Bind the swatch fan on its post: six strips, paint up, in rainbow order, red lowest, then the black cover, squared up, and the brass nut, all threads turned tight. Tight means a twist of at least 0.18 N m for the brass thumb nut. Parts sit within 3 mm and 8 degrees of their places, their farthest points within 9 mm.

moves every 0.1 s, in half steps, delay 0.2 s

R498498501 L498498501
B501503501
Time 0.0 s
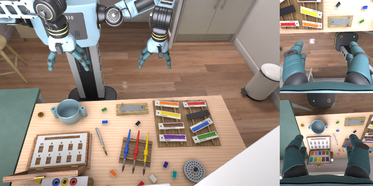C551 R440623375500600500600500506112t519434631i519566631m481566631r481434631e368582397 L524639400500600500400500494112t519566631i519434631m481434631r481566631e536593475

B503511502
R499500502 B505522505
B508533507
B510542510
B512550511
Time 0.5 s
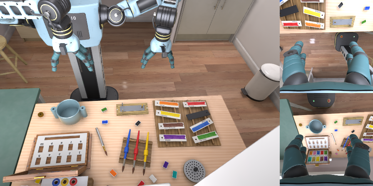C551 R446622374500600500600500507112t519434631i519566631m481566631r481434631e373582396 L529639400500600500400500493112t519566631i519434631m481434631r481566631e540593475

B513555513
B514559513
B514560514
B514559513
L497498503 B513555513
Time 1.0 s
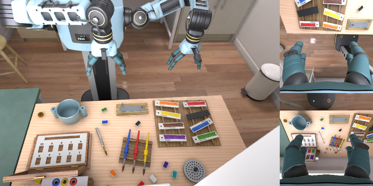C551 R479623371500600500599500511112t519434631i519566631m481566631r481434631e402582390 L561639400500600500401500489112t519566631i519434631m481434631r481566631e566593476

B511549511
B510541509
B508532507
B505521505
B502510503
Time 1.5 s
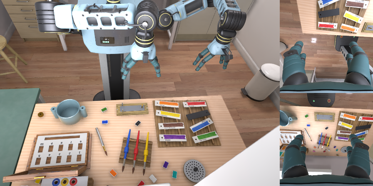C551 R509623370500600500599500515112t519434631i519566631m481566631r481434631e433582385 L590639402500600500401500485112t519566631i519434631m481434631r481566631e593593478

hold
R493498504
hold
hold
hold
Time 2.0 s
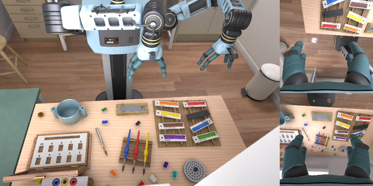C551 R513622370500600500599500516112t519434631i519566631m481566631r481434631e439582385 L594639403500600500401500484112t519566631i519434631m481434631r481566631e599593479

hold
hold
hold
hold
hold
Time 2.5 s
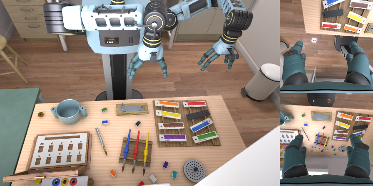C551 R514623370500600500599500516112t519434631i519566631m481566631r481434631e440582385 L594639403500600500401500484112t519566631i519434631m481434631r481566631e599593479

hold
hold
hold
hold
hold
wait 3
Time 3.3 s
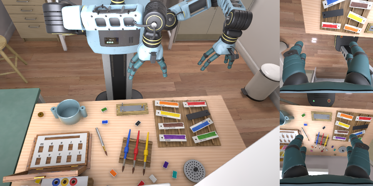C551 R514623370500600500599500516112t519434631i519566631m481566631r481434631e440582385 L594639403500600500401500484112t519566631i519434631m481434631r481566631e599593479

hold
R479500502 L494514498500490500500t500497500i500504500m500504500r500496500
R456498501 L494530494500478500500t500488500i500512500m500512500r500488500
R425498500 L491548489500466500500t500488500i500512500m500512500r500488500
R404498500 L490556486500460500500t500489500i500511500m500511500r500489500
R389500500e395498493 L488560486500456500500t500489500i500511500m500511500r500489500
R383500500e391500500 L488562486500454500500t500489496i500511498m500511498r500489498
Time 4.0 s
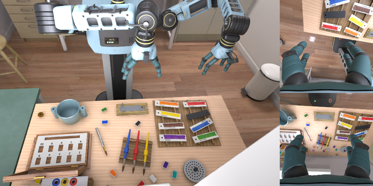C551 R506623369500600500599500516112t519434631i519566631m481566631r481434631e434582383 L594645401499600500404500472094t519555631i519445631m481445631r481555631e599593478

R380500501e391504507 L490562486499454498500t500489491i500511493m500511493r500489493
R382498502e394512512 L490562486499454498500t500484484i500513487m500513487r500487487
R383498500e397516517 L490562486499456498500t500485484i500516483m500516483r500484483
R381498499 L490562486498456499500t500488487i500513485m500513485r500487485
R381500499 L488562486498456499500t500496495i500510489m500510489r500490489
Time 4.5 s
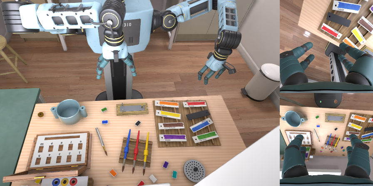C551 R482623369501600500599499516112t519434631i519566631m481566631r481434631e410583383 L592658398500600501419500441056t519534620i519462623m481462623r481538623e601594474

R381500499 L490562484500456500500t500498498i500504496m500504496r500496496
R381500499 L490562484500456500500t500499498i500502497m500502497r500498497
R381498499e411530544 L490562484500454500500t500497498i500503499m500503499r500497499
R383498500 L490562486498454499500t500493497i500510496m500510496r500490496
R387498501 L490562486498454499500t501500500i500500499m500500499r500500499
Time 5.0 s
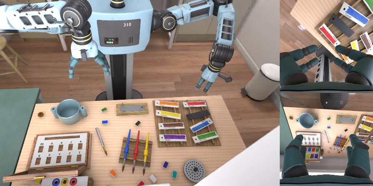C551 R458623368501600500599499516112t519434631i519566631m481566631r481434631e389589389 L590672394500600501442500419036t519526610i519474611m481474611r481526611e604599468

R403500502 L491562489499456498500t500502501i500498500m500498500r500502500
R425500500 L491562489499456498500
R456500501 L493564489499456498500
L494564492500456500500
R493500502 L495566494500456500500
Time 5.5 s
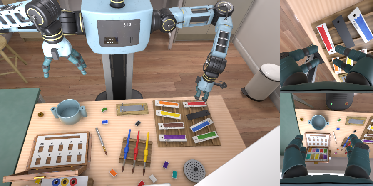C551 R437623368501600500599499516112t519434631i519566631m481566631r481434631e373596398 L588685391500600500472500404034t519525610i519475610m481475610r481525610e607610463

L497564497500456500500
L498560499498462499500
L498550501498470499500
L499532502
hold
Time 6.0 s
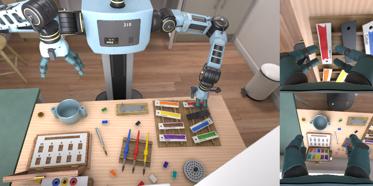C551 R436623368500600500599500516112t519434631i519566631m481566631r481434631e372597399 L588699390499600500503500400035t519525610i519475610m481475610r481525610e607627462

hold
hold
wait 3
R499498504 L497496503
hold
hold
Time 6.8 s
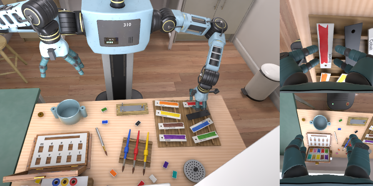C551 R436623368500600500599500516112t519434631i519566631m481566631r481434631e372597399 L588702390500600500508500400035t519525610i519475610m481475610r481525610e607630462

hold
hold
L501508504501498498500
L500516506
L500516506
hold
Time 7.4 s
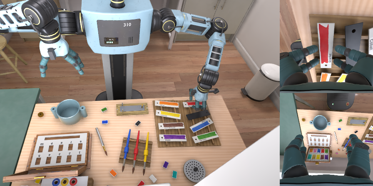C551 R436622368500600500599500516112t519434631i519566631m481566631r481434631e372596399 L587703390500600500508500400035t519525610i519475610m481475610r481525610e607630462

hold
L499500502
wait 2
Lt500491499i500509499m500509499r500491499
Lt500496498i500507497m500507497r500493497
L499500502t500498499i500503499m500503499r500497499
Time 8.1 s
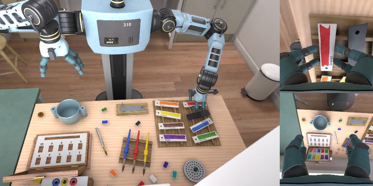C551 R436622368500600500599500516112t519434631i519566631m481566631r481434631e372597399 L588704391500600500509500400034t519525610i519475610m481475610r481525610e607631462

Lt500498499i500503499m500503499r500497499
Lt500491495i500511494m500511494r500489494
Lt500496500i500504501m500504501r500496501
Lt500496498i500507497m500507497r500493497
Lt500491493i500515489m500515489r500485489
Lt500486488i500521481m500521481r500479481
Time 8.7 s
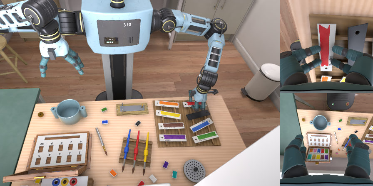C551 R436622368500600500599500516112t519434631i519566631m481566631r481434631e372596399 L588704391500600500509500400022t519519609i519481609m481481609r481519609e607631462

Lt500486489i500520483m500520483r500479483
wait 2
L499500502
L499498502
L499488502500504500500
L499472502500514500500
L485454500500536500500
L461440499500566500500
L430446496500592500500
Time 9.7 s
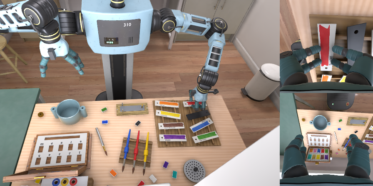C551 R436623368500600500599500516112t519434631i519566631m481566631r481434631e372597399 L588703391500600501506501400022t519519609i519481609m481481609r481519609e607630462

L406464494499606502500
L392482492499610502500
L386494490499610502500
L385498488500610500500
L382498489500612500500
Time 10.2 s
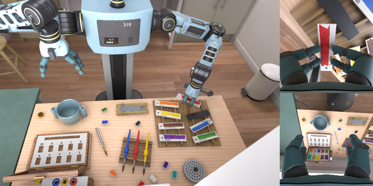C551 R436622368500600500599500516112t519434631i519566631m481566631r481434631e372596399 L574694389500600500447500415022t519519609i519481609m481481609r481519609e606637459

L382498489500612500500
L382498489499612502500e460540417
L384498490499610502500e464518412
L384498490499610502500e463502407
L385500492499610502500t500487490r500480483e458498406
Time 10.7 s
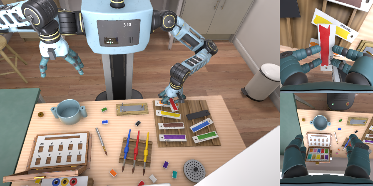C551 R436622368500600500599500516112t519434631i519566631m481566631r481434631e372596399 L549694387501600500402501481022t519519609i519481609m481481609r481519609e597653444

L385500492499610502500e454490404
L386500490501610502500e445490406
L384498490501610502500e439480404
L386500490501610502500e431480410
L388502491499608502500
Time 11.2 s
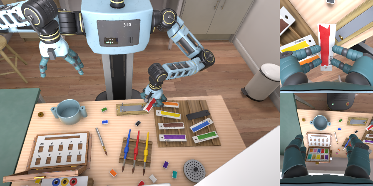C551 R436623368500600500599500516112t519434631i519566631m481566631r481434631e372596399 L525694384501600500419501558022t519519609i519481609m481481609r481519609e588653423

L404510494499596502500
L428518495499574502500
L459522498499548502500
hold
hold
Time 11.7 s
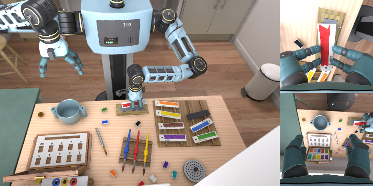C551 R435623368500600500599500516112t519434631i519566631m481566631r481434631e372596399 L503695382501600500480500598022t519519609i519481609m481481609r481519609e574650407

hold
L501500502499500502500
hold
hold
hold
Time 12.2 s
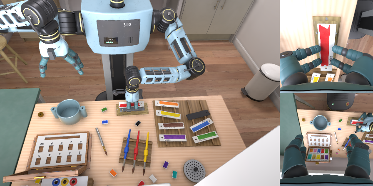C551 R435623368500600500599500516112t519434631i519566631m481566631r481434631e372596399 L500697382500600500490500600022t519519609i519481609m481481609r481519609e572650406

hold
hold
L502500501
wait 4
L506500502
L510502503
L511504503500498500500
L508506502
L504506501
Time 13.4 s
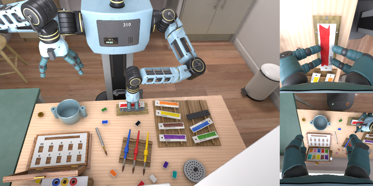C551 R435623368500600500599500516112t519434631i519566631m481566631r481434631e372596399 L501697382500600500490500600022t519519609i519481609m481481609r481519609e573650407

L501506502
L501508502
L501510502
L501512502
L501512502
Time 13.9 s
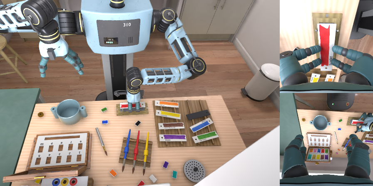C551 R435623368500600500599500516112t519434631i519566631m481566631r481434631e372596399 L502699382500600500489500599022t519519609i519481609m481481609r481519609e574651408

L501512502
L500510500
L500510500t500487491i500520482m500520482
L500512500
L501512502
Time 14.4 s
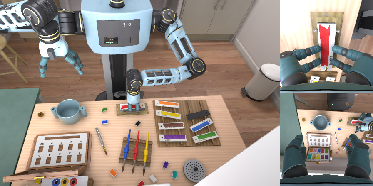C551 R435623368500600500599500516112t519434631i519566631m481566631r481434631e372596399 L502702382500600500489500599022t519519609i519481609m481481609r481519609e574652408

L501512502
L501512502
L501512502
L501510502
hold
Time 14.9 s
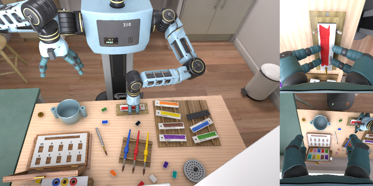C551 R435623368500600500599500516112t519434631i519566631m481566631r481434631e372596399 L502704382500600500489500599022t519519609i519481609m481481609r481519609e573652409

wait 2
Lt500488492i500519484m500519484r500481485
L499498502t500495497i500509494m500510494r500491494
Lt500501500i500499500m500499500r500501500
Lt500503500i500497500m500497500r500503500
Lt500505500i500495500m500495500r500505500
Lt500505501i500494501m500494501r500506501
Lr500504501
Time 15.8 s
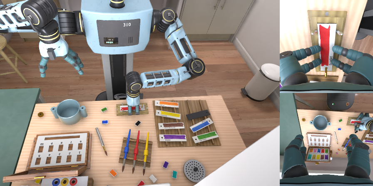C551 R435623368500600500599500516112t519434631i519566631m481566631r481434631e372596399 L502705382500600500489500599023t519520609i519481609m481481609r481520609e573653409

hold
L501498502
L501486502
L502468501500502500500
L524446505500504500500
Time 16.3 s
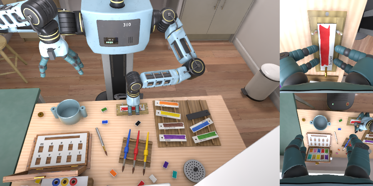C551 R435623368500600500599500516112t519434631i519566631m481566631r481434631e372596399 L502705382500600500489500599034t519525610i519475610m481475610r481525610e573653409

L555432511500508500500
L598442515500510500500
L633464522500514500500
L658486525501516498500
L667496528501516498500
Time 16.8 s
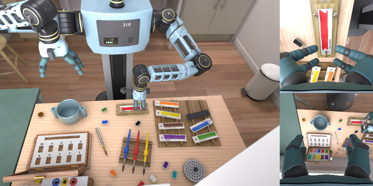C551 R435623368500600500599500516112t519434631i519566631m481566631r481434631e372596399 L512695383499600499494501600034t519525610i519475610m481475610r481525610e580648411

L659510527502514499500
L643524525502512499500
L603538519502510499500
L559546512501508498500
L522538504
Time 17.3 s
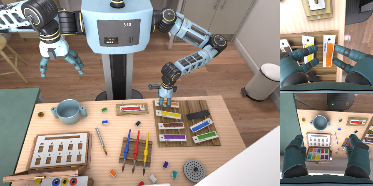C551 R436622368500600500599500516112t519434631i519566631m481566631r481434631e372596399 L544696388499600500504500600034t519525610i519475610m481475610r481525610e602637436

L504524501
hold
hold
hold
hold
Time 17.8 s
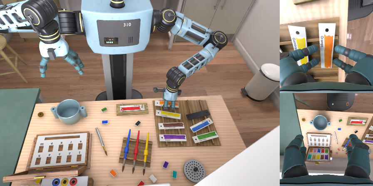C551 R436623368500600500599500516112t519434631i519566631m481566631r481434631e372596399 L549702389500600500507500600034t519525610i519475610m481475610r481525610e604636441

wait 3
L499510502
L499518502
L499518502
hold
hold
L501500502
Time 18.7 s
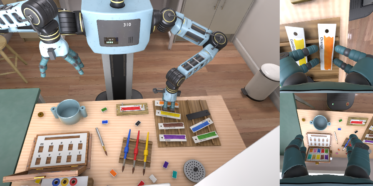C551 R436623368500600500599500516112t519434631i519566631m481566631r481434631e372596399 L549704389500600500507500600034t519525610i519475610m481475610r481525610e603637441

hold
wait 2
Lt500496499i500504499m500505499r500495499
Lm500509499r500491499
Lt500495499i500504499m500504499r500496499
Lt500495500i500505500m500503500r500497500
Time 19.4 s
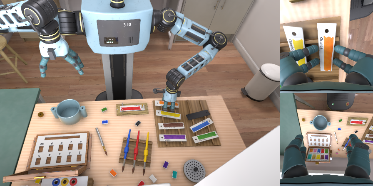C551 R436623368500600500599500516112t519434631i519566631m481566631r481434631e372596399 L549705389500600500507500600031t519523609i519476609m481477610r481523610e603637441

Lt500495500i500505500m500499500r500501500
Lt500498500i500503500m500501500r500499500
Lt500495497i500508495m500509495r500491495
Lt500490492i500516488m500517488r500483488
Lt500486489i500520483m500521483r500480484
Lt500487489i500520484m500520484
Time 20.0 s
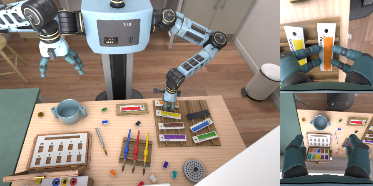C551 R436623368500600500599500516112t519434631i519566631m481566631r481434631e372596399 L549704389500600500507500600022t519519609i519481609m481481609r481519609e603637441

Li500519484
L499500502t500487490
L499496502500498500500r500481485
L499484502500486500500
L498468499500468500500
L492454500500438500500
L482450499500412500500
L466456496500396500500
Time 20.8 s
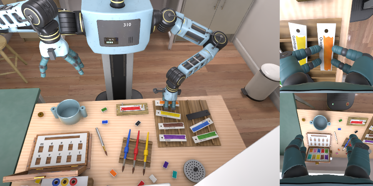C551 R436623368500600500599500516112t519434631i519566631m481566631r481434631e372596399 L549701389500600500496500600022t519519609i519481609m481481609r481519609e604637441

L452468494500390500500
L444480493500388500500
L440490492500388500500
L437496493500386500500
L435498493500388500500
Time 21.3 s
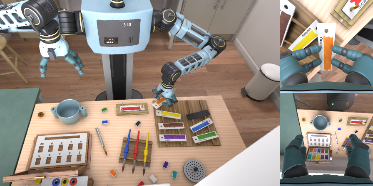C551 R436623368500600500599500516112t519434631i519566631m481566631r481434631e372596399 L540694388500600500429500570022t519519609i519481609m481481609r481519609e601639436

L437498493500388500500
L438498492498388499500
L438500492498386499500
L438500492498386501500
L437500493499388502500e451530460
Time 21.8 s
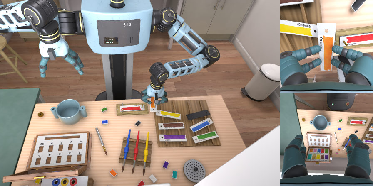C551 R436623368500600500599500516112t519434631i519566631m481566631r481434631e372596399 L527694386500600501400500495022t519519609i519481609m481481609r481519609e593646425

L437498493499388502500e453516456
L437498493500388500500e454500451
L438500492500386500500e454496453
L438502492500386500500e456490453
L440506492498390499500e453502463
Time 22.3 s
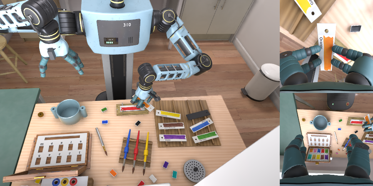C551 R436622368500600500599500516112t519434631i519566631m481566631r481434631e372597399 L514694383500600500436500423022t519519609i519481609m481481609r481519609e583652416

L451514496498402499500
L463520497499418502500
L481518501499448502500
L492510500499474502500
L499502502
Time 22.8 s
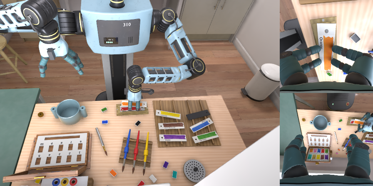C551 R435623368500600500599500516112t519434631i519566631m481566631r481434631e372596399 L503696382500600500503500400022t519519609i519481609m481481609r481519609e574653409

hold
hold
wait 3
L504500501
hold
hold
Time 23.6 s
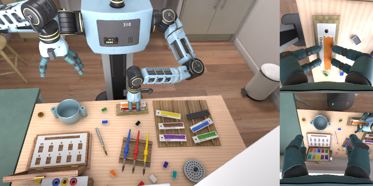C551 R435623368500600500599500516112t519434631i519566631m481566631r481434631e372596399 L502697382500600500509500400022t519519609i519481609m481481609r481519609e573654409

hold
L499500502
L495500503
L493502502
L493504502
L498506501
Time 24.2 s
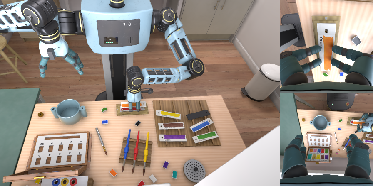C551 R435623368500600500599500516112t519434631i519566631m481566631r481434631e372596399 L502697382500600500509500400022t519519609i519481609m481481609r481519609e573654409

L499508502
L501508502
L501508502
L501510502
L500512500
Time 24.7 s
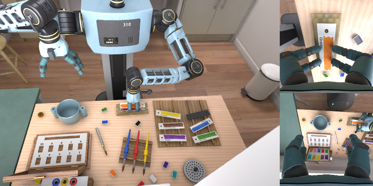C551 R435623368500600500599500516112t519434631i519566631m481566631r481434631e372596399 L502699382500600500509500400022t519519609i519481609m481481609r481519609e572655409

L500514500
L499514502
L501512502
L501512502
L501512502
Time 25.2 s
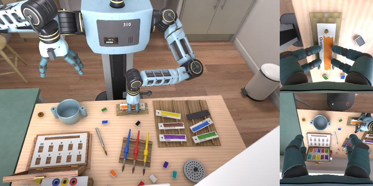C551 R435623368500600500599500516112t519434631i519566631m481566631r481434631e372596399 L501701381500600500509500400022t519519609i519481609m481481609r481519609e572655410

L501512502
L501512502
hold
hold
hold
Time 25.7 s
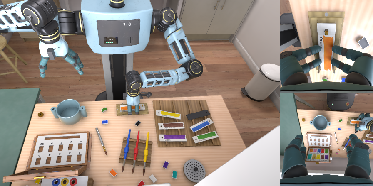C551 R435623368500600500599500516112t519434631i519566631m481566631r481434631e372596399 L502704382500600500509500400022t519519609i519481609m481481609r481519609e572656410

hold
Lt500493496i500511493m500511494r500489494
Lt500501500i500501500m500501500r500501500
Lt500502500i500498500m500498500r500502500
Lt500505500i500495500m500495500r500505500
Lt500506501i500494501m500494501r500506501
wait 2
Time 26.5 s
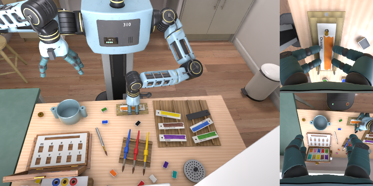C551 R435623368500600500599500516112t519434631i519566631m481566631r481434631e372596399 L502705382500600500509500400025t519521609i519479609m481479609r481521609e572657411

hold
L501488502i500499500m500499500
L501470502
L520452498500504500500
L553438489500510500500
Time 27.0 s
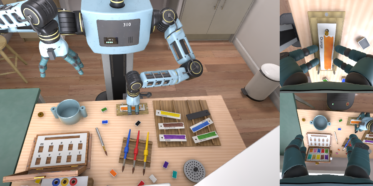C551 R435623368500600500599500516112t519434631i519566631m481566631r481434631e372596399 L502704382500600500509500400034t519525610i519475610m481475610r481525610e572656411

L596446481500516500500
L633464474500518500500
L657484470500520500500
L668496469501522498500
L661506472501522498500
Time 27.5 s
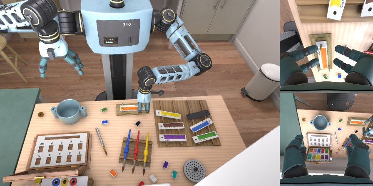C551 R435623368500600500599500516112t519434631i519566631m481566631r481434631e372596399 L518694378499600500500500400035t519525610i519474610m481475610r481525610e582650414

L646520473501520498500
L613534478501516498500
L569546487499512498500
L528542496499508498500
hold
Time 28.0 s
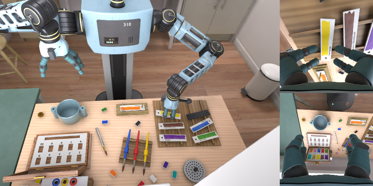C551 R436622368500600500599500516112t519434631i519566631m481566631r481434631e372596399 L548697372499600501486501401035t519525610i519474610m481475610r481525610e598642430

L499510502
hold
hold
hold
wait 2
L498498501
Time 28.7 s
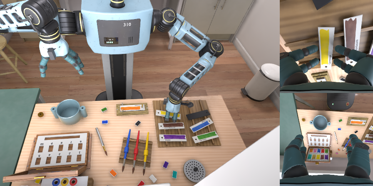C551 R436623368500600500599500516112t519434631i519566631m481566631r481434631e372596399 L550702372500600500484500401035t519525610i519474610m481475610r481525610e598643431

hold
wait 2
L499510502
L499518502
L499518504
hold
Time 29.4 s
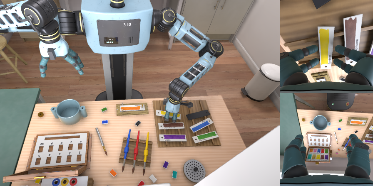C551 R436623368500600500599500516112t519434631i519566631m481566631r481434631e372596399 L550703372500600500484500401035t519525610i519474610m481475610r481525610e598643431

hold
hold
Lt500495499i500505499m500505499r500496499
Lt500491499i500509499m500509499
L502500501t500496499i500509499m500509499r500496499
Lt500495500i500505500m500505500r500495500
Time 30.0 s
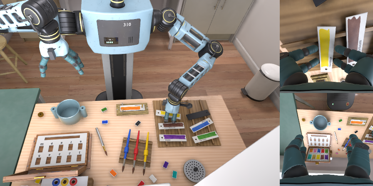C551 R436623368500600500599500516112t519434631i519566631m481566631r481434631e372596399 L550705372500600500484500401033t519524610i519475610m481475610r481525610e598644431

Lt500499500i500501500m500499500r500495500
Lt500499500r500495500
L499502502t500495496i500510494m500510494r500493495
Lt500490492i500517488m500517488r500485489
Lt500487489i500521483m500521483r500481484
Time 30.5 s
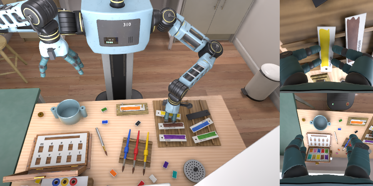C551 R435623368500600500599500516112t519434631i519566631m481566631r481434631e372596399 L550704372500600500484500401022t519519609i519481610m481481609r481519609e598643431

Lt500486490i500520484m500520484r500481485
hold
L499500502
L499496502500502500500
L499482502500514500500
L498466501500530500500
L486450504500558500500
L471446506499584502500
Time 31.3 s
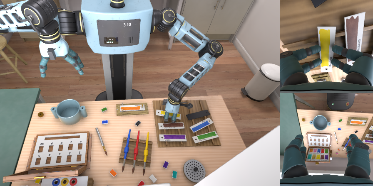C551 R436623368500600500599500516112t519434631i519566631m481566631r481434631e372596399 L550703372500600500480500402022t519519609i519481609m481481609r481519609e598643431

L453456511500602500500
L438470512500608500500
L430484516500610500500
L426492515500610500500
L424496517500610500500
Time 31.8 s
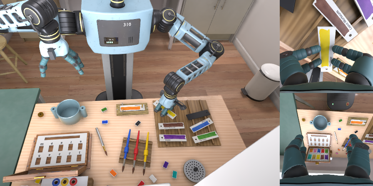C551 R436622368500600500599500516112t519434631i519566631m481566631r481434631e372596399 L542694374500600500425500434022t519519609i519481609m481481609r481519609e597641428

L424498517500610500500
L424500517501610502500
L424500515501610502500
L424500517501610502500
L424498517500608500500
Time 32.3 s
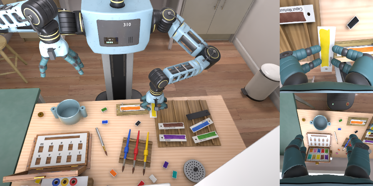C551 R436623368500600500599500516112t519434631i519566631m481566631r481434631e372596399 L526694377500600500400500509022t519519609i519481609m481481609r481519609e590643419

L426498517500608500500
L426500517500608500500
L426502515499610502500
L428504516499608502500
L442514514499594502500
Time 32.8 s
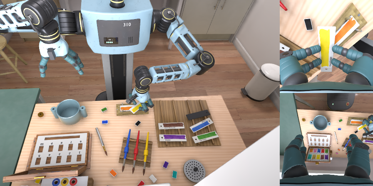C551 R435623368500600500599500516112t519434631i519566631m481566631r481434631e372596399 L510694380501600500437500578022t519519609i519481609m481481609r481519609e581643409

L457520510500574500500
L477518506499544502500
L491510503499522502500
hold
L501500502
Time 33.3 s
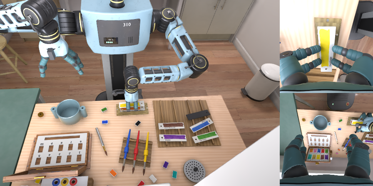C551 R435623368500600500599500516112t519434631i519566631m481566631r481434631e372596399 L499697381500600500489500599022t519519609i519481609m481481609r481519609e573643403

hold
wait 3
L504500501
hold
hold
hold
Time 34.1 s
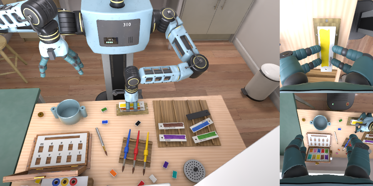C551 R435623368500600500599500516112t519434631i519566631m481566631r481434631e372596399 L499697381500600500491500600022t519519609i519481609m481481609r481519609e573643403

hold
L503500503
L507500504
L508504502
L506506502
L504506501
L501506502
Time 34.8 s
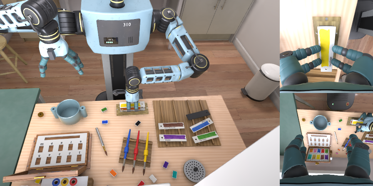C551 R435623368500600500599500516112t519434631i519566631m481566631r481434631e372596399 L500698382500600500491500600022t519519609i519481609m481481609r481519609e574643404

L501508502
L501510502
L501512502
L501514502
L501514502
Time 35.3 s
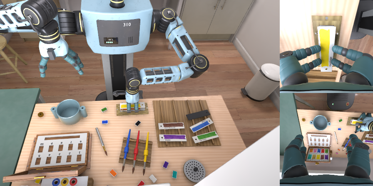C551 R435623368500600500599500516112t519434631i519566631m481566631r481434631e372596399 L501700382500600500490500600022t519519609i519481609m481481609r481519609e574644404

L501514502
L501514502
L501514502
L501512502
hold
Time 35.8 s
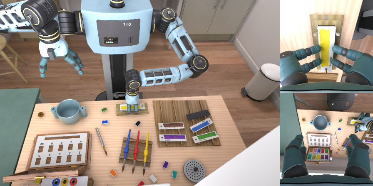C551 R435623368500600500599500516112t519434631i519566631m481566631r481434631e372596399 L501703382500600500490500600022t519519609i519481609m481481609r481519609e574645404

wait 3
L500498500t500493496i500511493m500512493r500490494
Lt500501500i500501500m500501500r500501500
Lt500502500i500498500m500498500r500502500
Lt500505500i500495500m500495500r500505500
Lt500505501i500493501m500493501r500506501
hold
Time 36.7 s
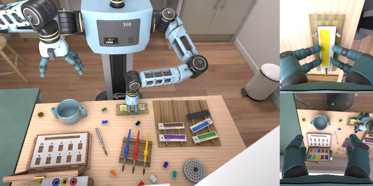C551 R435623368500600500599500516112t519434631i519566631m481566631r481434631e372596399 L501704382500600500490500600024t519520609i519481609m481481609r481520609e574645405

Li500497500m500497500r500502500
Lt500501500
L501490502
L501474502
L516456494500498500500
L543442484500496500500
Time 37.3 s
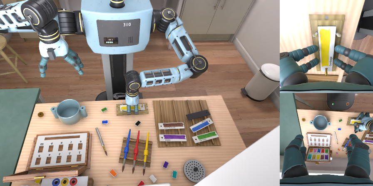C551 R435623368500600500599500516112t519434631i519566631m481566631r481434631e372596399 L501704382500600500490500600034t519525610i519475610m481475610r481525610e574645405

L579448467500494500500
L613466453500494500500
L634486443500494500500
L644494437501492498500
L647498436501492498500
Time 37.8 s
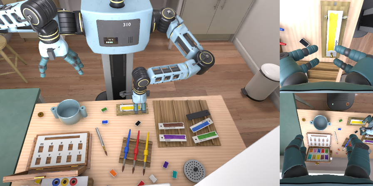C551 R435623368500600500599500516112t519434631i519566631m481566631r481434631e372596399 L511694377500600500488500599035t519525610i519475610m481475610r481525609e582640408

L647498436501492498500
L647500436500492500500
L647500436498492499500
L647500436499492498500
L647498436499492498500
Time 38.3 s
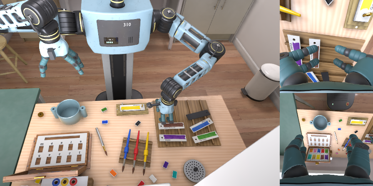C551 R436623368500600500599500516112t519434631i519566631m481566631r481434631e372596399 L542694363499600501482499598035t519525610i519475610m481475610r481525609e594635419

L645498435499492498500
L645500435499492498500
L635508441499492498500
L621522447499492498500
L589536462
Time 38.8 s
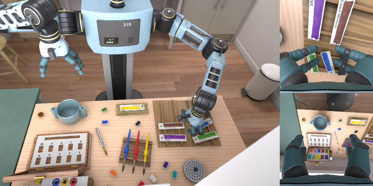C551 R436623368500600500599500516112t519434631i519566631m481566631r481434631e372596399 L573694349499600501477499597035t519525610i519475610m481475610r481525609e596632422

L551546478499496498500
L519540491
L502526499
hold
hold
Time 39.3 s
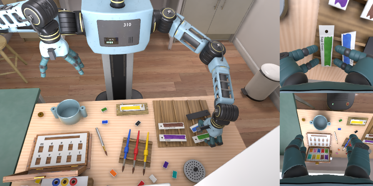C551 R436623368500600500599500516112t519434631i519566631m481566631r481434631e372596399 L591701342499600501473499596035t519525610i519475610m481475610r481525609e592634417

hold
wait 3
L497498503
hold
hold
hold
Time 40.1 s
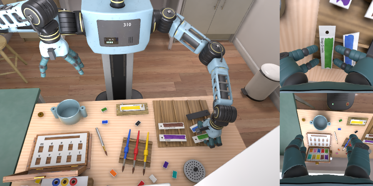C551 R436623368500600500599500516112t519434631i519566631m481566631r481434631e372596399 L591702341500600500473500596035t519525610i519475610m481475610r481525609e592635417

L499510502
L501518504
L501518504
hold
hold
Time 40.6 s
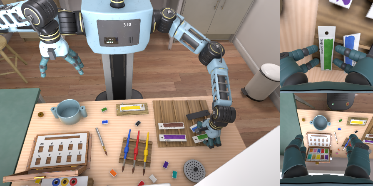C551 R436623368500600500599500516112t519434631i519566631m481566631r481434631e372596399 L591704342500600500473500596035t519525610i519475610m481475610r481525609e592635417

hold
Lt500496499i500505499m500504499r500495499
L499500502i500509499
Lt500496500i500504500m500505500r500495500
Lt500495500i500505500m500505500r500495500
Lt500501500i500499500m500505500r500501500
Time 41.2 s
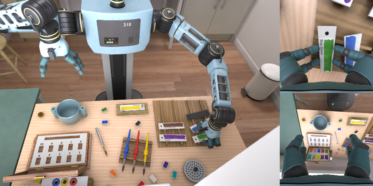C551 R436623368500600500599500516112t519434631i519566631m481566631r481434631e372596399 L591705342500600500473500596026t519522609i519480609m481478609r481522609e592636417

Lt500497498i500505497m500504498r500496498
Lt500496498i500506497m500505497r500495497
L499502502i500507497r500494497
Lt500496498m500505497r500493497
L499500502t500495498i500507497m500506497
L499496502i500508496m500507496r500492496
L499482502500492500500r500491496
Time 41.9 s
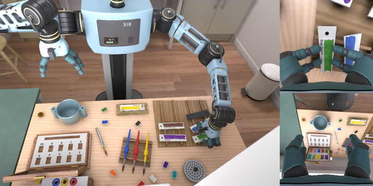C551 R436623368500600500599500516112t519434631i519566631m481566631r481434631e372596399 L591705342500600500473500596022t519520609i519482609m481481609r481520609e592636417

L495466503500480500500t500494497i500509495m500508495r500491495
L475446513500454500500
L451438525500428500500t500493496i500511494m500510494r500489494
L419450538500408500500
L399470549500398500500t500492495i500512493m500511493r500488493
L385488555500394500500
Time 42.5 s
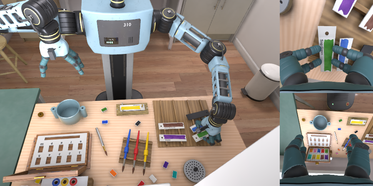C551 R436623368500600500599500516112t519434631i519566631m481566631r481434631e372596399 L587697343500600500453500588022t519520609i519481609m481481609r481520609e594633419

L381496556502392501500i500513492m500512492r500487492
L380500558501390502500t500491494i500514491m500513491r500486491
L380500558501390502500
L380500558499390502500i500515490m500514491e491510489
L380500558500392500500t500490493i500516489m500515490r500485490e483516480
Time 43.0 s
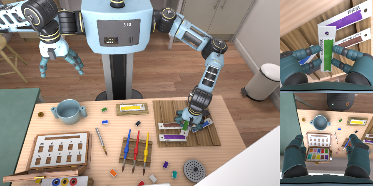C551 R436622368500600500599500516112t519434631i519566631m481566631r481434631e372596399 L565694354501600500405501531022t519520609i519481609m481481609r481519609e596634423

L378500557499392502500e478518475
L378500557501392502500i500517488m500516488r500484488
L381500556501390502500t500489492r500483488
L382500558501390502500
L382498558502392501500t500488492i500518487m500517487r500482487
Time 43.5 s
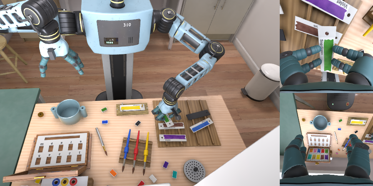C551 R436623368500600500599500516112t519434631i519566631m481566631r481434631e372597399 L540694365501600499411500454022t519519609i519481609m481481609r481519609e593638420

L383498556500392500500t500488491i500519485m500518486
L385502555500396500500r500481486
L395506550499402502500
L421514539499422502500t500487490i500520484m500519484r500480484
L448520526499444502500
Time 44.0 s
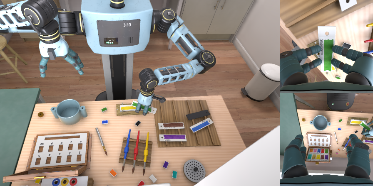C551 R436623368500600500599500516112t519434631i519566631m481566631r481434631e372597399 L514694377501600500470500405022t519519609i519481609m481481609r481519609e582645411

L477518514502468501500t500486489i500521482m500520483r500479483
L492510506
Li500522481m500521482r500478482
L501500502499500502500
hold
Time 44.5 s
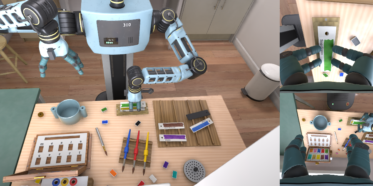C551 R435623368500600500599500516112t519434631i519566631m481566631r481434631e372597399 L503697382501600500510500400022t519519609i519481609m481481609r481519609e574651408

L501500502
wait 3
L502500501
L504500501
hold
hold
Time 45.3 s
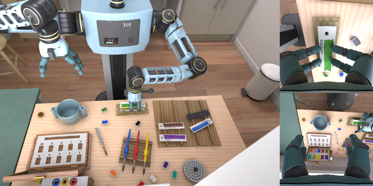C551 R435623368500600500599500516112t519434631i519566631m481566631r481434631e372597399 L503697382500600500510500400022t519519609i519481609m481481609r481519609e575651408

hold
L499500502
L497502503
L495504503
L495504503
L498506501501500502500
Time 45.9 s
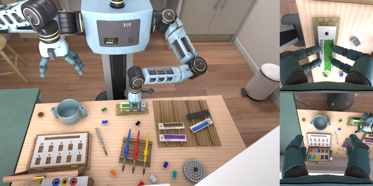C551 R435623368500600500599500516112t519434631i519566631m481566631r481434631e372597399 L503697382500600500510500400022t519519609i519481609m481481609r481519609e575651408

L499506502
L499506502
L499508502
L499510502
L501512502
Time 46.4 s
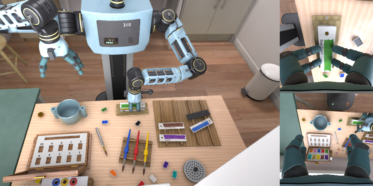C551 R435623368500600500599500516112t519434631i519566631m481566631r481434631e372597399 L503699382499600501510501400022t519519609i519481609m481481609r481519609e574652408

L501512502
L501512502
L501512502
L501512502
L501510502
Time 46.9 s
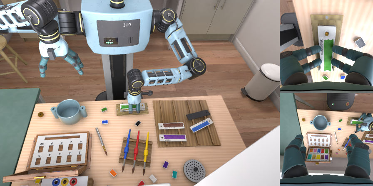C551 R435623368500600500599500516112t519434631i519566631m481566631r481434631e372597399 L503701382499600501510501400022t519519609i519481609m481481609r481519609e574652409

hold
L500504500
hold
hold
hold
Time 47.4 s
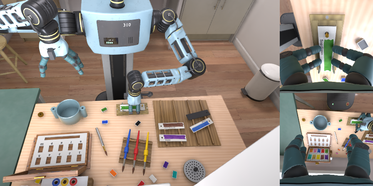C551 R435623368500600500599500516112t519434631i519566631m481566631r481434631e372597399 L503703382499600501510501400022t519519609i519481609m481481609r481519609e574653409

Lt500492495i500513492m500512492r500488492
L501498502t500500499i500499500m500500501r500499500
Lt500502500i500498500m500498500r500502500
Lt500504500i500495500m500495500r500505500
Lt500505501i500494500m500493500r500506500
Lt500504501m500495500
Li500497500r500502500
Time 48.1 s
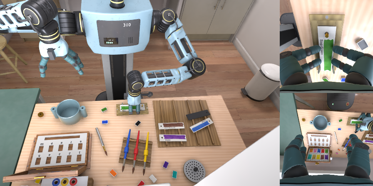C551 R435623368500600500599500516112t519434631i519566631m481566631r481434631e372597399 L503703382499600501510501400025t519521608i519480609m481480609r481521609e574653409

Li500499501r500501501
L502490501
L502472501
L520456496498496499500
L554446487499492498500
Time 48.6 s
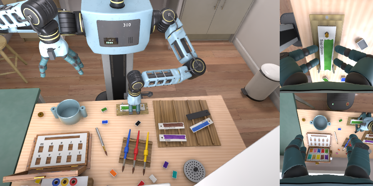C551 R435623368500600500599500516112t519434631i519566631m481566631r481434631e372597399 L503703382499600501510501400034t519525609i519475610m481475609r481525610e574653409

L595454477501488498500
L629470466500486500500
L650488460500484500500
L659496458500484500500
L661500457501484498500
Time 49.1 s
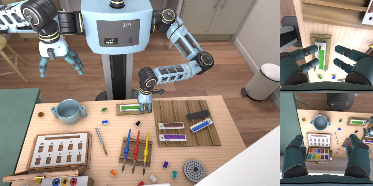C551 R435623368500600500599500516112t519434631i519566631m481566631r481434631e372597399 L519694377499600500516500401034t519525609i519475610m481475609r481525610e583647413

L661500457501484498500
L661500457499482498500
L661498457499482498500
L661498457499482498500
L661498457499484498500
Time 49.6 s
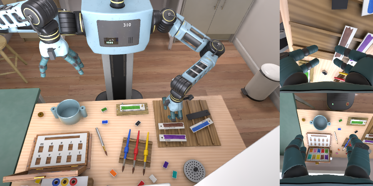C551 R436623368500600500599500516112t519434631i519566631m481566631r481434631e372597399 L553694368499600501528501404034t519525609i519475610m481475609r481525610e598640428

L653506458499484498500
L637520462499484498500
L604536473499486498500
L561546485
L525542495499496498500
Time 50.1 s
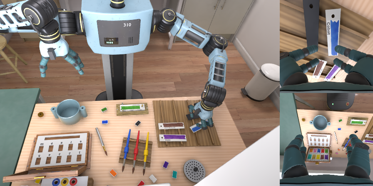C551 R436622368500600500599500516112t519434631i519566631m481566631r481434631e372597399 L585696359499600501540501408034t519525609i519475610m481475609r481525610e601636434

L504526499499498498500
hold
L496502501
hold
L498500501
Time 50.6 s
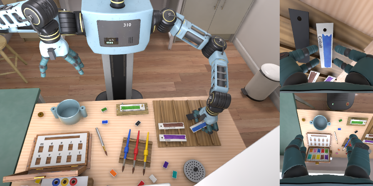C551 R436622368500600500599500516112t519434631i519566631m481566631r481434631e372597399 L590702358500600500543500410034t519525609i519475610m481475609r481525610e601638433

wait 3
L498498501
hold
hold
L499508504
L499516504
L501516504
hold
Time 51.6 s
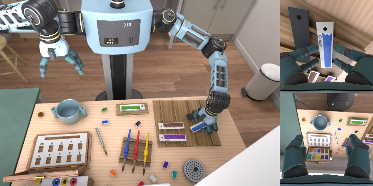C551 R436622368500600500599500516112t519434631i519566631m481566631r481434631e372597399 L590702358500600500543500410034t519525609i519475610m481475609r481525610e600638433

L499502502
hold
hold
Lt500495500i500509499m500505500r500491499
L499500502
Lt500495500i500506499r500495499
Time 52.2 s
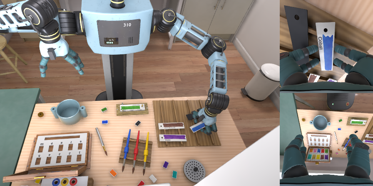C551 R436622368500600500599500516112t519434631i519566631m481566631r481434631e372597399 L590705358500600500543500410034t519525609i519475610m481475609r481525610e600639433

Lt500497500i500499500m500505500r500501500
Lt500498499i500504498m500504498r500496498
Lt500492495i500513492m500512492r500487492
Lt500487490i500521484m500518485r500479484
Lt500486489i500522482m500520483r500478482
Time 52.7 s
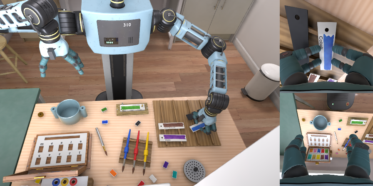C551 R436622368500600500599500516112t519434631i519566631m481566631r481434631e372597399 L590704358500600500543500410022t519519609i519481609m481481609r481519609e600639433

hold
Lr500479483
L499500502i500521483m500519484
L499498502t500487490
L499488502
L499472502
L484454506500504500500
L454440513500508500500
L415444524500512500500
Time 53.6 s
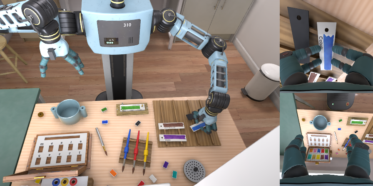C551 R436623368500600500599500516112t519434631i519566631m481566631r481434631e372597399 L590702358500600500543500410022t519519609i519481609m481481609r481519609e601638434

L379462534500514500500
L354482541500516500500e492504485
L342494544502516501500e485512473
L340498546502518501500
L338500545501518502500
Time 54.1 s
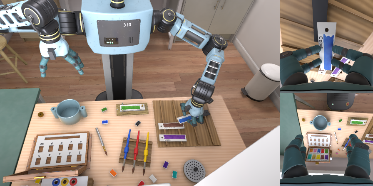C551 R436622368500600500599500516112t519434631i519566631m481566631r481434631e372597399 L569694364501600499534499406022t519519609i519481609m481481609r481519609e601637434

L337500547501518502500
L337500547501516502500
L339500547502516501500
L340500546499516502500
L345500543499516502500
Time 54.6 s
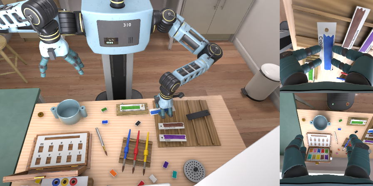C551 R436622368500600500599500516112t519434631i519566631m481566631r481434631e372597399 L535694373501600500522500403022t519519609i519481609m481481609r481519609e594642424

L358502541499516502500
L385508534499512502500
L422518524501510502500
L456522514
hold
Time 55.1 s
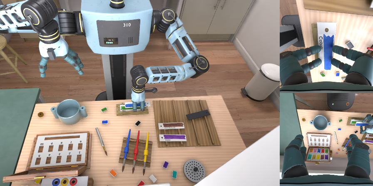C551 R435623368500600500599500516112t519434631i519566631m481566631r481434631e372597399 L505695381501600500512500401022t519519609i519481609m481481609r481519609e577649409

hold
hold
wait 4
L503500503
hold
hold
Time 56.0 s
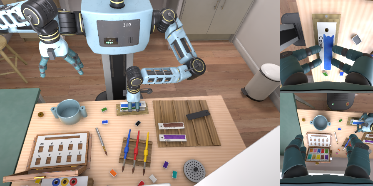C551 R435623368500600500599500516112t519434631i519566631m481566631r481434631e372597399 L502697382500600500510500401022t519519609i519481609m481481609r481519609e573651407

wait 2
L498500501
L494502500500502500500
L494504500
L496506501
L499508502
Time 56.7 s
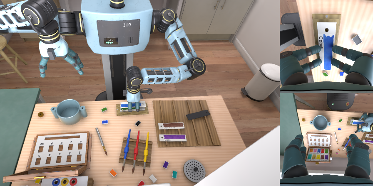C551 R435623368500600500599500516112t519434631i519566631m481566631r481434631e372597399 L502697382500600500510500400022t519519609i519481609m481481609r481519609e573652407

L501508502
L501510502
L501510502
L499512502
L499512502
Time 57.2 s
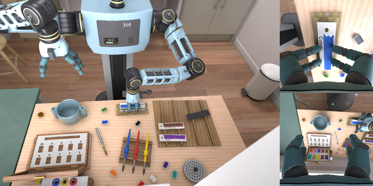C551 R435623368500600500599500516112t519434631i519566631m481566631r481434631e372597399 L501699382500600500509500400022t519519609i519481609m481481609r481519609e573652407

L499514502
L501512502
L501508502
hold
hold
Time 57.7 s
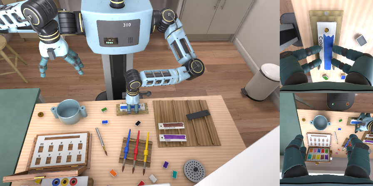C551 R435623368500600500599500516112t519434631i519566631m481566631r481434631e372597399 L501702382500600501509501400022t519519609i519481609m481481609r481519609e572653408

hold
Lt500493496i500512493m500511493r500488493
Lt500500501i500501500m500501500r500500501
Lt500502500i500498500m500498500r500502500
Lt500505500i500495500m500495500r500505500
Lt500506500i500493500m500493500r500506500
Lm500495501
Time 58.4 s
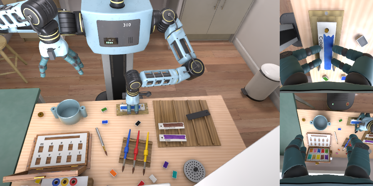C551 R435623368500600500599500516112t519434631i519566631m481566631r481434631e372597399 L501703382500600500509500400022t519520609i519481609m481481609r481519609e572653408

hold
hold
L502488501
L502472501
L519456487
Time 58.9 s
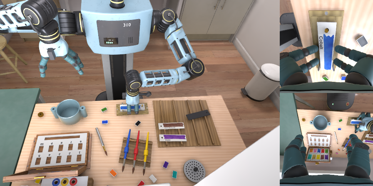C551 R435623368500600500599500516112t519434631i519566631m481566631r481434631e372597399 L501702382500600500509500400034t519525609i519475609m481475610r481525609e572653408

L547452462500502500500
L584460431500504500500
L611476410500504500500
L625488398500504500500
L631496393498506499500
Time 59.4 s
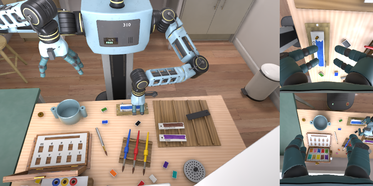C551 R435623368500600500599500516112t519434631i519566631m481566631r481434631e372597399 L509695374500600501508501400034t519525609i519475609m481475610r481525609e576649408

L631498391498506499500
L631500391498506499500
L626506396
L614518405497504497500
L589534429497504497500
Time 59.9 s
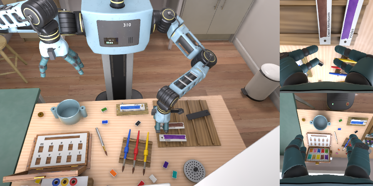C551 R436623368500600500599500516112t519434631i519566631m481566631r481434631e372597399 L537694351499600501504501400034t519525609i519475609m481475610r481525609e584643411

L553546457497504497500
L522544484
L505528497
hold
hold
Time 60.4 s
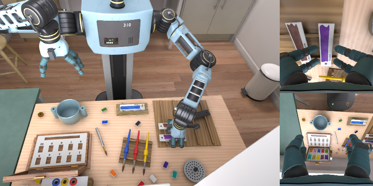C551 R436623368500600500599500516112t519434631i519566631m481566631r481434631e372597399 L551701340500600501501501400034t519525609i519475609m481475610r481525609e582642409

hold
L499500502
hold
hold
L498500501
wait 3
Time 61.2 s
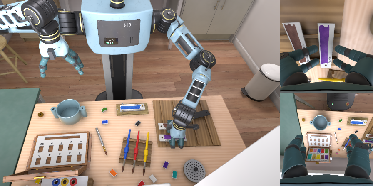C551 R436623368500600500599500516112t519434631i519566631m481566631r481434631e372597399 L551702340500600500501500400034t519525609i519475609m481475610r481525609e582642410

L501510504
L501518504
L501518504
hold
hold
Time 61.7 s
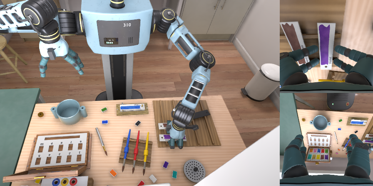C551 R436623368500600500599500516112t519434631i519566631m481566631r481434631e372597399 L551704340500600500501500400034t519525609i519475609m481475610r481525609e582643410

hold
Lt500495500i500505500m500505499r500495500
Lm500509499
Lt500495500i500505500
Lt500499500i500505500m500500499r500497500
Lt500497498i500504497m500504497r500495497
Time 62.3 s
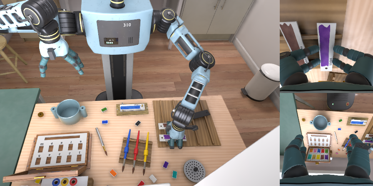C551 R436623368500600500599500516112t519434631i519566631m481566631r481434631e372597399 L551705340500600500501500400027t519521609i519478609m481479610r481522610e582644410

Lt500496498i500505497m500505497r500494497
Li500505497r500494497
L501502502t500496498m500506497r500494497
Li500506497m500507497r500493497
L501500502t500495497i500507496m500508496r500493496
L501496502500502500500r500492496
L501482502500512500500t500494497i500508495m500509495r500491495
L499466504500526500500
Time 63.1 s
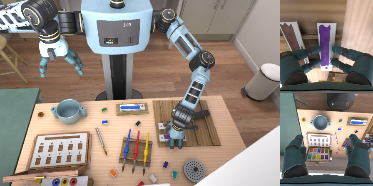C551 R435623368500600500599500516112t519434631i519566631m481566631r481434631e372597399 L551705340500600500501500400022t519519608i519481608m481481608r481520609e582643410

L488450511500554500500t500493496i500510494m500510494r500490494
L474444523500580500500
L457452537500598500500i500511494m500512493r500489493
L446468548500604500500
L438484554502606501500t500492495i500512492m500513492r500487492
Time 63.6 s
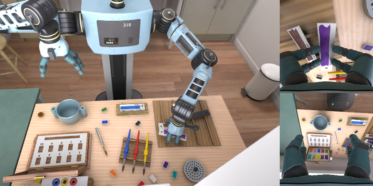C551 R436623368500600500599500516112t519434631i519566631m481566631r481434631e372597399 L548697342500600500468500405022t519519608i519481608m481481608r481519609e583641410

L435494557502606501500
L435498557502606501500t500491494i500513491m500514490r500486491
L434500559502606501500
L434500559502606501500t500490494i500514490m500515490r500485490
L434500559502606501500
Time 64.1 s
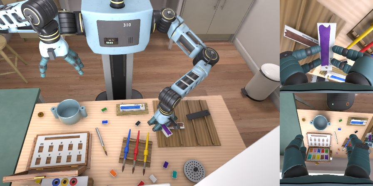C551 R436623368500600500599500516112t519434631i519566631m481566631r481434631e372597399 L535694353500600500411500455022t519519608i519481609m481481609r481519609e585639411

L435500557502606501500t500489493i500516489m500516488r500484489
L435498557501606502500
L433498557501606502500i500517488m500517487r500483488
L433498557499606502500
L435500557500606500500t500488492i500518487m500518486r500482487
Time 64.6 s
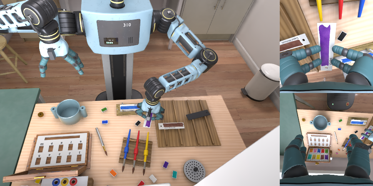C551 R435623368500600500599500516112t519434631i519566631m481566631r481434631e372597399 L521694365500600500405500531022t519519608i519481609m481481609r481519609e583639409

L435500557500606500500
L436502558502606501500i500519486m500519485r500481486
L437504556502602501500t500487491i500519485m500520484r500481485
L451514546502586501500
L465520531500566500500t500486490i500520484m500521483r500480484
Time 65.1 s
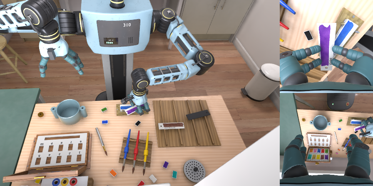C551 R435623368500600500599500516112t519434631i519566631m481566631r481434631e372597399 L507694377500600500454500589022t519519608i519481609m481481609r481519609e578639405

L483518516499538502500
L493510508499518502500i500521483m500522482r500479483
Lt500485489i500521482m500522481r500478482
hold
hold
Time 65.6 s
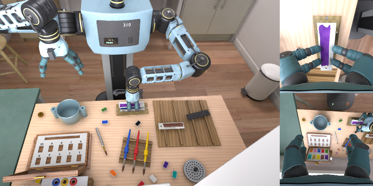C551 R435623368500600500599500516112t519434631i519566631m481566631r481434631e372597399 L501697382500600500490500600022t519519608i519481609m481481609r481519609e574640403

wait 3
L502498501
hold
hold
L504500501
L508502502
L510504503
L507506504
L503506503
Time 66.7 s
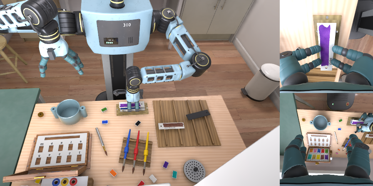C551 R435623368500600500599500516112t519434631i519566631m481566631r481434631e372597399 L501697381500600500490500600022t519519608i519481609m481481609r481519609e575640403

L501508502
L502508501
L501510502
L501510502
L501510502
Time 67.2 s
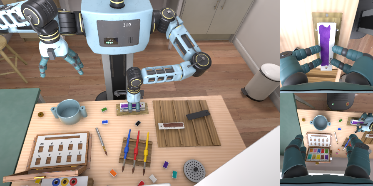C551 R435623368500600500599500516112t519434631i519566631m481566631r481434631e372597399 L502699382500600500490500600022t519519608i519481609m481481609r481519609e575641404

L499510502
L499510502
L499508502
hold
hold
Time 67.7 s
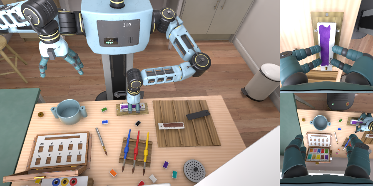C551 R435623368500600500599500516112t519434631i519566631m481566631r481434631e372597399 L502701382500600500490500600022t519519608i519481609m481481609r481519609e575641404

hold
Lt500488493i500517487m500518486r500483488
Lt500496498i500507497m500507496r500493497
Lt500501500i500499500m500499500r500501500
Lt500503500i500496500m500496500r500503500
Lt500505500i500495500m500495500r500505500
Lt500505501i500494501m500494501r500505501
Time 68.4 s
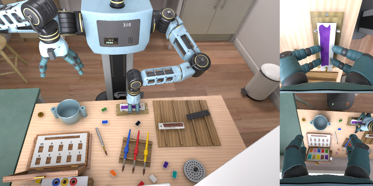C551 R435623368500600500599500516112t519434631i519566631m481566631r481434631e372597399 L502702382500600500490500600022t519519609i519481609m481481609r481519609e575642404

hold
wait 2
Lr500501500
L501496502
L504482501
L510466501
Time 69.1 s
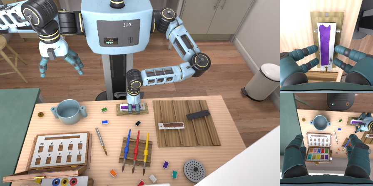C551 R435623368500600500599500516112t519434631i519566631m481566631r481434631e372597399 L502702382500600500490500600034t519525609i519475610m481475609r481525610e575642404

L540456498500498500500
L577458494501496498500
L618470490501492498500
L643486489500492500500
L657496487500490500500
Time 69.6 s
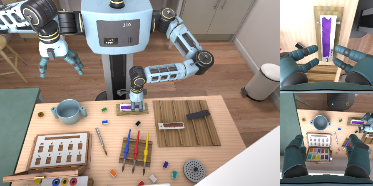C551 R435623368500600500599500516112t519434631i519566631m481566631r481434631e372597399 L507696381500600500489500599034t519525609i519475610m481475609r481525610e580638406

L661498486500490500500
L661500486501490498500
L661500486501490498500
L661500486501490498500
L661500486501490498500
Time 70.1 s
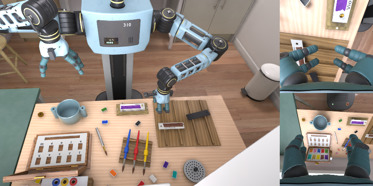C551 R436623368500600500599500516112t519434631i519566631m481566631r481434631e372597399 L539694378499600500483500598034t519525609i519475610m481475609r481525610e599632426

L661500486501490498500
L659502486501490498500
L644514487501490498500
L621528488501492498500
L578542492499494498500
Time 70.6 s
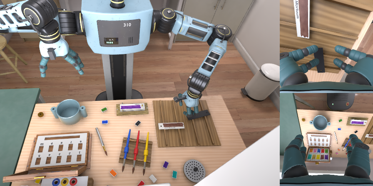C551 R436622368500600500599500516112t519434631i519566631m481566631r481434631e372597399 L573694375499600500475500597034t519525609i519475610m481475609r481525610e606628443

L539544497499496498500
L511534499
hold
hold
hold
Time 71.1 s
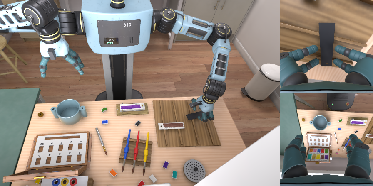C551 R436622368500600500599500516112t519434631i519566631m481566631r481434631e372597399 L590701373500600500471500596034t519525609i519475610m481475609r481525610e606628446

hold
hold
L498498501
hold
L496498501
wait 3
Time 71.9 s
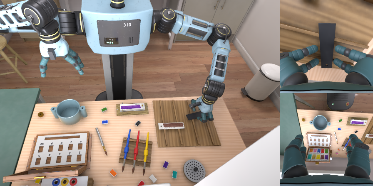C551 R436622368500600500599500516112t519434631i519566631m481566631r481434631e372597399 L589702373500600500471500596034t519525609i519475610m481475609r481525610e606629446

L499510504
L501518504
L501518504
hold
hold
hold
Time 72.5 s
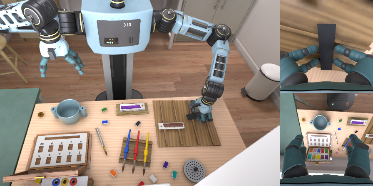C551 R436622368500600500599500516112t519434631i519566631m481566631r481434631e372597399 L589704373500600500471500596034t519525609i519475610m481475609r481525610e606629445

hold
Lt500495500i500505500m500505500r500496500
L499500502
Lt500495500r500496500
Lt500497500i500505500m500505500r500494500
Lt500500499i500500499m500500499
Lt500497498i500505497m500505497r500495497
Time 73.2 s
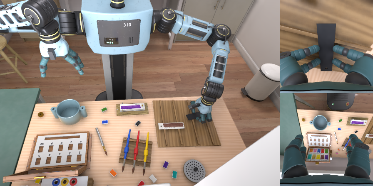C551 R436622368500600500599500516112t519434631i519566631m481566631r481434631e372597399 L589705373500600500471500596026t519521610i519478610m481479610r481522610e606629445

Lt500496498i500506497m500506497r500495497
Lt500496498i500506497m500506497r500496497
Lt500496498i500506497m500506497r500495497
L499498502i500507497m500507497
L499490502t500495498i500507496m500508496r500494496e501490498
L499474502i500508496r500493496
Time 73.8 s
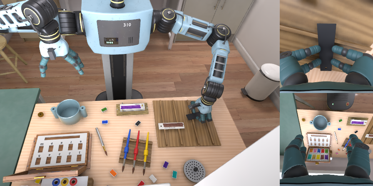C551 R436623368500600500599500516112t519434631i519566631m481566631r481434631e372597399 L589705373500600500471500596022t519519608i519481609m481480609r481519609e606629445

L483454501500502500500
L455438505500504500500t500494497i500509495m500509495r500492495
L416442508500508500500t500493496i500510494m500510494r500491494
L379462513500508500500
L354482514500510500500i500511493m500511493r500490493
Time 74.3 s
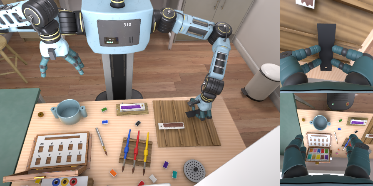C551 R436622368500600500599500516112t519434631i519566631m481566631r481434631e372596399 L585697374500600500472500596022t519519609i519481609m481481609r481519609e606627446

L340494516501510502500t500492495i500512493m500512493r500489493
L338498518501510502500
L338498518501508502500t500491495i500513492m500513492r500488492e463522414
L338498518500508500500t500491494i500514491m500514491r500487491e454522404
L338498518499508502500
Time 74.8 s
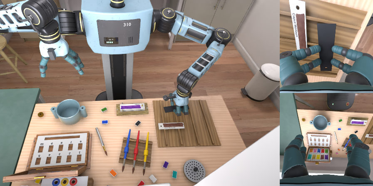C551 R436623368500600500599500516112t519434631i519566631m481566631r481434631e372596399 L555694376500600500479500598022t519519609i519481609m481481609r481519609e604629437

L338500518499510502500t500490493i500515489m500515490r500486490
L338500518499510502500
L344502518499510502500t500489493i500516489m500516489r500485490
L355504517499508502500i500517488r500484489
L385510513499506502500t500488492i500517487m500517488r500484488
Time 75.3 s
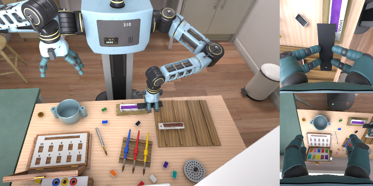C551 R436623368500600500599500516112t519434631i519566631m481566631r481434631e372596399 L521694380501600500486500599022t519519608i519481609m481481609r481519609e591635415

L422518510499506502500
L458520506i500518486m500518486r500483487
L482514503
L495506503t500487491i500519485m500519485r500482486
hold
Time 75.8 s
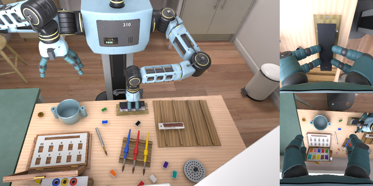C551 R435623368500600500599500516112t519434631i519566631m481566631r481434631e372596399 L501697381501600500490500599022t519519608i519481609m481481609r481519609e574639403

Lt500486490i500520484m500520484r500481485
hold
Lt500486489i500521482m500521483r500480484
hold
hold
L504500501
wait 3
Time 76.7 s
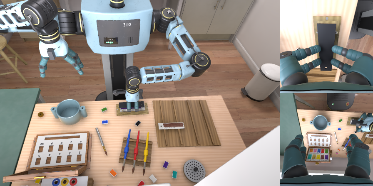C551 R435623368500600500599500516112t519434631i519566631m481566631r481434631e372596399 L501697381500600500490500600022t519519608i519481609m481481609r481519609e574640403

hold
L503500503
L507502504
L509504505
L507506504
L503506503
L501506502
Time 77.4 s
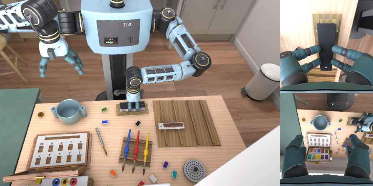C551 R435623368500600500599500516112t519434631i519566631m481566631r481434631e372596399 L502698382500600500490500599022t519519608i519481609m481481609r481519609e575640403

L499508502
L499510502
L499510502
L501512502
hold
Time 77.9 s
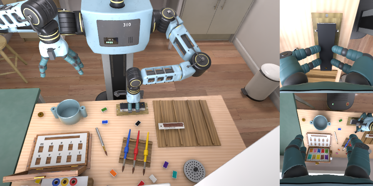C551 R435623368500600500599500516112t519434631i519566631m481566631r481434631e372596399 L502700382500600500490500600022t519519608i519481609m481481609r481519609e575641403

L501506502
hold
hold
hold
hold
hold
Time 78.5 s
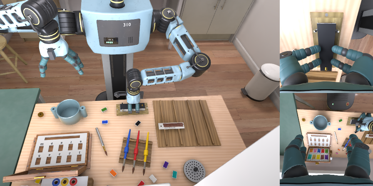C551 R435623368500600500599500516112t519434631i519566631m481566631r481434631e372596399 L502701382500600500490500600022t519519608i519481609m481481609r481519609e575641404

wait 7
R491514503500492500500t500506500i500494500m500494500r500506500 Lt500489492i500517487m500517488r500484489
R480530502500484500500t500512500i500488500m500488500r500512500 L501496502t500496498i500506497m500506497r500494497
R466548502500474500500t500512500 L501480502t500501500i500499500m500499500r500501500
R458558502500468500500t500511500i500489500m500489500r500511500 L502460501t500504500i500497500m500497500r500504500
R455564505500464500500t500511500i500489500m500489500r500511500 L509430497t500505500i500495500m500495500r500506500
R455568505500464500500t500511495i500489498m500489498r500511498 L521410492t500505501i500494501m500495501r500506501
R455568505498464499500t500511490i500489493m500489493r500511493 L551408478i500496501
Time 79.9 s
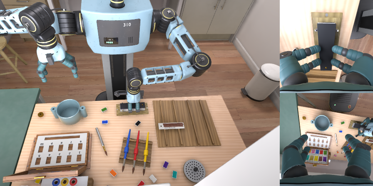C551 R431629368500600500596500528090t519447631i519554631m481554631r481446631e368601402 L502699382500600500490500599024t519520608i519480609m481480609r481519609e575640404

R455568503500464500500t500517482i500488486m500488486r500512486 L581420466t500502501
R455566503499464502500t500514485i500485483m500485483r500515483 L604440454
R457566504499464502500t500511488i500487485m500487485r500513485 L615452451m500499500
R455566503499464502500t500504495i500490489m500490489r500510489 L618460448
R455566503500464500500i500496496m500496496r500504496 L620462449501500498500
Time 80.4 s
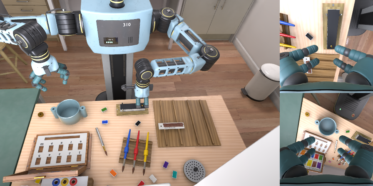C551 R421644368501600501585499553049t519470616i519535620m481535620r481465620e361611411 L513682377500600500490500600034t519525610i519475610m481475610r481525610e584632407

R453566503500464500500t500502498i500498497m500498497r500502497 L620462449
R453568503498464499500t500502499i500498499m500498499r500502499 L620462449
R455568503498464501500t500507497i500489495m500489495r500511495 L618462448
R455566505498464501500t500502499i500496499m500496499r500504499 L618462448
R453566504499464502500t500507496i500489494m500489494r500511494 L618462448
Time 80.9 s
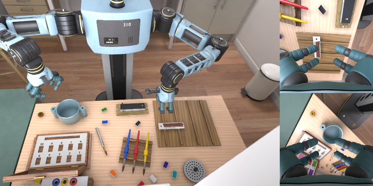C551 R411659368501600501568499573034t519475609i519526610m481526610r481474610e356618420 L538673365500600500490500600034t519525610i519475610m481475610r481525610e594627417

R453566503499464502500t500497501i500504501m500504501r500496501 L618464448
R453568503500464500500e496518534 L616464449
R455566503500462500500e496518532 L608466453e496480499
R455568503500464500500 L587472462
R457568504498464501500 L565478472
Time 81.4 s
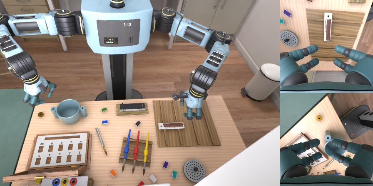C551 R401673369501600501546499589027t519478608i519521608m481521608r481479608e355621429 L563666354499600501490499600034t519525610i519475610m481475610r481525610e597623422

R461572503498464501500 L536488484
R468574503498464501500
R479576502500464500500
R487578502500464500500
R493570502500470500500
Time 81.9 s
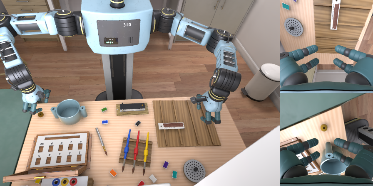C551 R392689369500600501521499598032t519476609i519524609m481524609r481476609e354623434 L576661348500600500490500600034t519525610i519475610m481475610r481525610e597621421

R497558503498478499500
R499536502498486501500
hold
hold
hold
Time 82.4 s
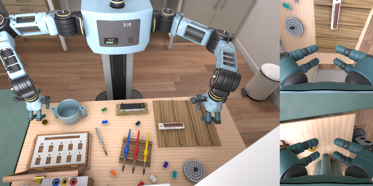C551 R391703369501600501501499600032t519476609i519524609m481524609r481476609e354623432 L576661348500600500490500600034t519525610i519475610m481475610r481525610e597621421

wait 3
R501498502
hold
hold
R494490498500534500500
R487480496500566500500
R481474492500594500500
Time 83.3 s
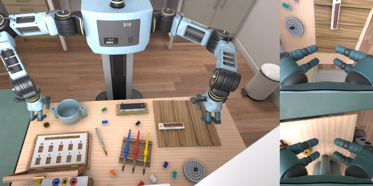C551 R391703369500600500500500600032t519476609i519524609m481524609r481476609e354623431 L576661348500600500490500600034t519525610i519475610m481475610r481525610e597621421

R478472491500602500500e502504509
R479474485500606500500e499504502
R481476482500608500500e501506496 L501500502
R485482474500608500500
R488486471500608500500
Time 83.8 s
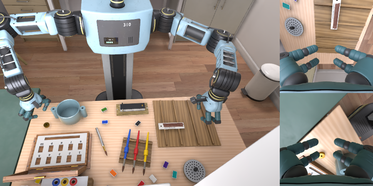C551 R387698366500600500563500578032t519476609i519524609m481524609r481476609e354623433 L576661348500600500490500600034t519525610i519475610m481475610r481525610e597620421

R491490468500608500500
R493494467499608502500
R498498466499608502500
R502502465500608500500
R510508467498608499500
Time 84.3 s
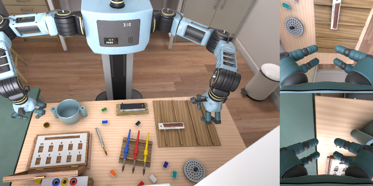C551 R384696360500600500600500510032t519476609i519524609m481524609r481476609e355623429 L576662348500600500490500600034t519525610i519475610m481475610r481525610e597621421

R514512473498608499500
R522518482500608500500
R526518489500608500500
R528520496500608500500
R529520500498606501500
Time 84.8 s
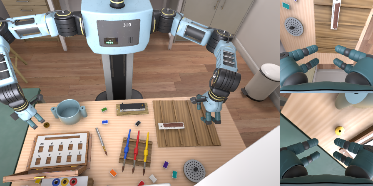C551 R387698354500600500577500436032t519476609i519524609m481524609r481476609e356622421 L576662348500600500490500600034t519525610i519475610m481475610r481525610e597621421

R529520502498596499500
R527518502498580499500e504496478
R520512502500552500500
R510506503500526500500
hold
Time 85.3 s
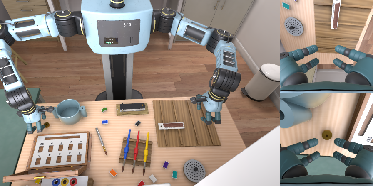C551 R393703353500600500517500402032t519476609i519524609m481524609r481476609e358622417 L576661348500600500490500600034t519525610i519475610m481475610r481525610e597621421

R501498502
hold
hold
R499512502t500502499i500498499m500498499r500502499
R497522503t500505497i500492496m500492496r500508496
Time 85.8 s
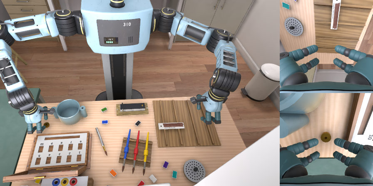C551 R394703353500600500511500401032t519476609i519524609m481524609r481476609e358622416 L576662348500600500490500600034t519525610i519475610m481475610r481525610e597620421

R496522505t500503498i500496498m500496498r500504498
Rt500506498i500491496m500491496r500509496
R499504502t500499502i500502502m500502502r500498502
hold
Ri500505503m500505503
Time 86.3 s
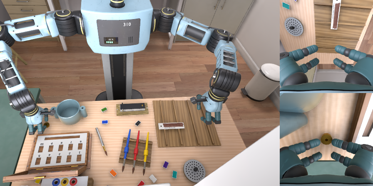C551 R393707354500600500511500401020t519481607i519517606m481517606r481483606e358622415 L576662348500600500490500600034t519525610i519475610m481475610r481525610e597620421

hold
Rt500505500i500496501m500496501r500504501
hold
Rt500505500i500495500m500495500r500505500
Rt500505500i500495500m500495500r500505500
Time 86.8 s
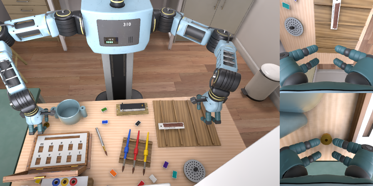C551 R393707353500600500511500401022t519481609i519519609m481519609r481481609e358622415 L576662348500600500490500600034t519525610i519475610m481475610r481525610e597620421

Rt500501500i500499500m500495500r500505500
Rt500503498i500495498m500496498r500504498
Rt500504498i500494497m500495497r500505497
Rt500505498i500493497m500496497
Rt500505497i500493496
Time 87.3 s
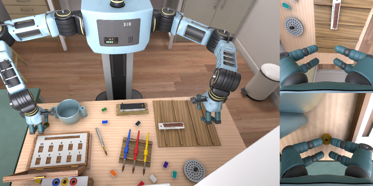C551 R393706353500600500511500401015t519485609i519516609m481513608r481488608e358622415 L576662348500600500490500600034t519525610i519475610m481475610r481525610e597620421

R499498502t500506497i500492495m500497498r500503498
R499488502i500491494m500497498r500503498
R499472502t500507496i500490494m500497498r500503498
R501446502500494500500i500489494m500497499r500503499
R501418502500484500500t500508495i500488493r500503499
R513400506500460500500m500497499
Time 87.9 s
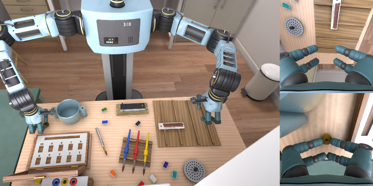C551 R393705353500600500511500401014t519485609i519516609m481508605r481493605e358622416 L576662348500600500490500600034t519525610i519475610m481475610r481525610e597620421

R530396511500430500500i500487491m500497498r500503498
R559414518500406500500t500508494i500486490
R586442526502394501500t500509494m500496497r500504497
R605470532502390501500
R612488536502388501500t500508495m500497498r500503498
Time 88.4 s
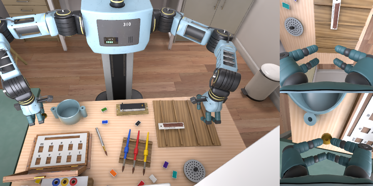C551 R397686355500600499543499410014t519486609i519516610m481506605r481494605e357620420 L576662348500600500490500600034t519525610i519475610m481475610r481525610e597620421

R616496537500388500500r500502498
R616498537501390498500i500487491m500498499r500502499
R616500537501390498500t500507495
R616500537501390498500r500502499
R616500537501390498500t500507496
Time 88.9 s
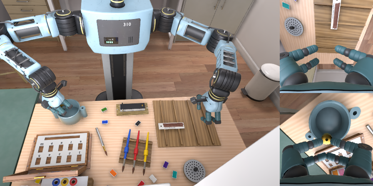C551 R420683362499600499595500469014t519486609i519516610m481506605r481494605e361619409 L576662348500600500490500600034t519525610i519475610m481475610r481525610e597620421

R616500537501390498500
R616498537500390500500e581448414
R614498537500390500500e590444417
R612500536500392500500m500499499e601448422
R612502536502392499500r500501499
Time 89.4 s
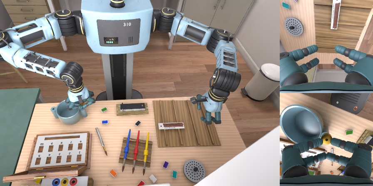C551 R445683369500600500588500548014t519486609i519516610m481506605r481494605e373618392 L576662348500600500490500600034t519525610i519475610m481475610r481525610e597620421

R614506537501392498500i500488492
R614510537501390498500
R615512535501390498500
R615512535501390498500e616506462
R615512535501392498500
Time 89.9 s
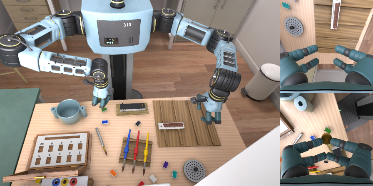C551 R469684377499600500526500596014t519486609i519516610m481507605r481493605e395611377 L577662348500600500490500600034t519525610i519475610m481475610r481525610e597621421

R614512537501392498500
R614512537501392498500
R614512537501390496500
R613514534499392496500e617522508
R609518533499394496500e612522515
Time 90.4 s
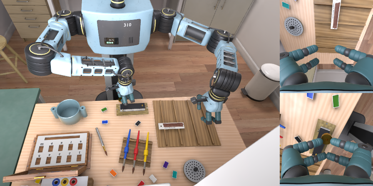C551 R494687384498600501448499586014t519486609i519516610m481507605r481493605e421614371 L577662348500600500490500600034t519525610i519475610m481475610r481525610e597621421

R590524527499408498500e593520518 Le501500498
R561532519499428498500e562524515
R531532509499454498500e533520510
R510520501
R500508500501492498500
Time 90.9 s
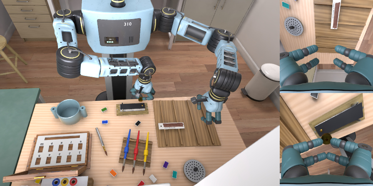C551 R515691391499600500405499530014t519486609i519516610m481507605r481493605e443618374 L577662348500600500490500600034t519525610i519475610m481475610r481525610e597620421

hold
hold
hold
hold
hold
R498500501
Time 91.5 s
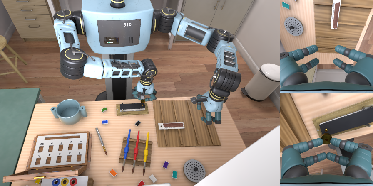C551 R516694391500600500402499520014t519486609i519516610m481507605r481493605e444620374 L577662348500600500490500600034t519525610i519475610m481475610r481525610e597620421

R496500501
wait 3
Ri500488491
R497500497
R496502493
R495502488
R495502488
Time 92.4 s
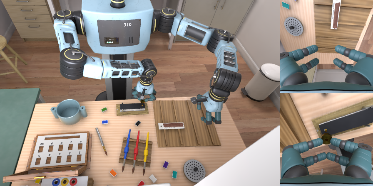C551 R516694391500600500402499520014t519486609i519516610m481507605r481493605e444620374 L577662348500600500490500600034t519525610i519475610m481475610r481525610e597620421

R497502489
R497502491
R498504493
R497504495
R498504499
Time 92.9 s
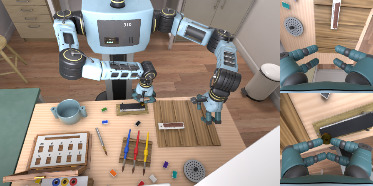C551 R516695388500600501402499520014t519486609i519516610m481507605r481493605e443620374 L577662348500600500490500600034t519525610i519475610m481475610r481525610e597620421

R498504501
R498506501
R498506501
R498506501
R498504501
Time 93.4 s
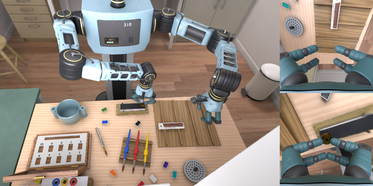C551 R516696388500600501402499520014t519486609i519516610m481507605r481493605e443621374 L577662348500600500490500600034t519525610i519475610m481475610r481525610e597620421

R498504501
R498498501
hold
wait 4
R502500501500524500500
R507500498500552500500
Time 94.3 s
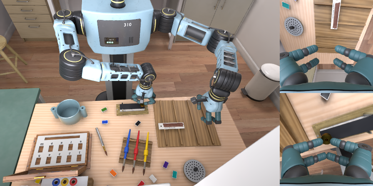C551 R516697387500600500402500520014t519485610i519516610m481507605r481493605e443621374 L577662348500600500490500600034t519525610i519475610m481475610r481525610e597620421

R512500495500590500500
R514500490498618499500e515504505
R513500485498636499500e513502504
R510500482498642499500e511502503
R506500479500644500500e506504502
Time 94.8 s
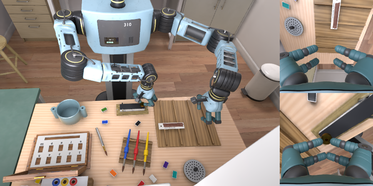C551 R517697387500600501419499559014t519485610i519516610m481507605r481493605e444622374 L577662348500600500490500600034t519525610i519475610m481475610r481525610e597620421

R501500477500644500500e502506501
R497500476500646500500e498504499
R492500479498644499500e492502498
R487500479499644498500e487500496
R482500482498644499500e485500495
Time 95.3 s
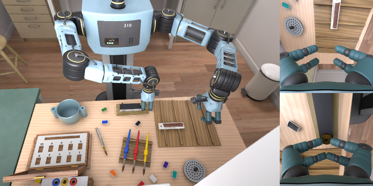C551 R519697382499600500511500599014t519485610i519516610m481507605r481493605e445623375 L577662348500600500490500600034t519525610i519475610m481475610r481525610e597621421

R479500485500644500500e483502495
R476500491500644500500e481500494
R474500496500644500500e479498494
R473500500500644500500e479498494
R474500505500644500500e478498496 Le499502496
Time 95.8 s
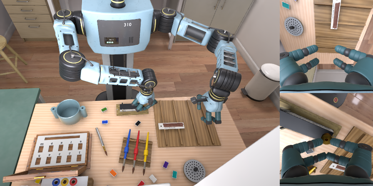C551 R516697378500600500592500539014t519485610i519516610m481507605r481493605e442623374 L577662348500600500490500600034t519525610i519475610m481475610r481525610e597620421

R474500511500644500500e478502496
R477500514500644500500e482502497
R480500519500644500500e490500497
R485500523500644500500 Le499502498
R489500524500646500500t500506496
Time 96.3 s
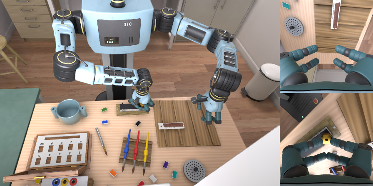C551 R511697379500600500580500440014t519486610i519516610m481507605r481493605e437622373 L577662348500600500490500600034t519525610i519475610m481475610r481525610e597620421

R494500525500646500500
R498500527500644500500
R503500524500644500500
R508500521500642500500
R511500518500632500500e513510504
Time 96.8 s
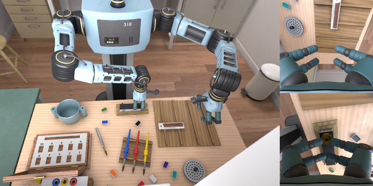C551 R510697384500600500486500401014t519485610i519516610m481507605r481493605e437622372 L577662348500600500490500600034t519525610i519475610m481475610r481525610e597620421

R512500514500612500500e513508504
R508500509500574500500e510504503
R503500505500538500500e504502501
Rt500507496i500487491r500502498
hold
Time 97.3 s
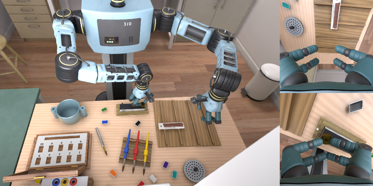C551 R512697387499600500414500448014t519485609i519515610m481507605r481493605e439624373 L577662348500600500490500600034t519525610i519475610m481475610r481525610e597620421

hold
Rt500505497i500490493r500501499
R498500501500496500500t500502499i500497498m500499500r500501500
R494500500500476500500t500499500i500501500m500501500r500499500
R490500497500448500500t500496500i500504500m500503500r500497500
R488500492500412500500t500494500i500506500m500505500r500495500
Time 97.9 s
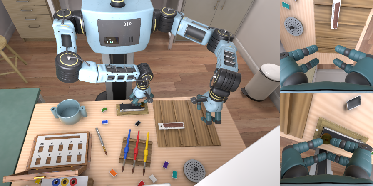C551 R512697387500600500412500452014t519485610i519515610m481507605r481493605e439624373 L577662348500600500490500600034t519525610i519475610m481475610r481525610e597620421

R485500487500384500500t500492500m500511502r500489502e489492497
R486498483500368500500t500497500m500511503r500489503e489488497
R489498480500360500500m500509503r500491503e492488498
R494498479500360500500
R498500479500358500500
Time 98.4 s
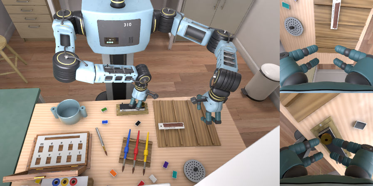C551 R510697385500600500465500406027t519478610i519521610m481517607r481483607e437623373 L577662348500600500490500600034t519525610i519475610m481475610r481525610e597620421

R502500480500358500500
R506498481500358500500r500499501e504502501
R512498483500360500500e514496502
R515498486500360500500e518498503 Le501498498
R518500489500360500500e522502504
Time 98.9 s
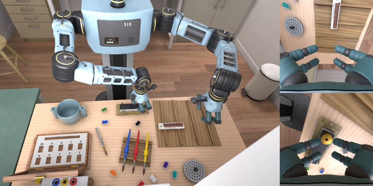C551 R510697380500600500563500422026t519479609i519521610m481520609r481479609e437622372 L577662348500600500490500600034t519525610i519475610m481475610r481525610e597620421

R520498496500358500500e517502505
R521500500500358500500e519504506
R520500504500358500500e521504506
R520500508500358500500e523504507
R517498512500360500500e521500506
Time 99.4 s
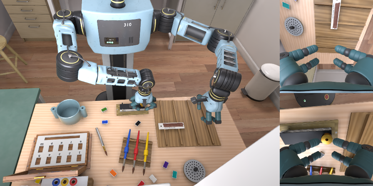C551 R515697378500600500599500514026t519479609i519521610m481520609r481479609e440622373 L577662348500600500490500600034t519525610i519475610m481475610r481525610e597619421

R516498517501360498500e517500505
R511498518501360498500
R508498521500358500500
R503498524500358500500
R499500525500358500500e508496502
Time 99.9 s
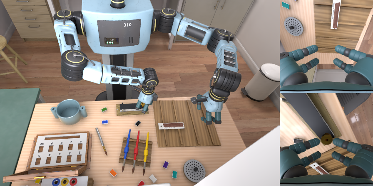C551 R519697381500600501539499592026t519479609i519521610m481520609r481479609e444622374 L577662348500600500490500600034t519525610i519475610m481475610r481525610e597620421

R495500524501360498500
R491500522501360498500
R485498521500360500500
R482498518498358499500e489498497
R479498514498360499500e489492497 Le499506498
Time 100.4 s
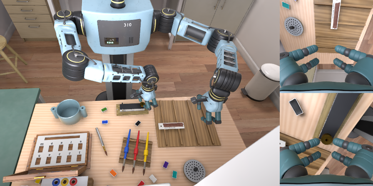C551 R518697385500600501441499581026t519479609i519521610m481520609r481479609e445622375 L577662348500600500490500600034t519525610i519475610m481475610r481525610e597620421

R478500510500372500500e485494495
R479500506500390500500e485496495
R487500502500426500500e490498497
hold
hold
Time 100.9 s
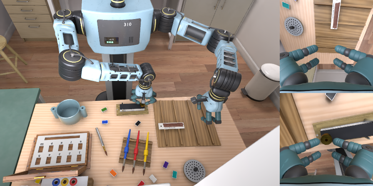C551 R514697388500600500400500500026t519479609i519521610m481520609r481479609e442622374 L577662348500600500490500600034t519525610i519475610m481475610r481525610e597620421

hold
R498498501
hold
Rt500505500i500494500m500495501r500505500
R497500503
R497502503t500505500r500505500
R497502503500502500500t500505500i500494500m500495500r500505500
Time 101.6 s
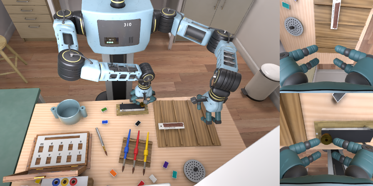C551 R514697388500600500400500490025t519480610i519521610m481520609r481480609e442621374 L577662348500600500490500600034t519525610i519475610m481475610r481525610e597620421

R499500502500516500500t500501499i500499499m500499499r500501499
R504500501500538500500t500504497i500494496m500495496r500505497
R508502500500570500500t500505497i500493496m500494496r500505497
R513502498500602500500i500493496r500505497e515504505
R516502494500624500500m500496498r500504498e517506505
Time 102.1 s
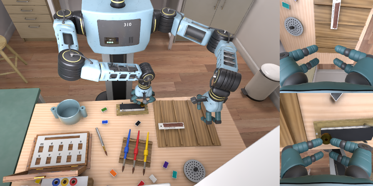C551 R514697388500600500400500498014t519485609i519515609m481514608r481486608e442621374 L577662348500600500490500600034t519525610i519475610m481475610r481525610e597620421

R516502490500636500500t500506497i500492495e517504505
R513502485500640500500i500491495m500498499r500503499e513508504 Le501496498
R510500482501642498500t500507496i500490494m500498499e510506503
R506500481501642498500m500497499r500502499e506506502
R500502479501642498500t500508495i500489493r500502498e500506500
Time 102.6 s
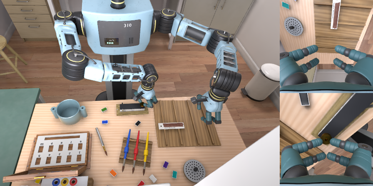C551 R518697386499600500433500574014t519485609i519515609m481508605r481492605e445622375 L577662348500600500490500600034t519525610i519475610m481475610r481525610e597621421

R496502478500642500500m500497498r500503498e498502499
R492502479500642500500t500509495i500488492m500497498
R487502479500642500500i500487492r500503498
R482500482498642499500t500509494i500486491m500497497r500504497
R479502485498642499500t500510494m500496497e483504495
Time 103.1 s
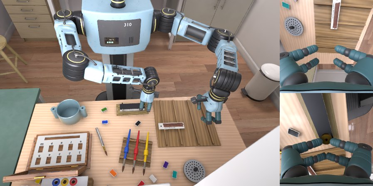C551 R519697382500600501529499596014t519485609i519515609m481506604r481493605e445623375 L577662348500600500490500600034t519525610i519475610m481475610r481525610e597619421

R476502491498640499500i500485490r500504497e483498495 Le499508496
R475502494500640500500e481496494
R473502498500640500500t500509494i500486491m500497498r500503498e483500495
R474502503500642500500e483500495
R474502509500642500500i500487491e485498495
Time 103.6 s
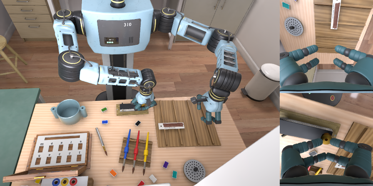C551 R516697378500600500597500524014t519485609i519515609m481506604r481494604e441623374 L577662348500600500490500600034t519525610i519475610m481475610r481525610e597620421

R478502512500642500500e482504497
R480502517500640500500m500498499e484504497
R483502520499640502500t500509495e488506498
R487502523499640502500e496500499
R491502524502642501500
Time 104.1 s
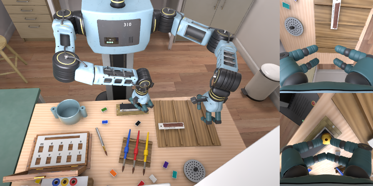C551 R511697380501600500570500429014t519485609i519515609m481506604r481494604e437623372 L577661348500600500490500600034t519525610i519475610m481475610r481525610e597620421

R495502524500642500500
R499502523500640500500t500508495i500487492r500502499
R506502523499640502500e510508503
R509502519500634500500e513508504
R510502516500622500500i500488492e513508504
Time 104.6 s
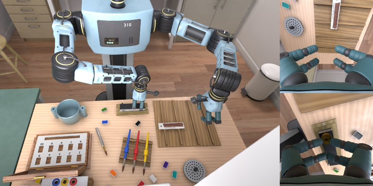C551 R510697384500600500476500403014t519485609i519515609m481506604r481494604e436624372 L577662348500600500490500600034t519525610i519475610m481475610r481525610e597621421

R509502511500594500500e510508503
R504502507502556501500m500498499e506506502
hold
hold
R498502501500500500500
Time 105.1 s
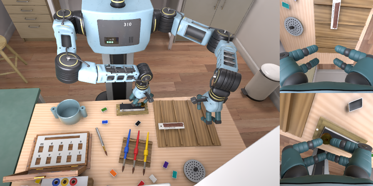C551 R512697387500600500413500450014t519485609i519515609m481506605r481493605e439625373 L577662348500600500490500600034t519525610i519475610m481475610r481525610e597620421

hold
R498498501500500500500
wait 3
R498500501t500507496i500490494r500501499
R496502501500494500500t500503498i500495497m500499499
R494502500500474500500t500499500i500501500m500501500r500499500
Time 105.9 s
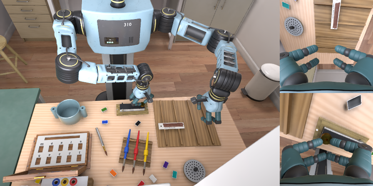C551 R512697387500600500412500453014t519485609i519515609m481506605r481493605e439625373 L577662348500600500490500600034t519525610i519475610m481475610r481525610e597620421

R490502497500448500500t500497500i500503500m500503500r500497500
R486502492500412500500t500495500i500505500m500505500r500495500
R485500487500384500500t500492500i500508500m500511502r500490502e490492497
R486500483500366500500t500493500m500511503r500490503e490488497
R491498481500360500500t500498500i500502500m500509503r500492503
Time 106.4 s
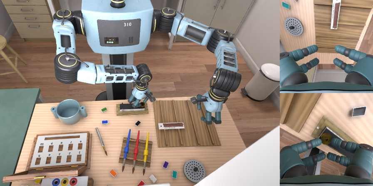C551 R511698386500600500433500426021t519481609i519518609m481509605r481490605e438625373 L577662348500600500490500600034t519525610i519475610m481475610r481525610e597620421

R496498478500360500500t500501500m500506502r500495502
R500498479500360500500t500502500
R504500480500360500500i500499500m500502501r500498501e502498501
R508500481500358500500e506498502
R512500483500358500500e514494502
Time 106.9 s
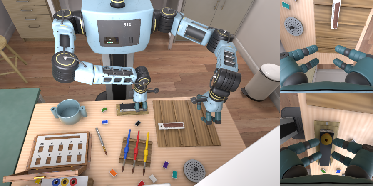C551 R510698382500600500527500404027t519478609i519522609m481520608r481480608e436623372 L577662348500600500490500600034t519525610i519475610m481475610r481525610e597620421

R516498488500358500500e515498505
R517498491500360500500e518500503
R520496496500360500500e517502505
R519502499500360500500e519506506
R522498504500358500500e523502507
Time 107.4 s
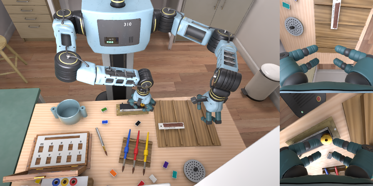C551 R513698378500600500597500474027t519479609i519521609m481521609r481479609e439622373 L577662348500600500490500600034t519525610i519475610m481475610r481525610e597620421

R520500510500358500500e523502507
R517500513500358500500e521504506
R514498517501360498500e515500505
R511498520501360498500e515500505
R508498523500360500500e513498504
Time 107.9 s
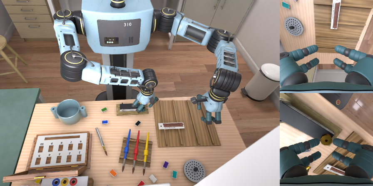C551 R518698380500600500572500570027t519479609i519521609m481521609r481479609e443623374 L577662348500600500490500600034t519525610i519475610m481475610r481525610e597620421

R503500524498358499500e510500503 Le496500499
R497500524500360500500e506500502
R493498523500360500500e500500500
R487500521500360500500e496498499
R484498518500358500500e490498497
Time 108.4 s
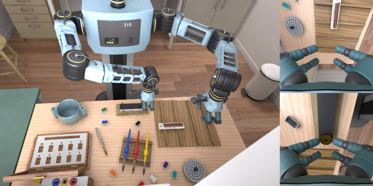C551 R519698384500600500478500597027t519479609i519521609m481521609r481479609e445623375 L577662348500600500490500600034t519525610i519475610m481475610r481525610e597620421

R480498517500358500500e489496497
R479500514500362500500e485498495
R478500510500372500500e485498495
R482498505500390500500e485498495
R487498500500426500500e490498497
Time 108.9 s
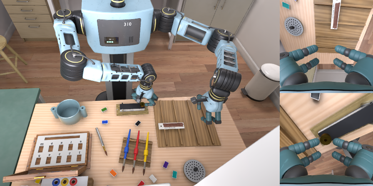C551 R516698388500600500405500531027t519479609i519521609m481521609r481479609e444622374 L577662348500600500490500600034t519525610i519475610m481475610r481525610e597620421

Re496498499
hold
hold
hold
Rt500505500i500495500m500495500r500505500
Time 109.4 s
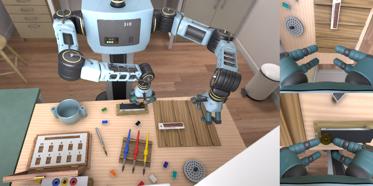C551 R514698388500600500400500490027t519479609i519521609m481521609r481479609e442621374 L577662348500600500490500600034t519525610i519475610m481475610r481525610e597620421

hold
Rt500505500i500495500r500505500
R499500502500506500500t500505500i500495500m500495500r500505500
R501500502500526500500t500499500i500495500m500495500r500505500
R506500502500552500500t500503498i500495498m500496498r500504498
R513502500500588500500t500504498i500494497m500496497r500504497
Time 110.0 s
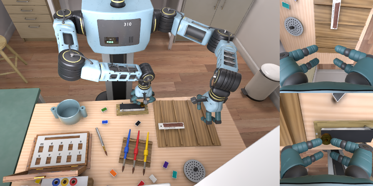C551 R514698388500600500400500492016t519484609i519516609m481515609r481486609e442621374 L577662348500600500490500600034t519525610i519475610m481475610r481525610e597620421

R518502497501616498500t500505498i500495497m500497497r500504497e515502505
R517502493500634500500i500494496m500497498
R516502488500640500500t500505497i500493495m500497498r500503498
R513502485500642500500t500506497i500492495m500497499
R510500482501642498500i500491495m500497499r500502499e508506502
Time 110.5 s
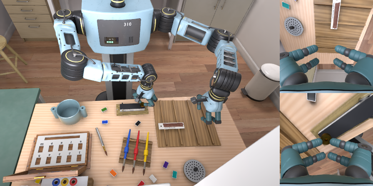C551 R517698387500600500419500559014t519484609i519515609m481510606r481491606e444622374 L577662348500600500490500600034t519525610i519475610m481475610r481525610e597620421

R504500480501642498500t500507496i500490494r500502499
R500502479500642500500m500498499r500503499
R494502477500642500500t500508496i500489493m500497499
R489502480500640500500t500508495i500488492m500497498r500503498e490502497
R485502481498640499500t500509495i500487492m500497498r500503498e487498496
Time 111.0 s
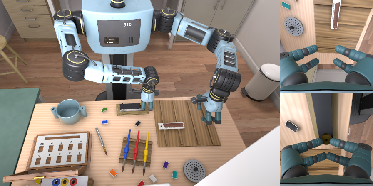C551 R519698383500600501509499600014t519485609i519515609m481507605r481493605e445623375 L577662348500600500490500600034t519525610i519475610m481475610r481525610e597620421

R482502484498640499500i500487491m500496497r500504497e485498495
R479502487498640499500t500510494i500486491e483502495
R476502491500640500500i500486490r500505497e481500494
R474502496500642500500m500496497e481498494
R475502501500642500500r500504497e483498495
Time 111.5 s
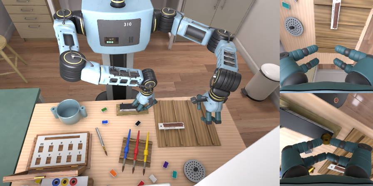C551 R517698379500600500590500544014t519485609i519515609m481506604r481494604e443623374 L577662348500600500490500600034t519525610i519475610m481475610r481525610e597620421

R474502505500642500500i500486491
R476502510500640500500t500509494i500487491m500497498r500503498
R477502514500640500500
R482502518499640502500e488504498
R485502521499640502500t500509495i500487492e496500499
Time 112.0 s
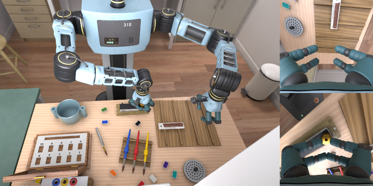C551 R512698379501600500583499445014t519485609i519515609m481506605r481494605e438623373 L577662348500600500490500600034t519525610i519475610m481475610r481525610e597620421

R489502524500640500500e500502500
R492502525500640500500e500504500
R499502525500640500500e506506502
R503502524502642501500i500488492m500498499r500502499e508508502
R508502523500640500500t500508495e510510503
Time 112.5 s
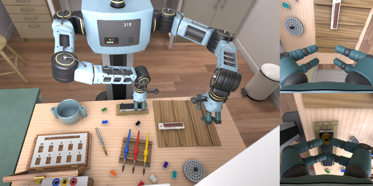C551 R510698383500600499496499400014t519485609i519515609m481506605r481494605e436623372 L577662348500600500490500600034t519525610i519475610m481475610r481525610e597620421

R509502519500628500500e511512503
R510502514500610500500e511510503
R508502509502574501500
R503502505i500489493
Rm500498499r500501499
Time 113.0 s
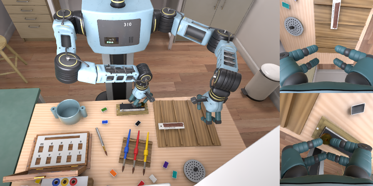C551 R512698387500600500418500443014t519485609i519515609m481506605r481494605e438625373 L577662348500600500490500600034t519525610i519475610m481475610r481525610e597620421

R498502501500502500500
hold
hold
hold
R498500501500500500500
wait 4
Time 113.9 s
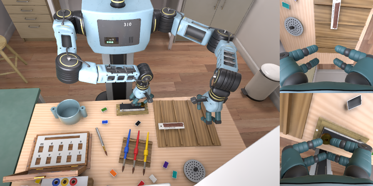C551 R512698387499600500412499452014t519485609i519515609m481506605r481494605e439625373 L577662348500600500490500600034t519525610i519475610m481475610r481525610e597620421

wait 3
Rt500505497i500492495m500499499
R496502501500494500500t500502499i500498499r500501500
R494502500500474500500t500499500i500501500m500501500r500499500
R490502497500448500500t500496500i500504500m500503500r500496500
R486502492500412500500t500494500i500506500m500507500r500493500
R485500487500384500500t500492500i500509500m500511502r500489502e490492497
R486500483500366500500i500505500m500511503r500490503e490490497
R491498481500362500500t500499500i500501500r500492503e492490498
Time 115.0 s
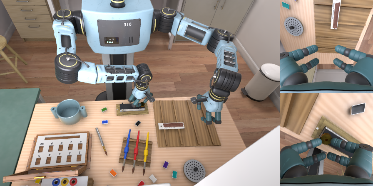C551 R511698386499600500427499432020t519482609i519518609m481509606r481490606e438625373 L577662348500600500490500600034t519525610i519475610m481475610r481525610e597620421

R496498478500360500500t500502500e496496499
R501498477500360500500m500502501e498494499
R504500478500358500500e502500501
R508500481500358500500r500499500e506500502
R511500485500358500500e516498503
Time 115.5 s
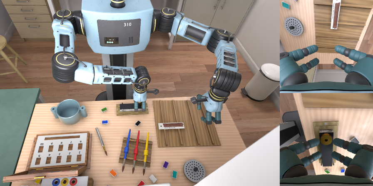C551 R510698382500600499517499401027t519479609i519522609m481520608r481480609e436623372 L577662348500600500490500600034t519525610i519475610m481475610r481525610e597620421

R516498488500360500500
R517498491500360500500
R520498496500360500500
R520500502500358500500e521504506
R521500506500358500500e523500507
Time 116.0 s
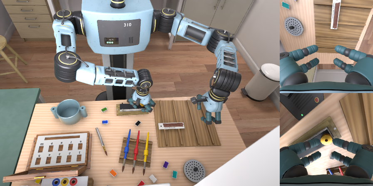C551 R513698379500600500593500464026t519479609i519521609m481520609r481479609e439623373 L577662348500600500490500600034t519525610i519475610m481475610r481525610e597620421

R520498510500358500500e523498507
R517500513500360500500e523500507
R514498517498360499500e519500506
R511500520498360499500e515500505
R506498523501360498500e511500503
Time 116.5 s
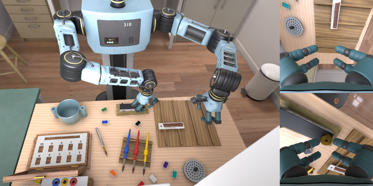C551 R517698379500600500579500562026t519479609i519521609m481520609r481479609e443623374 L577662348500600500490500600034t519525610i519475610m481475610r481525610e597620421

R501498523500360500500
R497498522500360500500
R493500523500358500500
R489500522500358500500e494498498
R485498521500360500500e490496497
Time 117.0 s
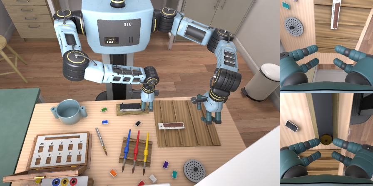C551 R519698384500600500488500599026t519479609i519521609m481520609r481479609e445623375 L577662348500600500490500600034t519525610i519475610m481475610r481525610e597620421

R480498517500360500500e489494497
R479498513500362500500e485494495
R479500508500372500500e485494495
R480500504500388500500e487494494
R487498502500426500500
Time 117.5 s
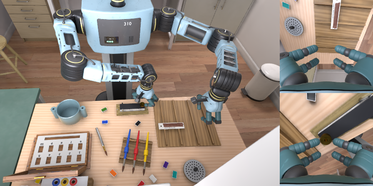C551 R516698387500600500409500541026t519479609i519521609m481520609r481479609e444622374 L577662348500600500490500600034t519525610i519475610m481475610r481525610e597619421

R493500502500462500500
hold
hold
R498498501
hold
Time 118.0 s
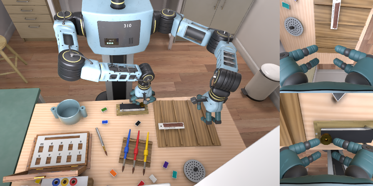C551 R514698388500600500401500490026t519479609i519521609m481520609r481479609e442621374 L577662348500600500490500600034t519525610i519475610m481475610r481525610e597621421

Rt500505500i500495500m500495500r500505500
hold
Rt500505500i500495500r500505500
R499500502500502500500i500495500m500495500r500505500
R499500502500514500500t500499500i500495500m500496500r500505500
R503500503500538500500t500503498i500495497m500496498r500504498
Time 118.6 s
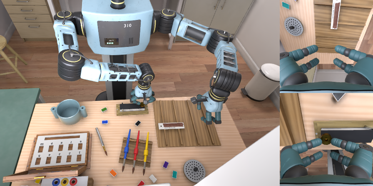C551 R514698388500600500400500490017t519484609i519517609m481516609r481484609e442621374 L577662348500600500490500600034t519525610i519475610m481475610r481525610e597621421

R510500501500570500500t500504497i500495496m500496497r500504497
R515502498500602500500t500505498i500495497r500503497
R518500495500626500500t500505498i500494497m500497498r500503498e517502505
R516500490500636500500t500505498i500493496m500497499
R515502486500640500500m500497499r500503499
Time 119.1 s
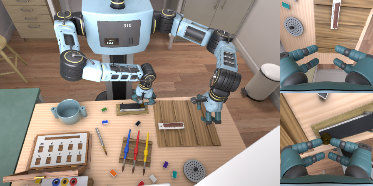C551 R516698388499600500405499532014t519484608i519515609m481510606r481490606e443622374 L577662348500600500490500600034t519525610i519475610m481475610r481525610e597621421

R512500483501640498500t500506497i500491495m500497499r500503499
R506502481498642499500t500507496i500490494r500503498e506502502
R502502480498642499500m500497498r500503498e501500502
R496502480500640500500t500508496i500489493e498500499
R492502479500640500500i500488492m500497498r500503498e492504498
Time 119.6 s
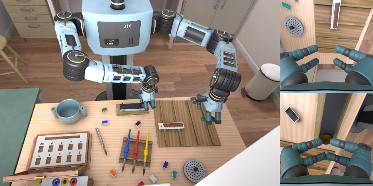C551 R519698384500600500479500598014t519485609i519515609m481507605r481493605e445623375 L577662348500600500490500600034t519525610i519475610m481475610r481525610e597621421

R487502481500640500500t500509495i500487492m500497498r500503498e489500497
R482502482500642500500m500496498r500504498e485500495
R479502485498640499500t500510494i500486490m500496497r500504497e481498494
R478502491498640499500e481498494
R475502494498640499500m500496497r500504497e479498494
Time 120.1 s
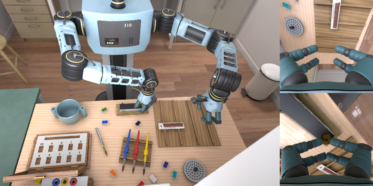C551 R518698380500600501573500569014t519485609i519515609m481506605r481494605e444622374 L577662348500600500490500600034t519525610i519475610m481475610r481525610e597621421

R475502499500640500500i500486491e481496494
R474502503500640500500m500497498
R474502509500640500500t500509494i500487491r500503498
R478502512500640500500
R480502517500640500500e490496497
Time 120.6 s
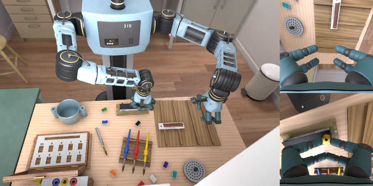C551 R513698378500600500596500473014t519485609i519515609m481506604r481494604e440622373 L577662348500600500490500600034t519525610i519475610m481475610r481525610e597621421

R483502520499640502500t500509495i500487492
R487502523499642502500
R491502524499642502500
R497502524500642500500e504500499
R501502523500640500500
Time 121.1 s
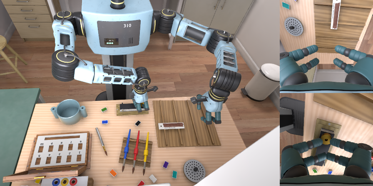C551 R510698382500600500527500404014t519485609i519515609m481506604r481494604e437621372 L577662348500600500490500600034t519525610i519475610m481475610r481525610e597621421

R506502523500640500500
R508502521500634500500i500488492m500498499r500502499
R509502517500622500500t500508495e516504503
R509502513500592500500
R504502507502554501500
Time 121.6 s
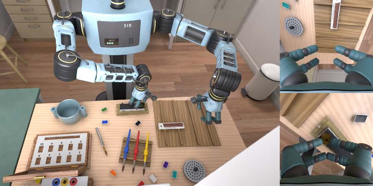C551 R511698386500600499432500426014t519485609i519515609m481506605r481494605e438622373 L577662348500600500490500600034t519525610i519475610m481475610r481525610e597621421

hold
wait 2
R497502503500500500500
hold
hold
R498498501500500500500
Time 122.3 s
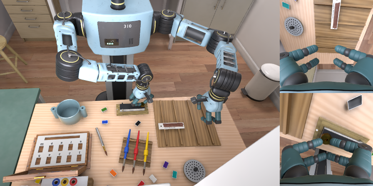C551 R512698387500600500412500452014t519485609i519515609m481506605r481494605e440622373 L577662348500600500490500600034t519525610i519475610m481475610r481525610e597621421

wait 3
R498500501t500507496i500490494m500498499r500502499
R496502501500494500500t500503498i500496497m500499499r500501499
R494502500500474500500t500499500i500501500m500501500r500499500
R490502497500446500500t500497500i500503500m500503500r500497500
R486502492500412500500t500495500i500505500m500505500r500495500
R485500487500384500500t500492501i500508501m500511502r500489502e487498496
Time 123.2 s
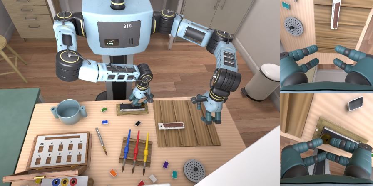C551 R512698387499600500416499446014t519485609i519515609m481507605r481493605e440622373 L577662348500600500490500600034t519525610i519475610m481475610r481525610e597621421

R486500483500368500500t500494500i500507500m500511503r500489503e487496496
R491498483500362500500t500499500i500502500m500509503e490496497
R496500480500360500500r500495502e494500498
R500500479500360500500m500503501e498502499
R504500478500358500500e502502501
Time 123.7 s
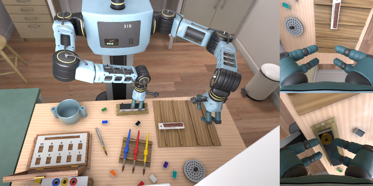C551 R510698384500600500487499401029t519478609i519522609m481519608r481481608e437621372 L577662348500600500490500600034t519525610i519475610m481475610r481525610e597621421

R508498481500358500500e506504502
R511498485500358500500e510502501
R514498488500360500500e511506503
R519500491500360500500e520504504
R520500496500360500500e519508506
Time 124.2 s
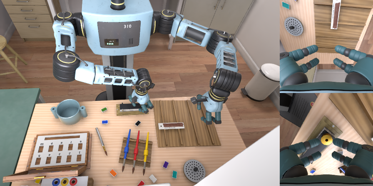C551 R511698379500600500578500438026t519479609i519521609m481521609r481480609e438622373 L577662348500600500490500600034t519525610i519475610m481475610r481525610e597622421

R521500500500360500500e519504506
R522498504500358500500e521506506
R520498510500358500500e523506507
R517498513500360500500e521506506
R514498517500360500500e519506506
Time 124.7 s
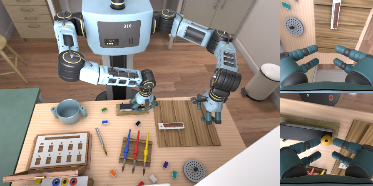C551 R516698379500600500594500535026t519479609i519521609m481521609r481480609e442623374 L577662348500600500490500600034t519525610i519475610m481475610r481525610e597621421

R511500520501360498500e515504505
R506500523501358498500e511504503
R503498524501360498500e510500503
R497498524498360499500e506498502
R493500523498362499500
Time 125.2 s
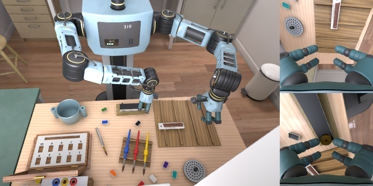C551 R519698382500600501518499598026t519479609i519521609m481521609r481480609e445623375 L577662348500600500490500600034t519525610i519475610m481475610r481525610e597622421

R490500520500372500500
R488500517500390500500
R490498512500426500500
hold
hold
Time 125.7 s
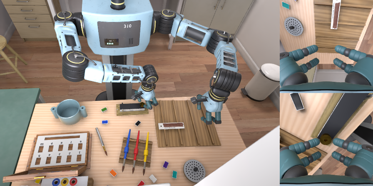C551 R518698386500600500433500574026t519479609i519521609m481521609r481480609e445623375 L577662348500600500490500600034t519525610i519475610m481475610r481525610e597621421

R498500501500498500500
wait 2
Rt500505500i500490500m500490501r500505501
R500498500
Rt500505500i500495500m500495500r500505500
R500498500500506500500t500499500i500500499m500496500r500505500
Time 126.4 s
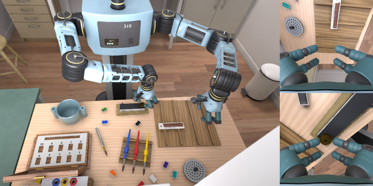C551 R517698387500600500425500567024t519480609i519520609m481519609r481480609e444624374 L577662348500600500490500600034t519525610i519475610m481475610r481525610e597621421

R501502498500526500500t500501499i500498498m500499499r500501499
R504502495500552500500t500504498i500493497m500494497r500505497e508498502
R505500489500586500500i500493497
R507500485501612498500t500504498i500493497m500495497r500505497
R504500480501628498500t500505497i500492495m500496497e500504500
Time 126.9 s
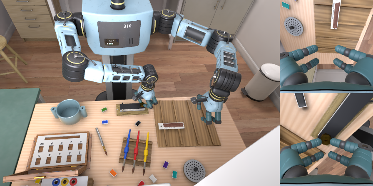C551 R518698386499600500434499575015t519483608i519515609m481511609r481486608e445624375 L577662348500600500490500600034t519525610i519475610m481475610r481525610e597621421

R500502479500634500500i500491495m500496498r500503498
R496502478500636500500t500506496i500490494m500497498r500503498
R491502481500636500500e492496498
R487500481498636499500t500507496i500489493m500497498r500503498
R484500485498636499500
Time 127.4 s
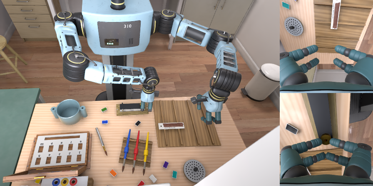C551 R519698382500600501516500599015t519484609i519515609m481505605r481491605e445624375 L577662348500600500490500600034t519525610i519475610m481475610r481525610e597621421

R479502487500636500500t500508496i500488492m500496498r500504498
R478502491500636500500e481498494
R475502494500632500500t500509495i500486491m500496497r500505497e483496495
R475502499500626500500i500485490m500495496e483492495
R477502501500616500500t500509494r500506496
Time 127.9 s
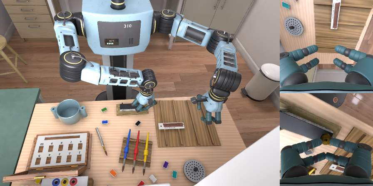C551 R516698379500600500592500540015t519484609i519515609m481504605r481492605e442623374 L577662348500600500490500600034t519525610i519475610m481475610r481525610e597621421

R480502504500604500500t500510494i500484489m500494496
R482502505499590502500t500510493i500484488m500494495r500506495
R486502506499574502500t500511493i500483488r500507495
R490502505498548499500i500483487m500493494r500507494
R493502504498524499500t500511492i500482487r500508494
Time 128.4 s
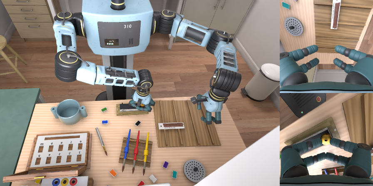C551 R513698379500600500591500459015t519484609i519515609m481504605r481493605e439622373 L577662348500600500490500600034t519525610i519475610m481475610r481525610e597622421

hold
Rt500512491i500481485m500492493r500508493
hold
hold
R494502505500518500500t500513490i500480483m500491492r500510492
R492502506500538500500m500490492
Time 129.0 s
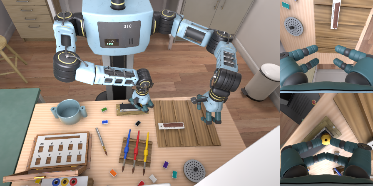C551 R512698379500600500580499440015t519484609i519515609m481504604r481493605e438622373 L577662348500600500490500600034t519525610i519475610m481475610r481525610e597622421

R489502507500554500500t500514490i500479482m500490491r500510491e496496499
R491502510500558500500m500489491r500511491e500494500
R491502510499560502500t500514489i500478481m500489490r500511490
R491502510500560500500
R493502510500560500500t500515488i500477479m500488489r500512489
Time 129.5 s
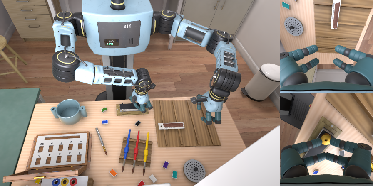C551 R511698380501600500562499422015t519484609i519515609m481503604r481493605e437622372 L577662348500600500490500600034t519525610i519475610m481475610r481525610e597622421

R492502512500560500500
R494502513500560500500
R494502513502560501500
R497502511502558501500e502498499
R497502511502556501500
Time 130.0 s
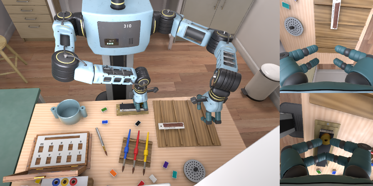C551 R510698382500600499523499403014t519484609i519515609m481503604r481493605e437622372 L577662348500600500490500600034t519525610i519475610m481475610r481525610e597621421

R497502510499540502500
hold
hold
hold
hold
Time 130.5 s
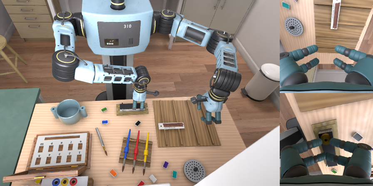C551 R510698383500600500489500401014t519484609i519515609m481503604r481493605e437621372 L577662348500600500490500600034t519525610i519475610m481475610r481525610e597622421

R498502506500516500500
R498502508500532500500
R499502510500544500500
R499502510502546501500
R500502508502534501500
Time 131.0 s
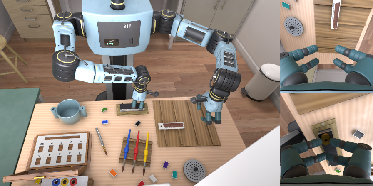C551 R510698384500600499478499402014t519484609i519515609m481503604r481493605e437621372 L577662348500600500490500600034t519525610i519475610m481475610r481525610e597622421

hold
R499502504500506500500
hold
hold
R498498501
hold
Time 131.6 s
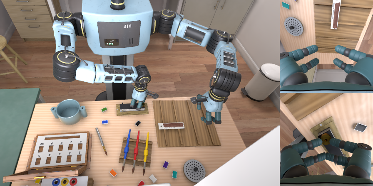C551 R510698385500600500461499408014t519484609i519515609m481503604r481493605e438622373 L577662348500600500490500600034t519525610i519475610m481475610r481525610e597622421

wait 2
Rt500514490i500479483m500490491r500511491
R497500503t500506497i500490494m500495497r500505497
Rt500499500i500501500m500501500r500499500
Rt500497500i500503500m500504500r500496500
Rt500495500i500505500m500506500r500494500
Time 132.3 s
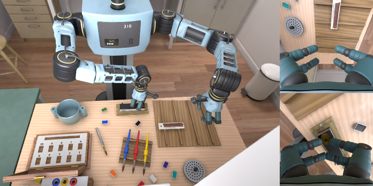C551 R510698385499600500461500408015t519484609i519515609m481504605r481493605e438622373 L577662348500600500490500600034t519525610i519475610m481475610r481525610e597621421

Rt500489503i500514502m500519503r500484503
R499500502i500513503m500520506r500483506
Ri500508503m500517506
Ri500503501r500492504
hold
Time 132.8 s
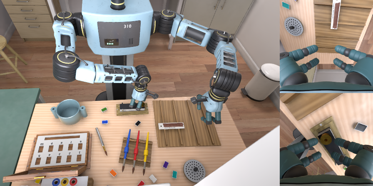C551 R510698385499600500461500408037t519474611i519526611m481521609r481478609e438622372 L577662348500600500490500600034t519525610i519475610m481475610r481525610e597622421

R498498501
R498484501
R498464501
R488432505
R472404510
R447394517
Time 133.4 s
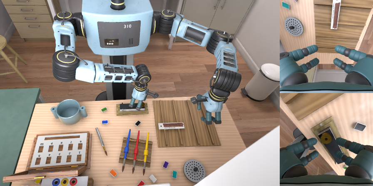C551 R510696385500600500461500408039t519473612i519528612m481527612r481472612e437621372 L577662348500600500490500600034t519525610i519475610m481475610r481525610e597622421

R423402525e421444497
R419426526
R430448523
R456472516
hold
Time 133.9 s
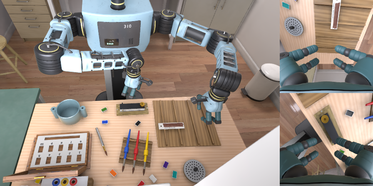C551 R499677388501600499461500408039t519473612i519528612m481527612r481472612e425611372 L577662348500600500490500600034t519525610i519475610m481475610r481525610e597622421

hold
hold
hold
hold
hold
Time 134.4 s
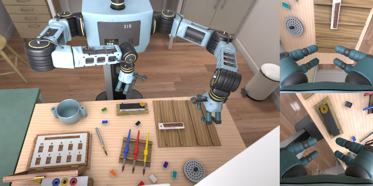C551 R494673390500600500461500408039t519473612i519528612m481527612r481472612e421609372 L577662348500600500490500600034t519525610i519475610m481475610r481525610e597622421

hold
R498498501
hold
hold
hold
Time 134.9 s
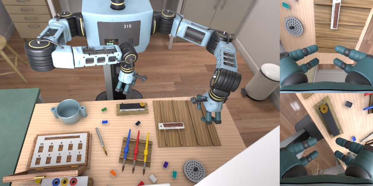C551 R494674390499600500461500408039t519473612i519528612m481527612r481472612e421609372 L577662348500600500490500600034t519525610i519475610m481475610r481525610e597622421

hold
hold
hold
hold
hold
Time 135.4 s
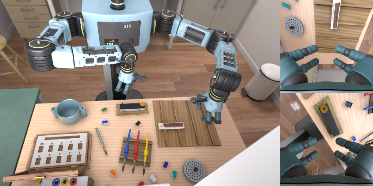C551 R494673390499600500461500408039t519473612i519528612m481527612r481472612e421609372 L577662348500600500490500600034t519525610i519475610m481475610r481525610e597622421

done
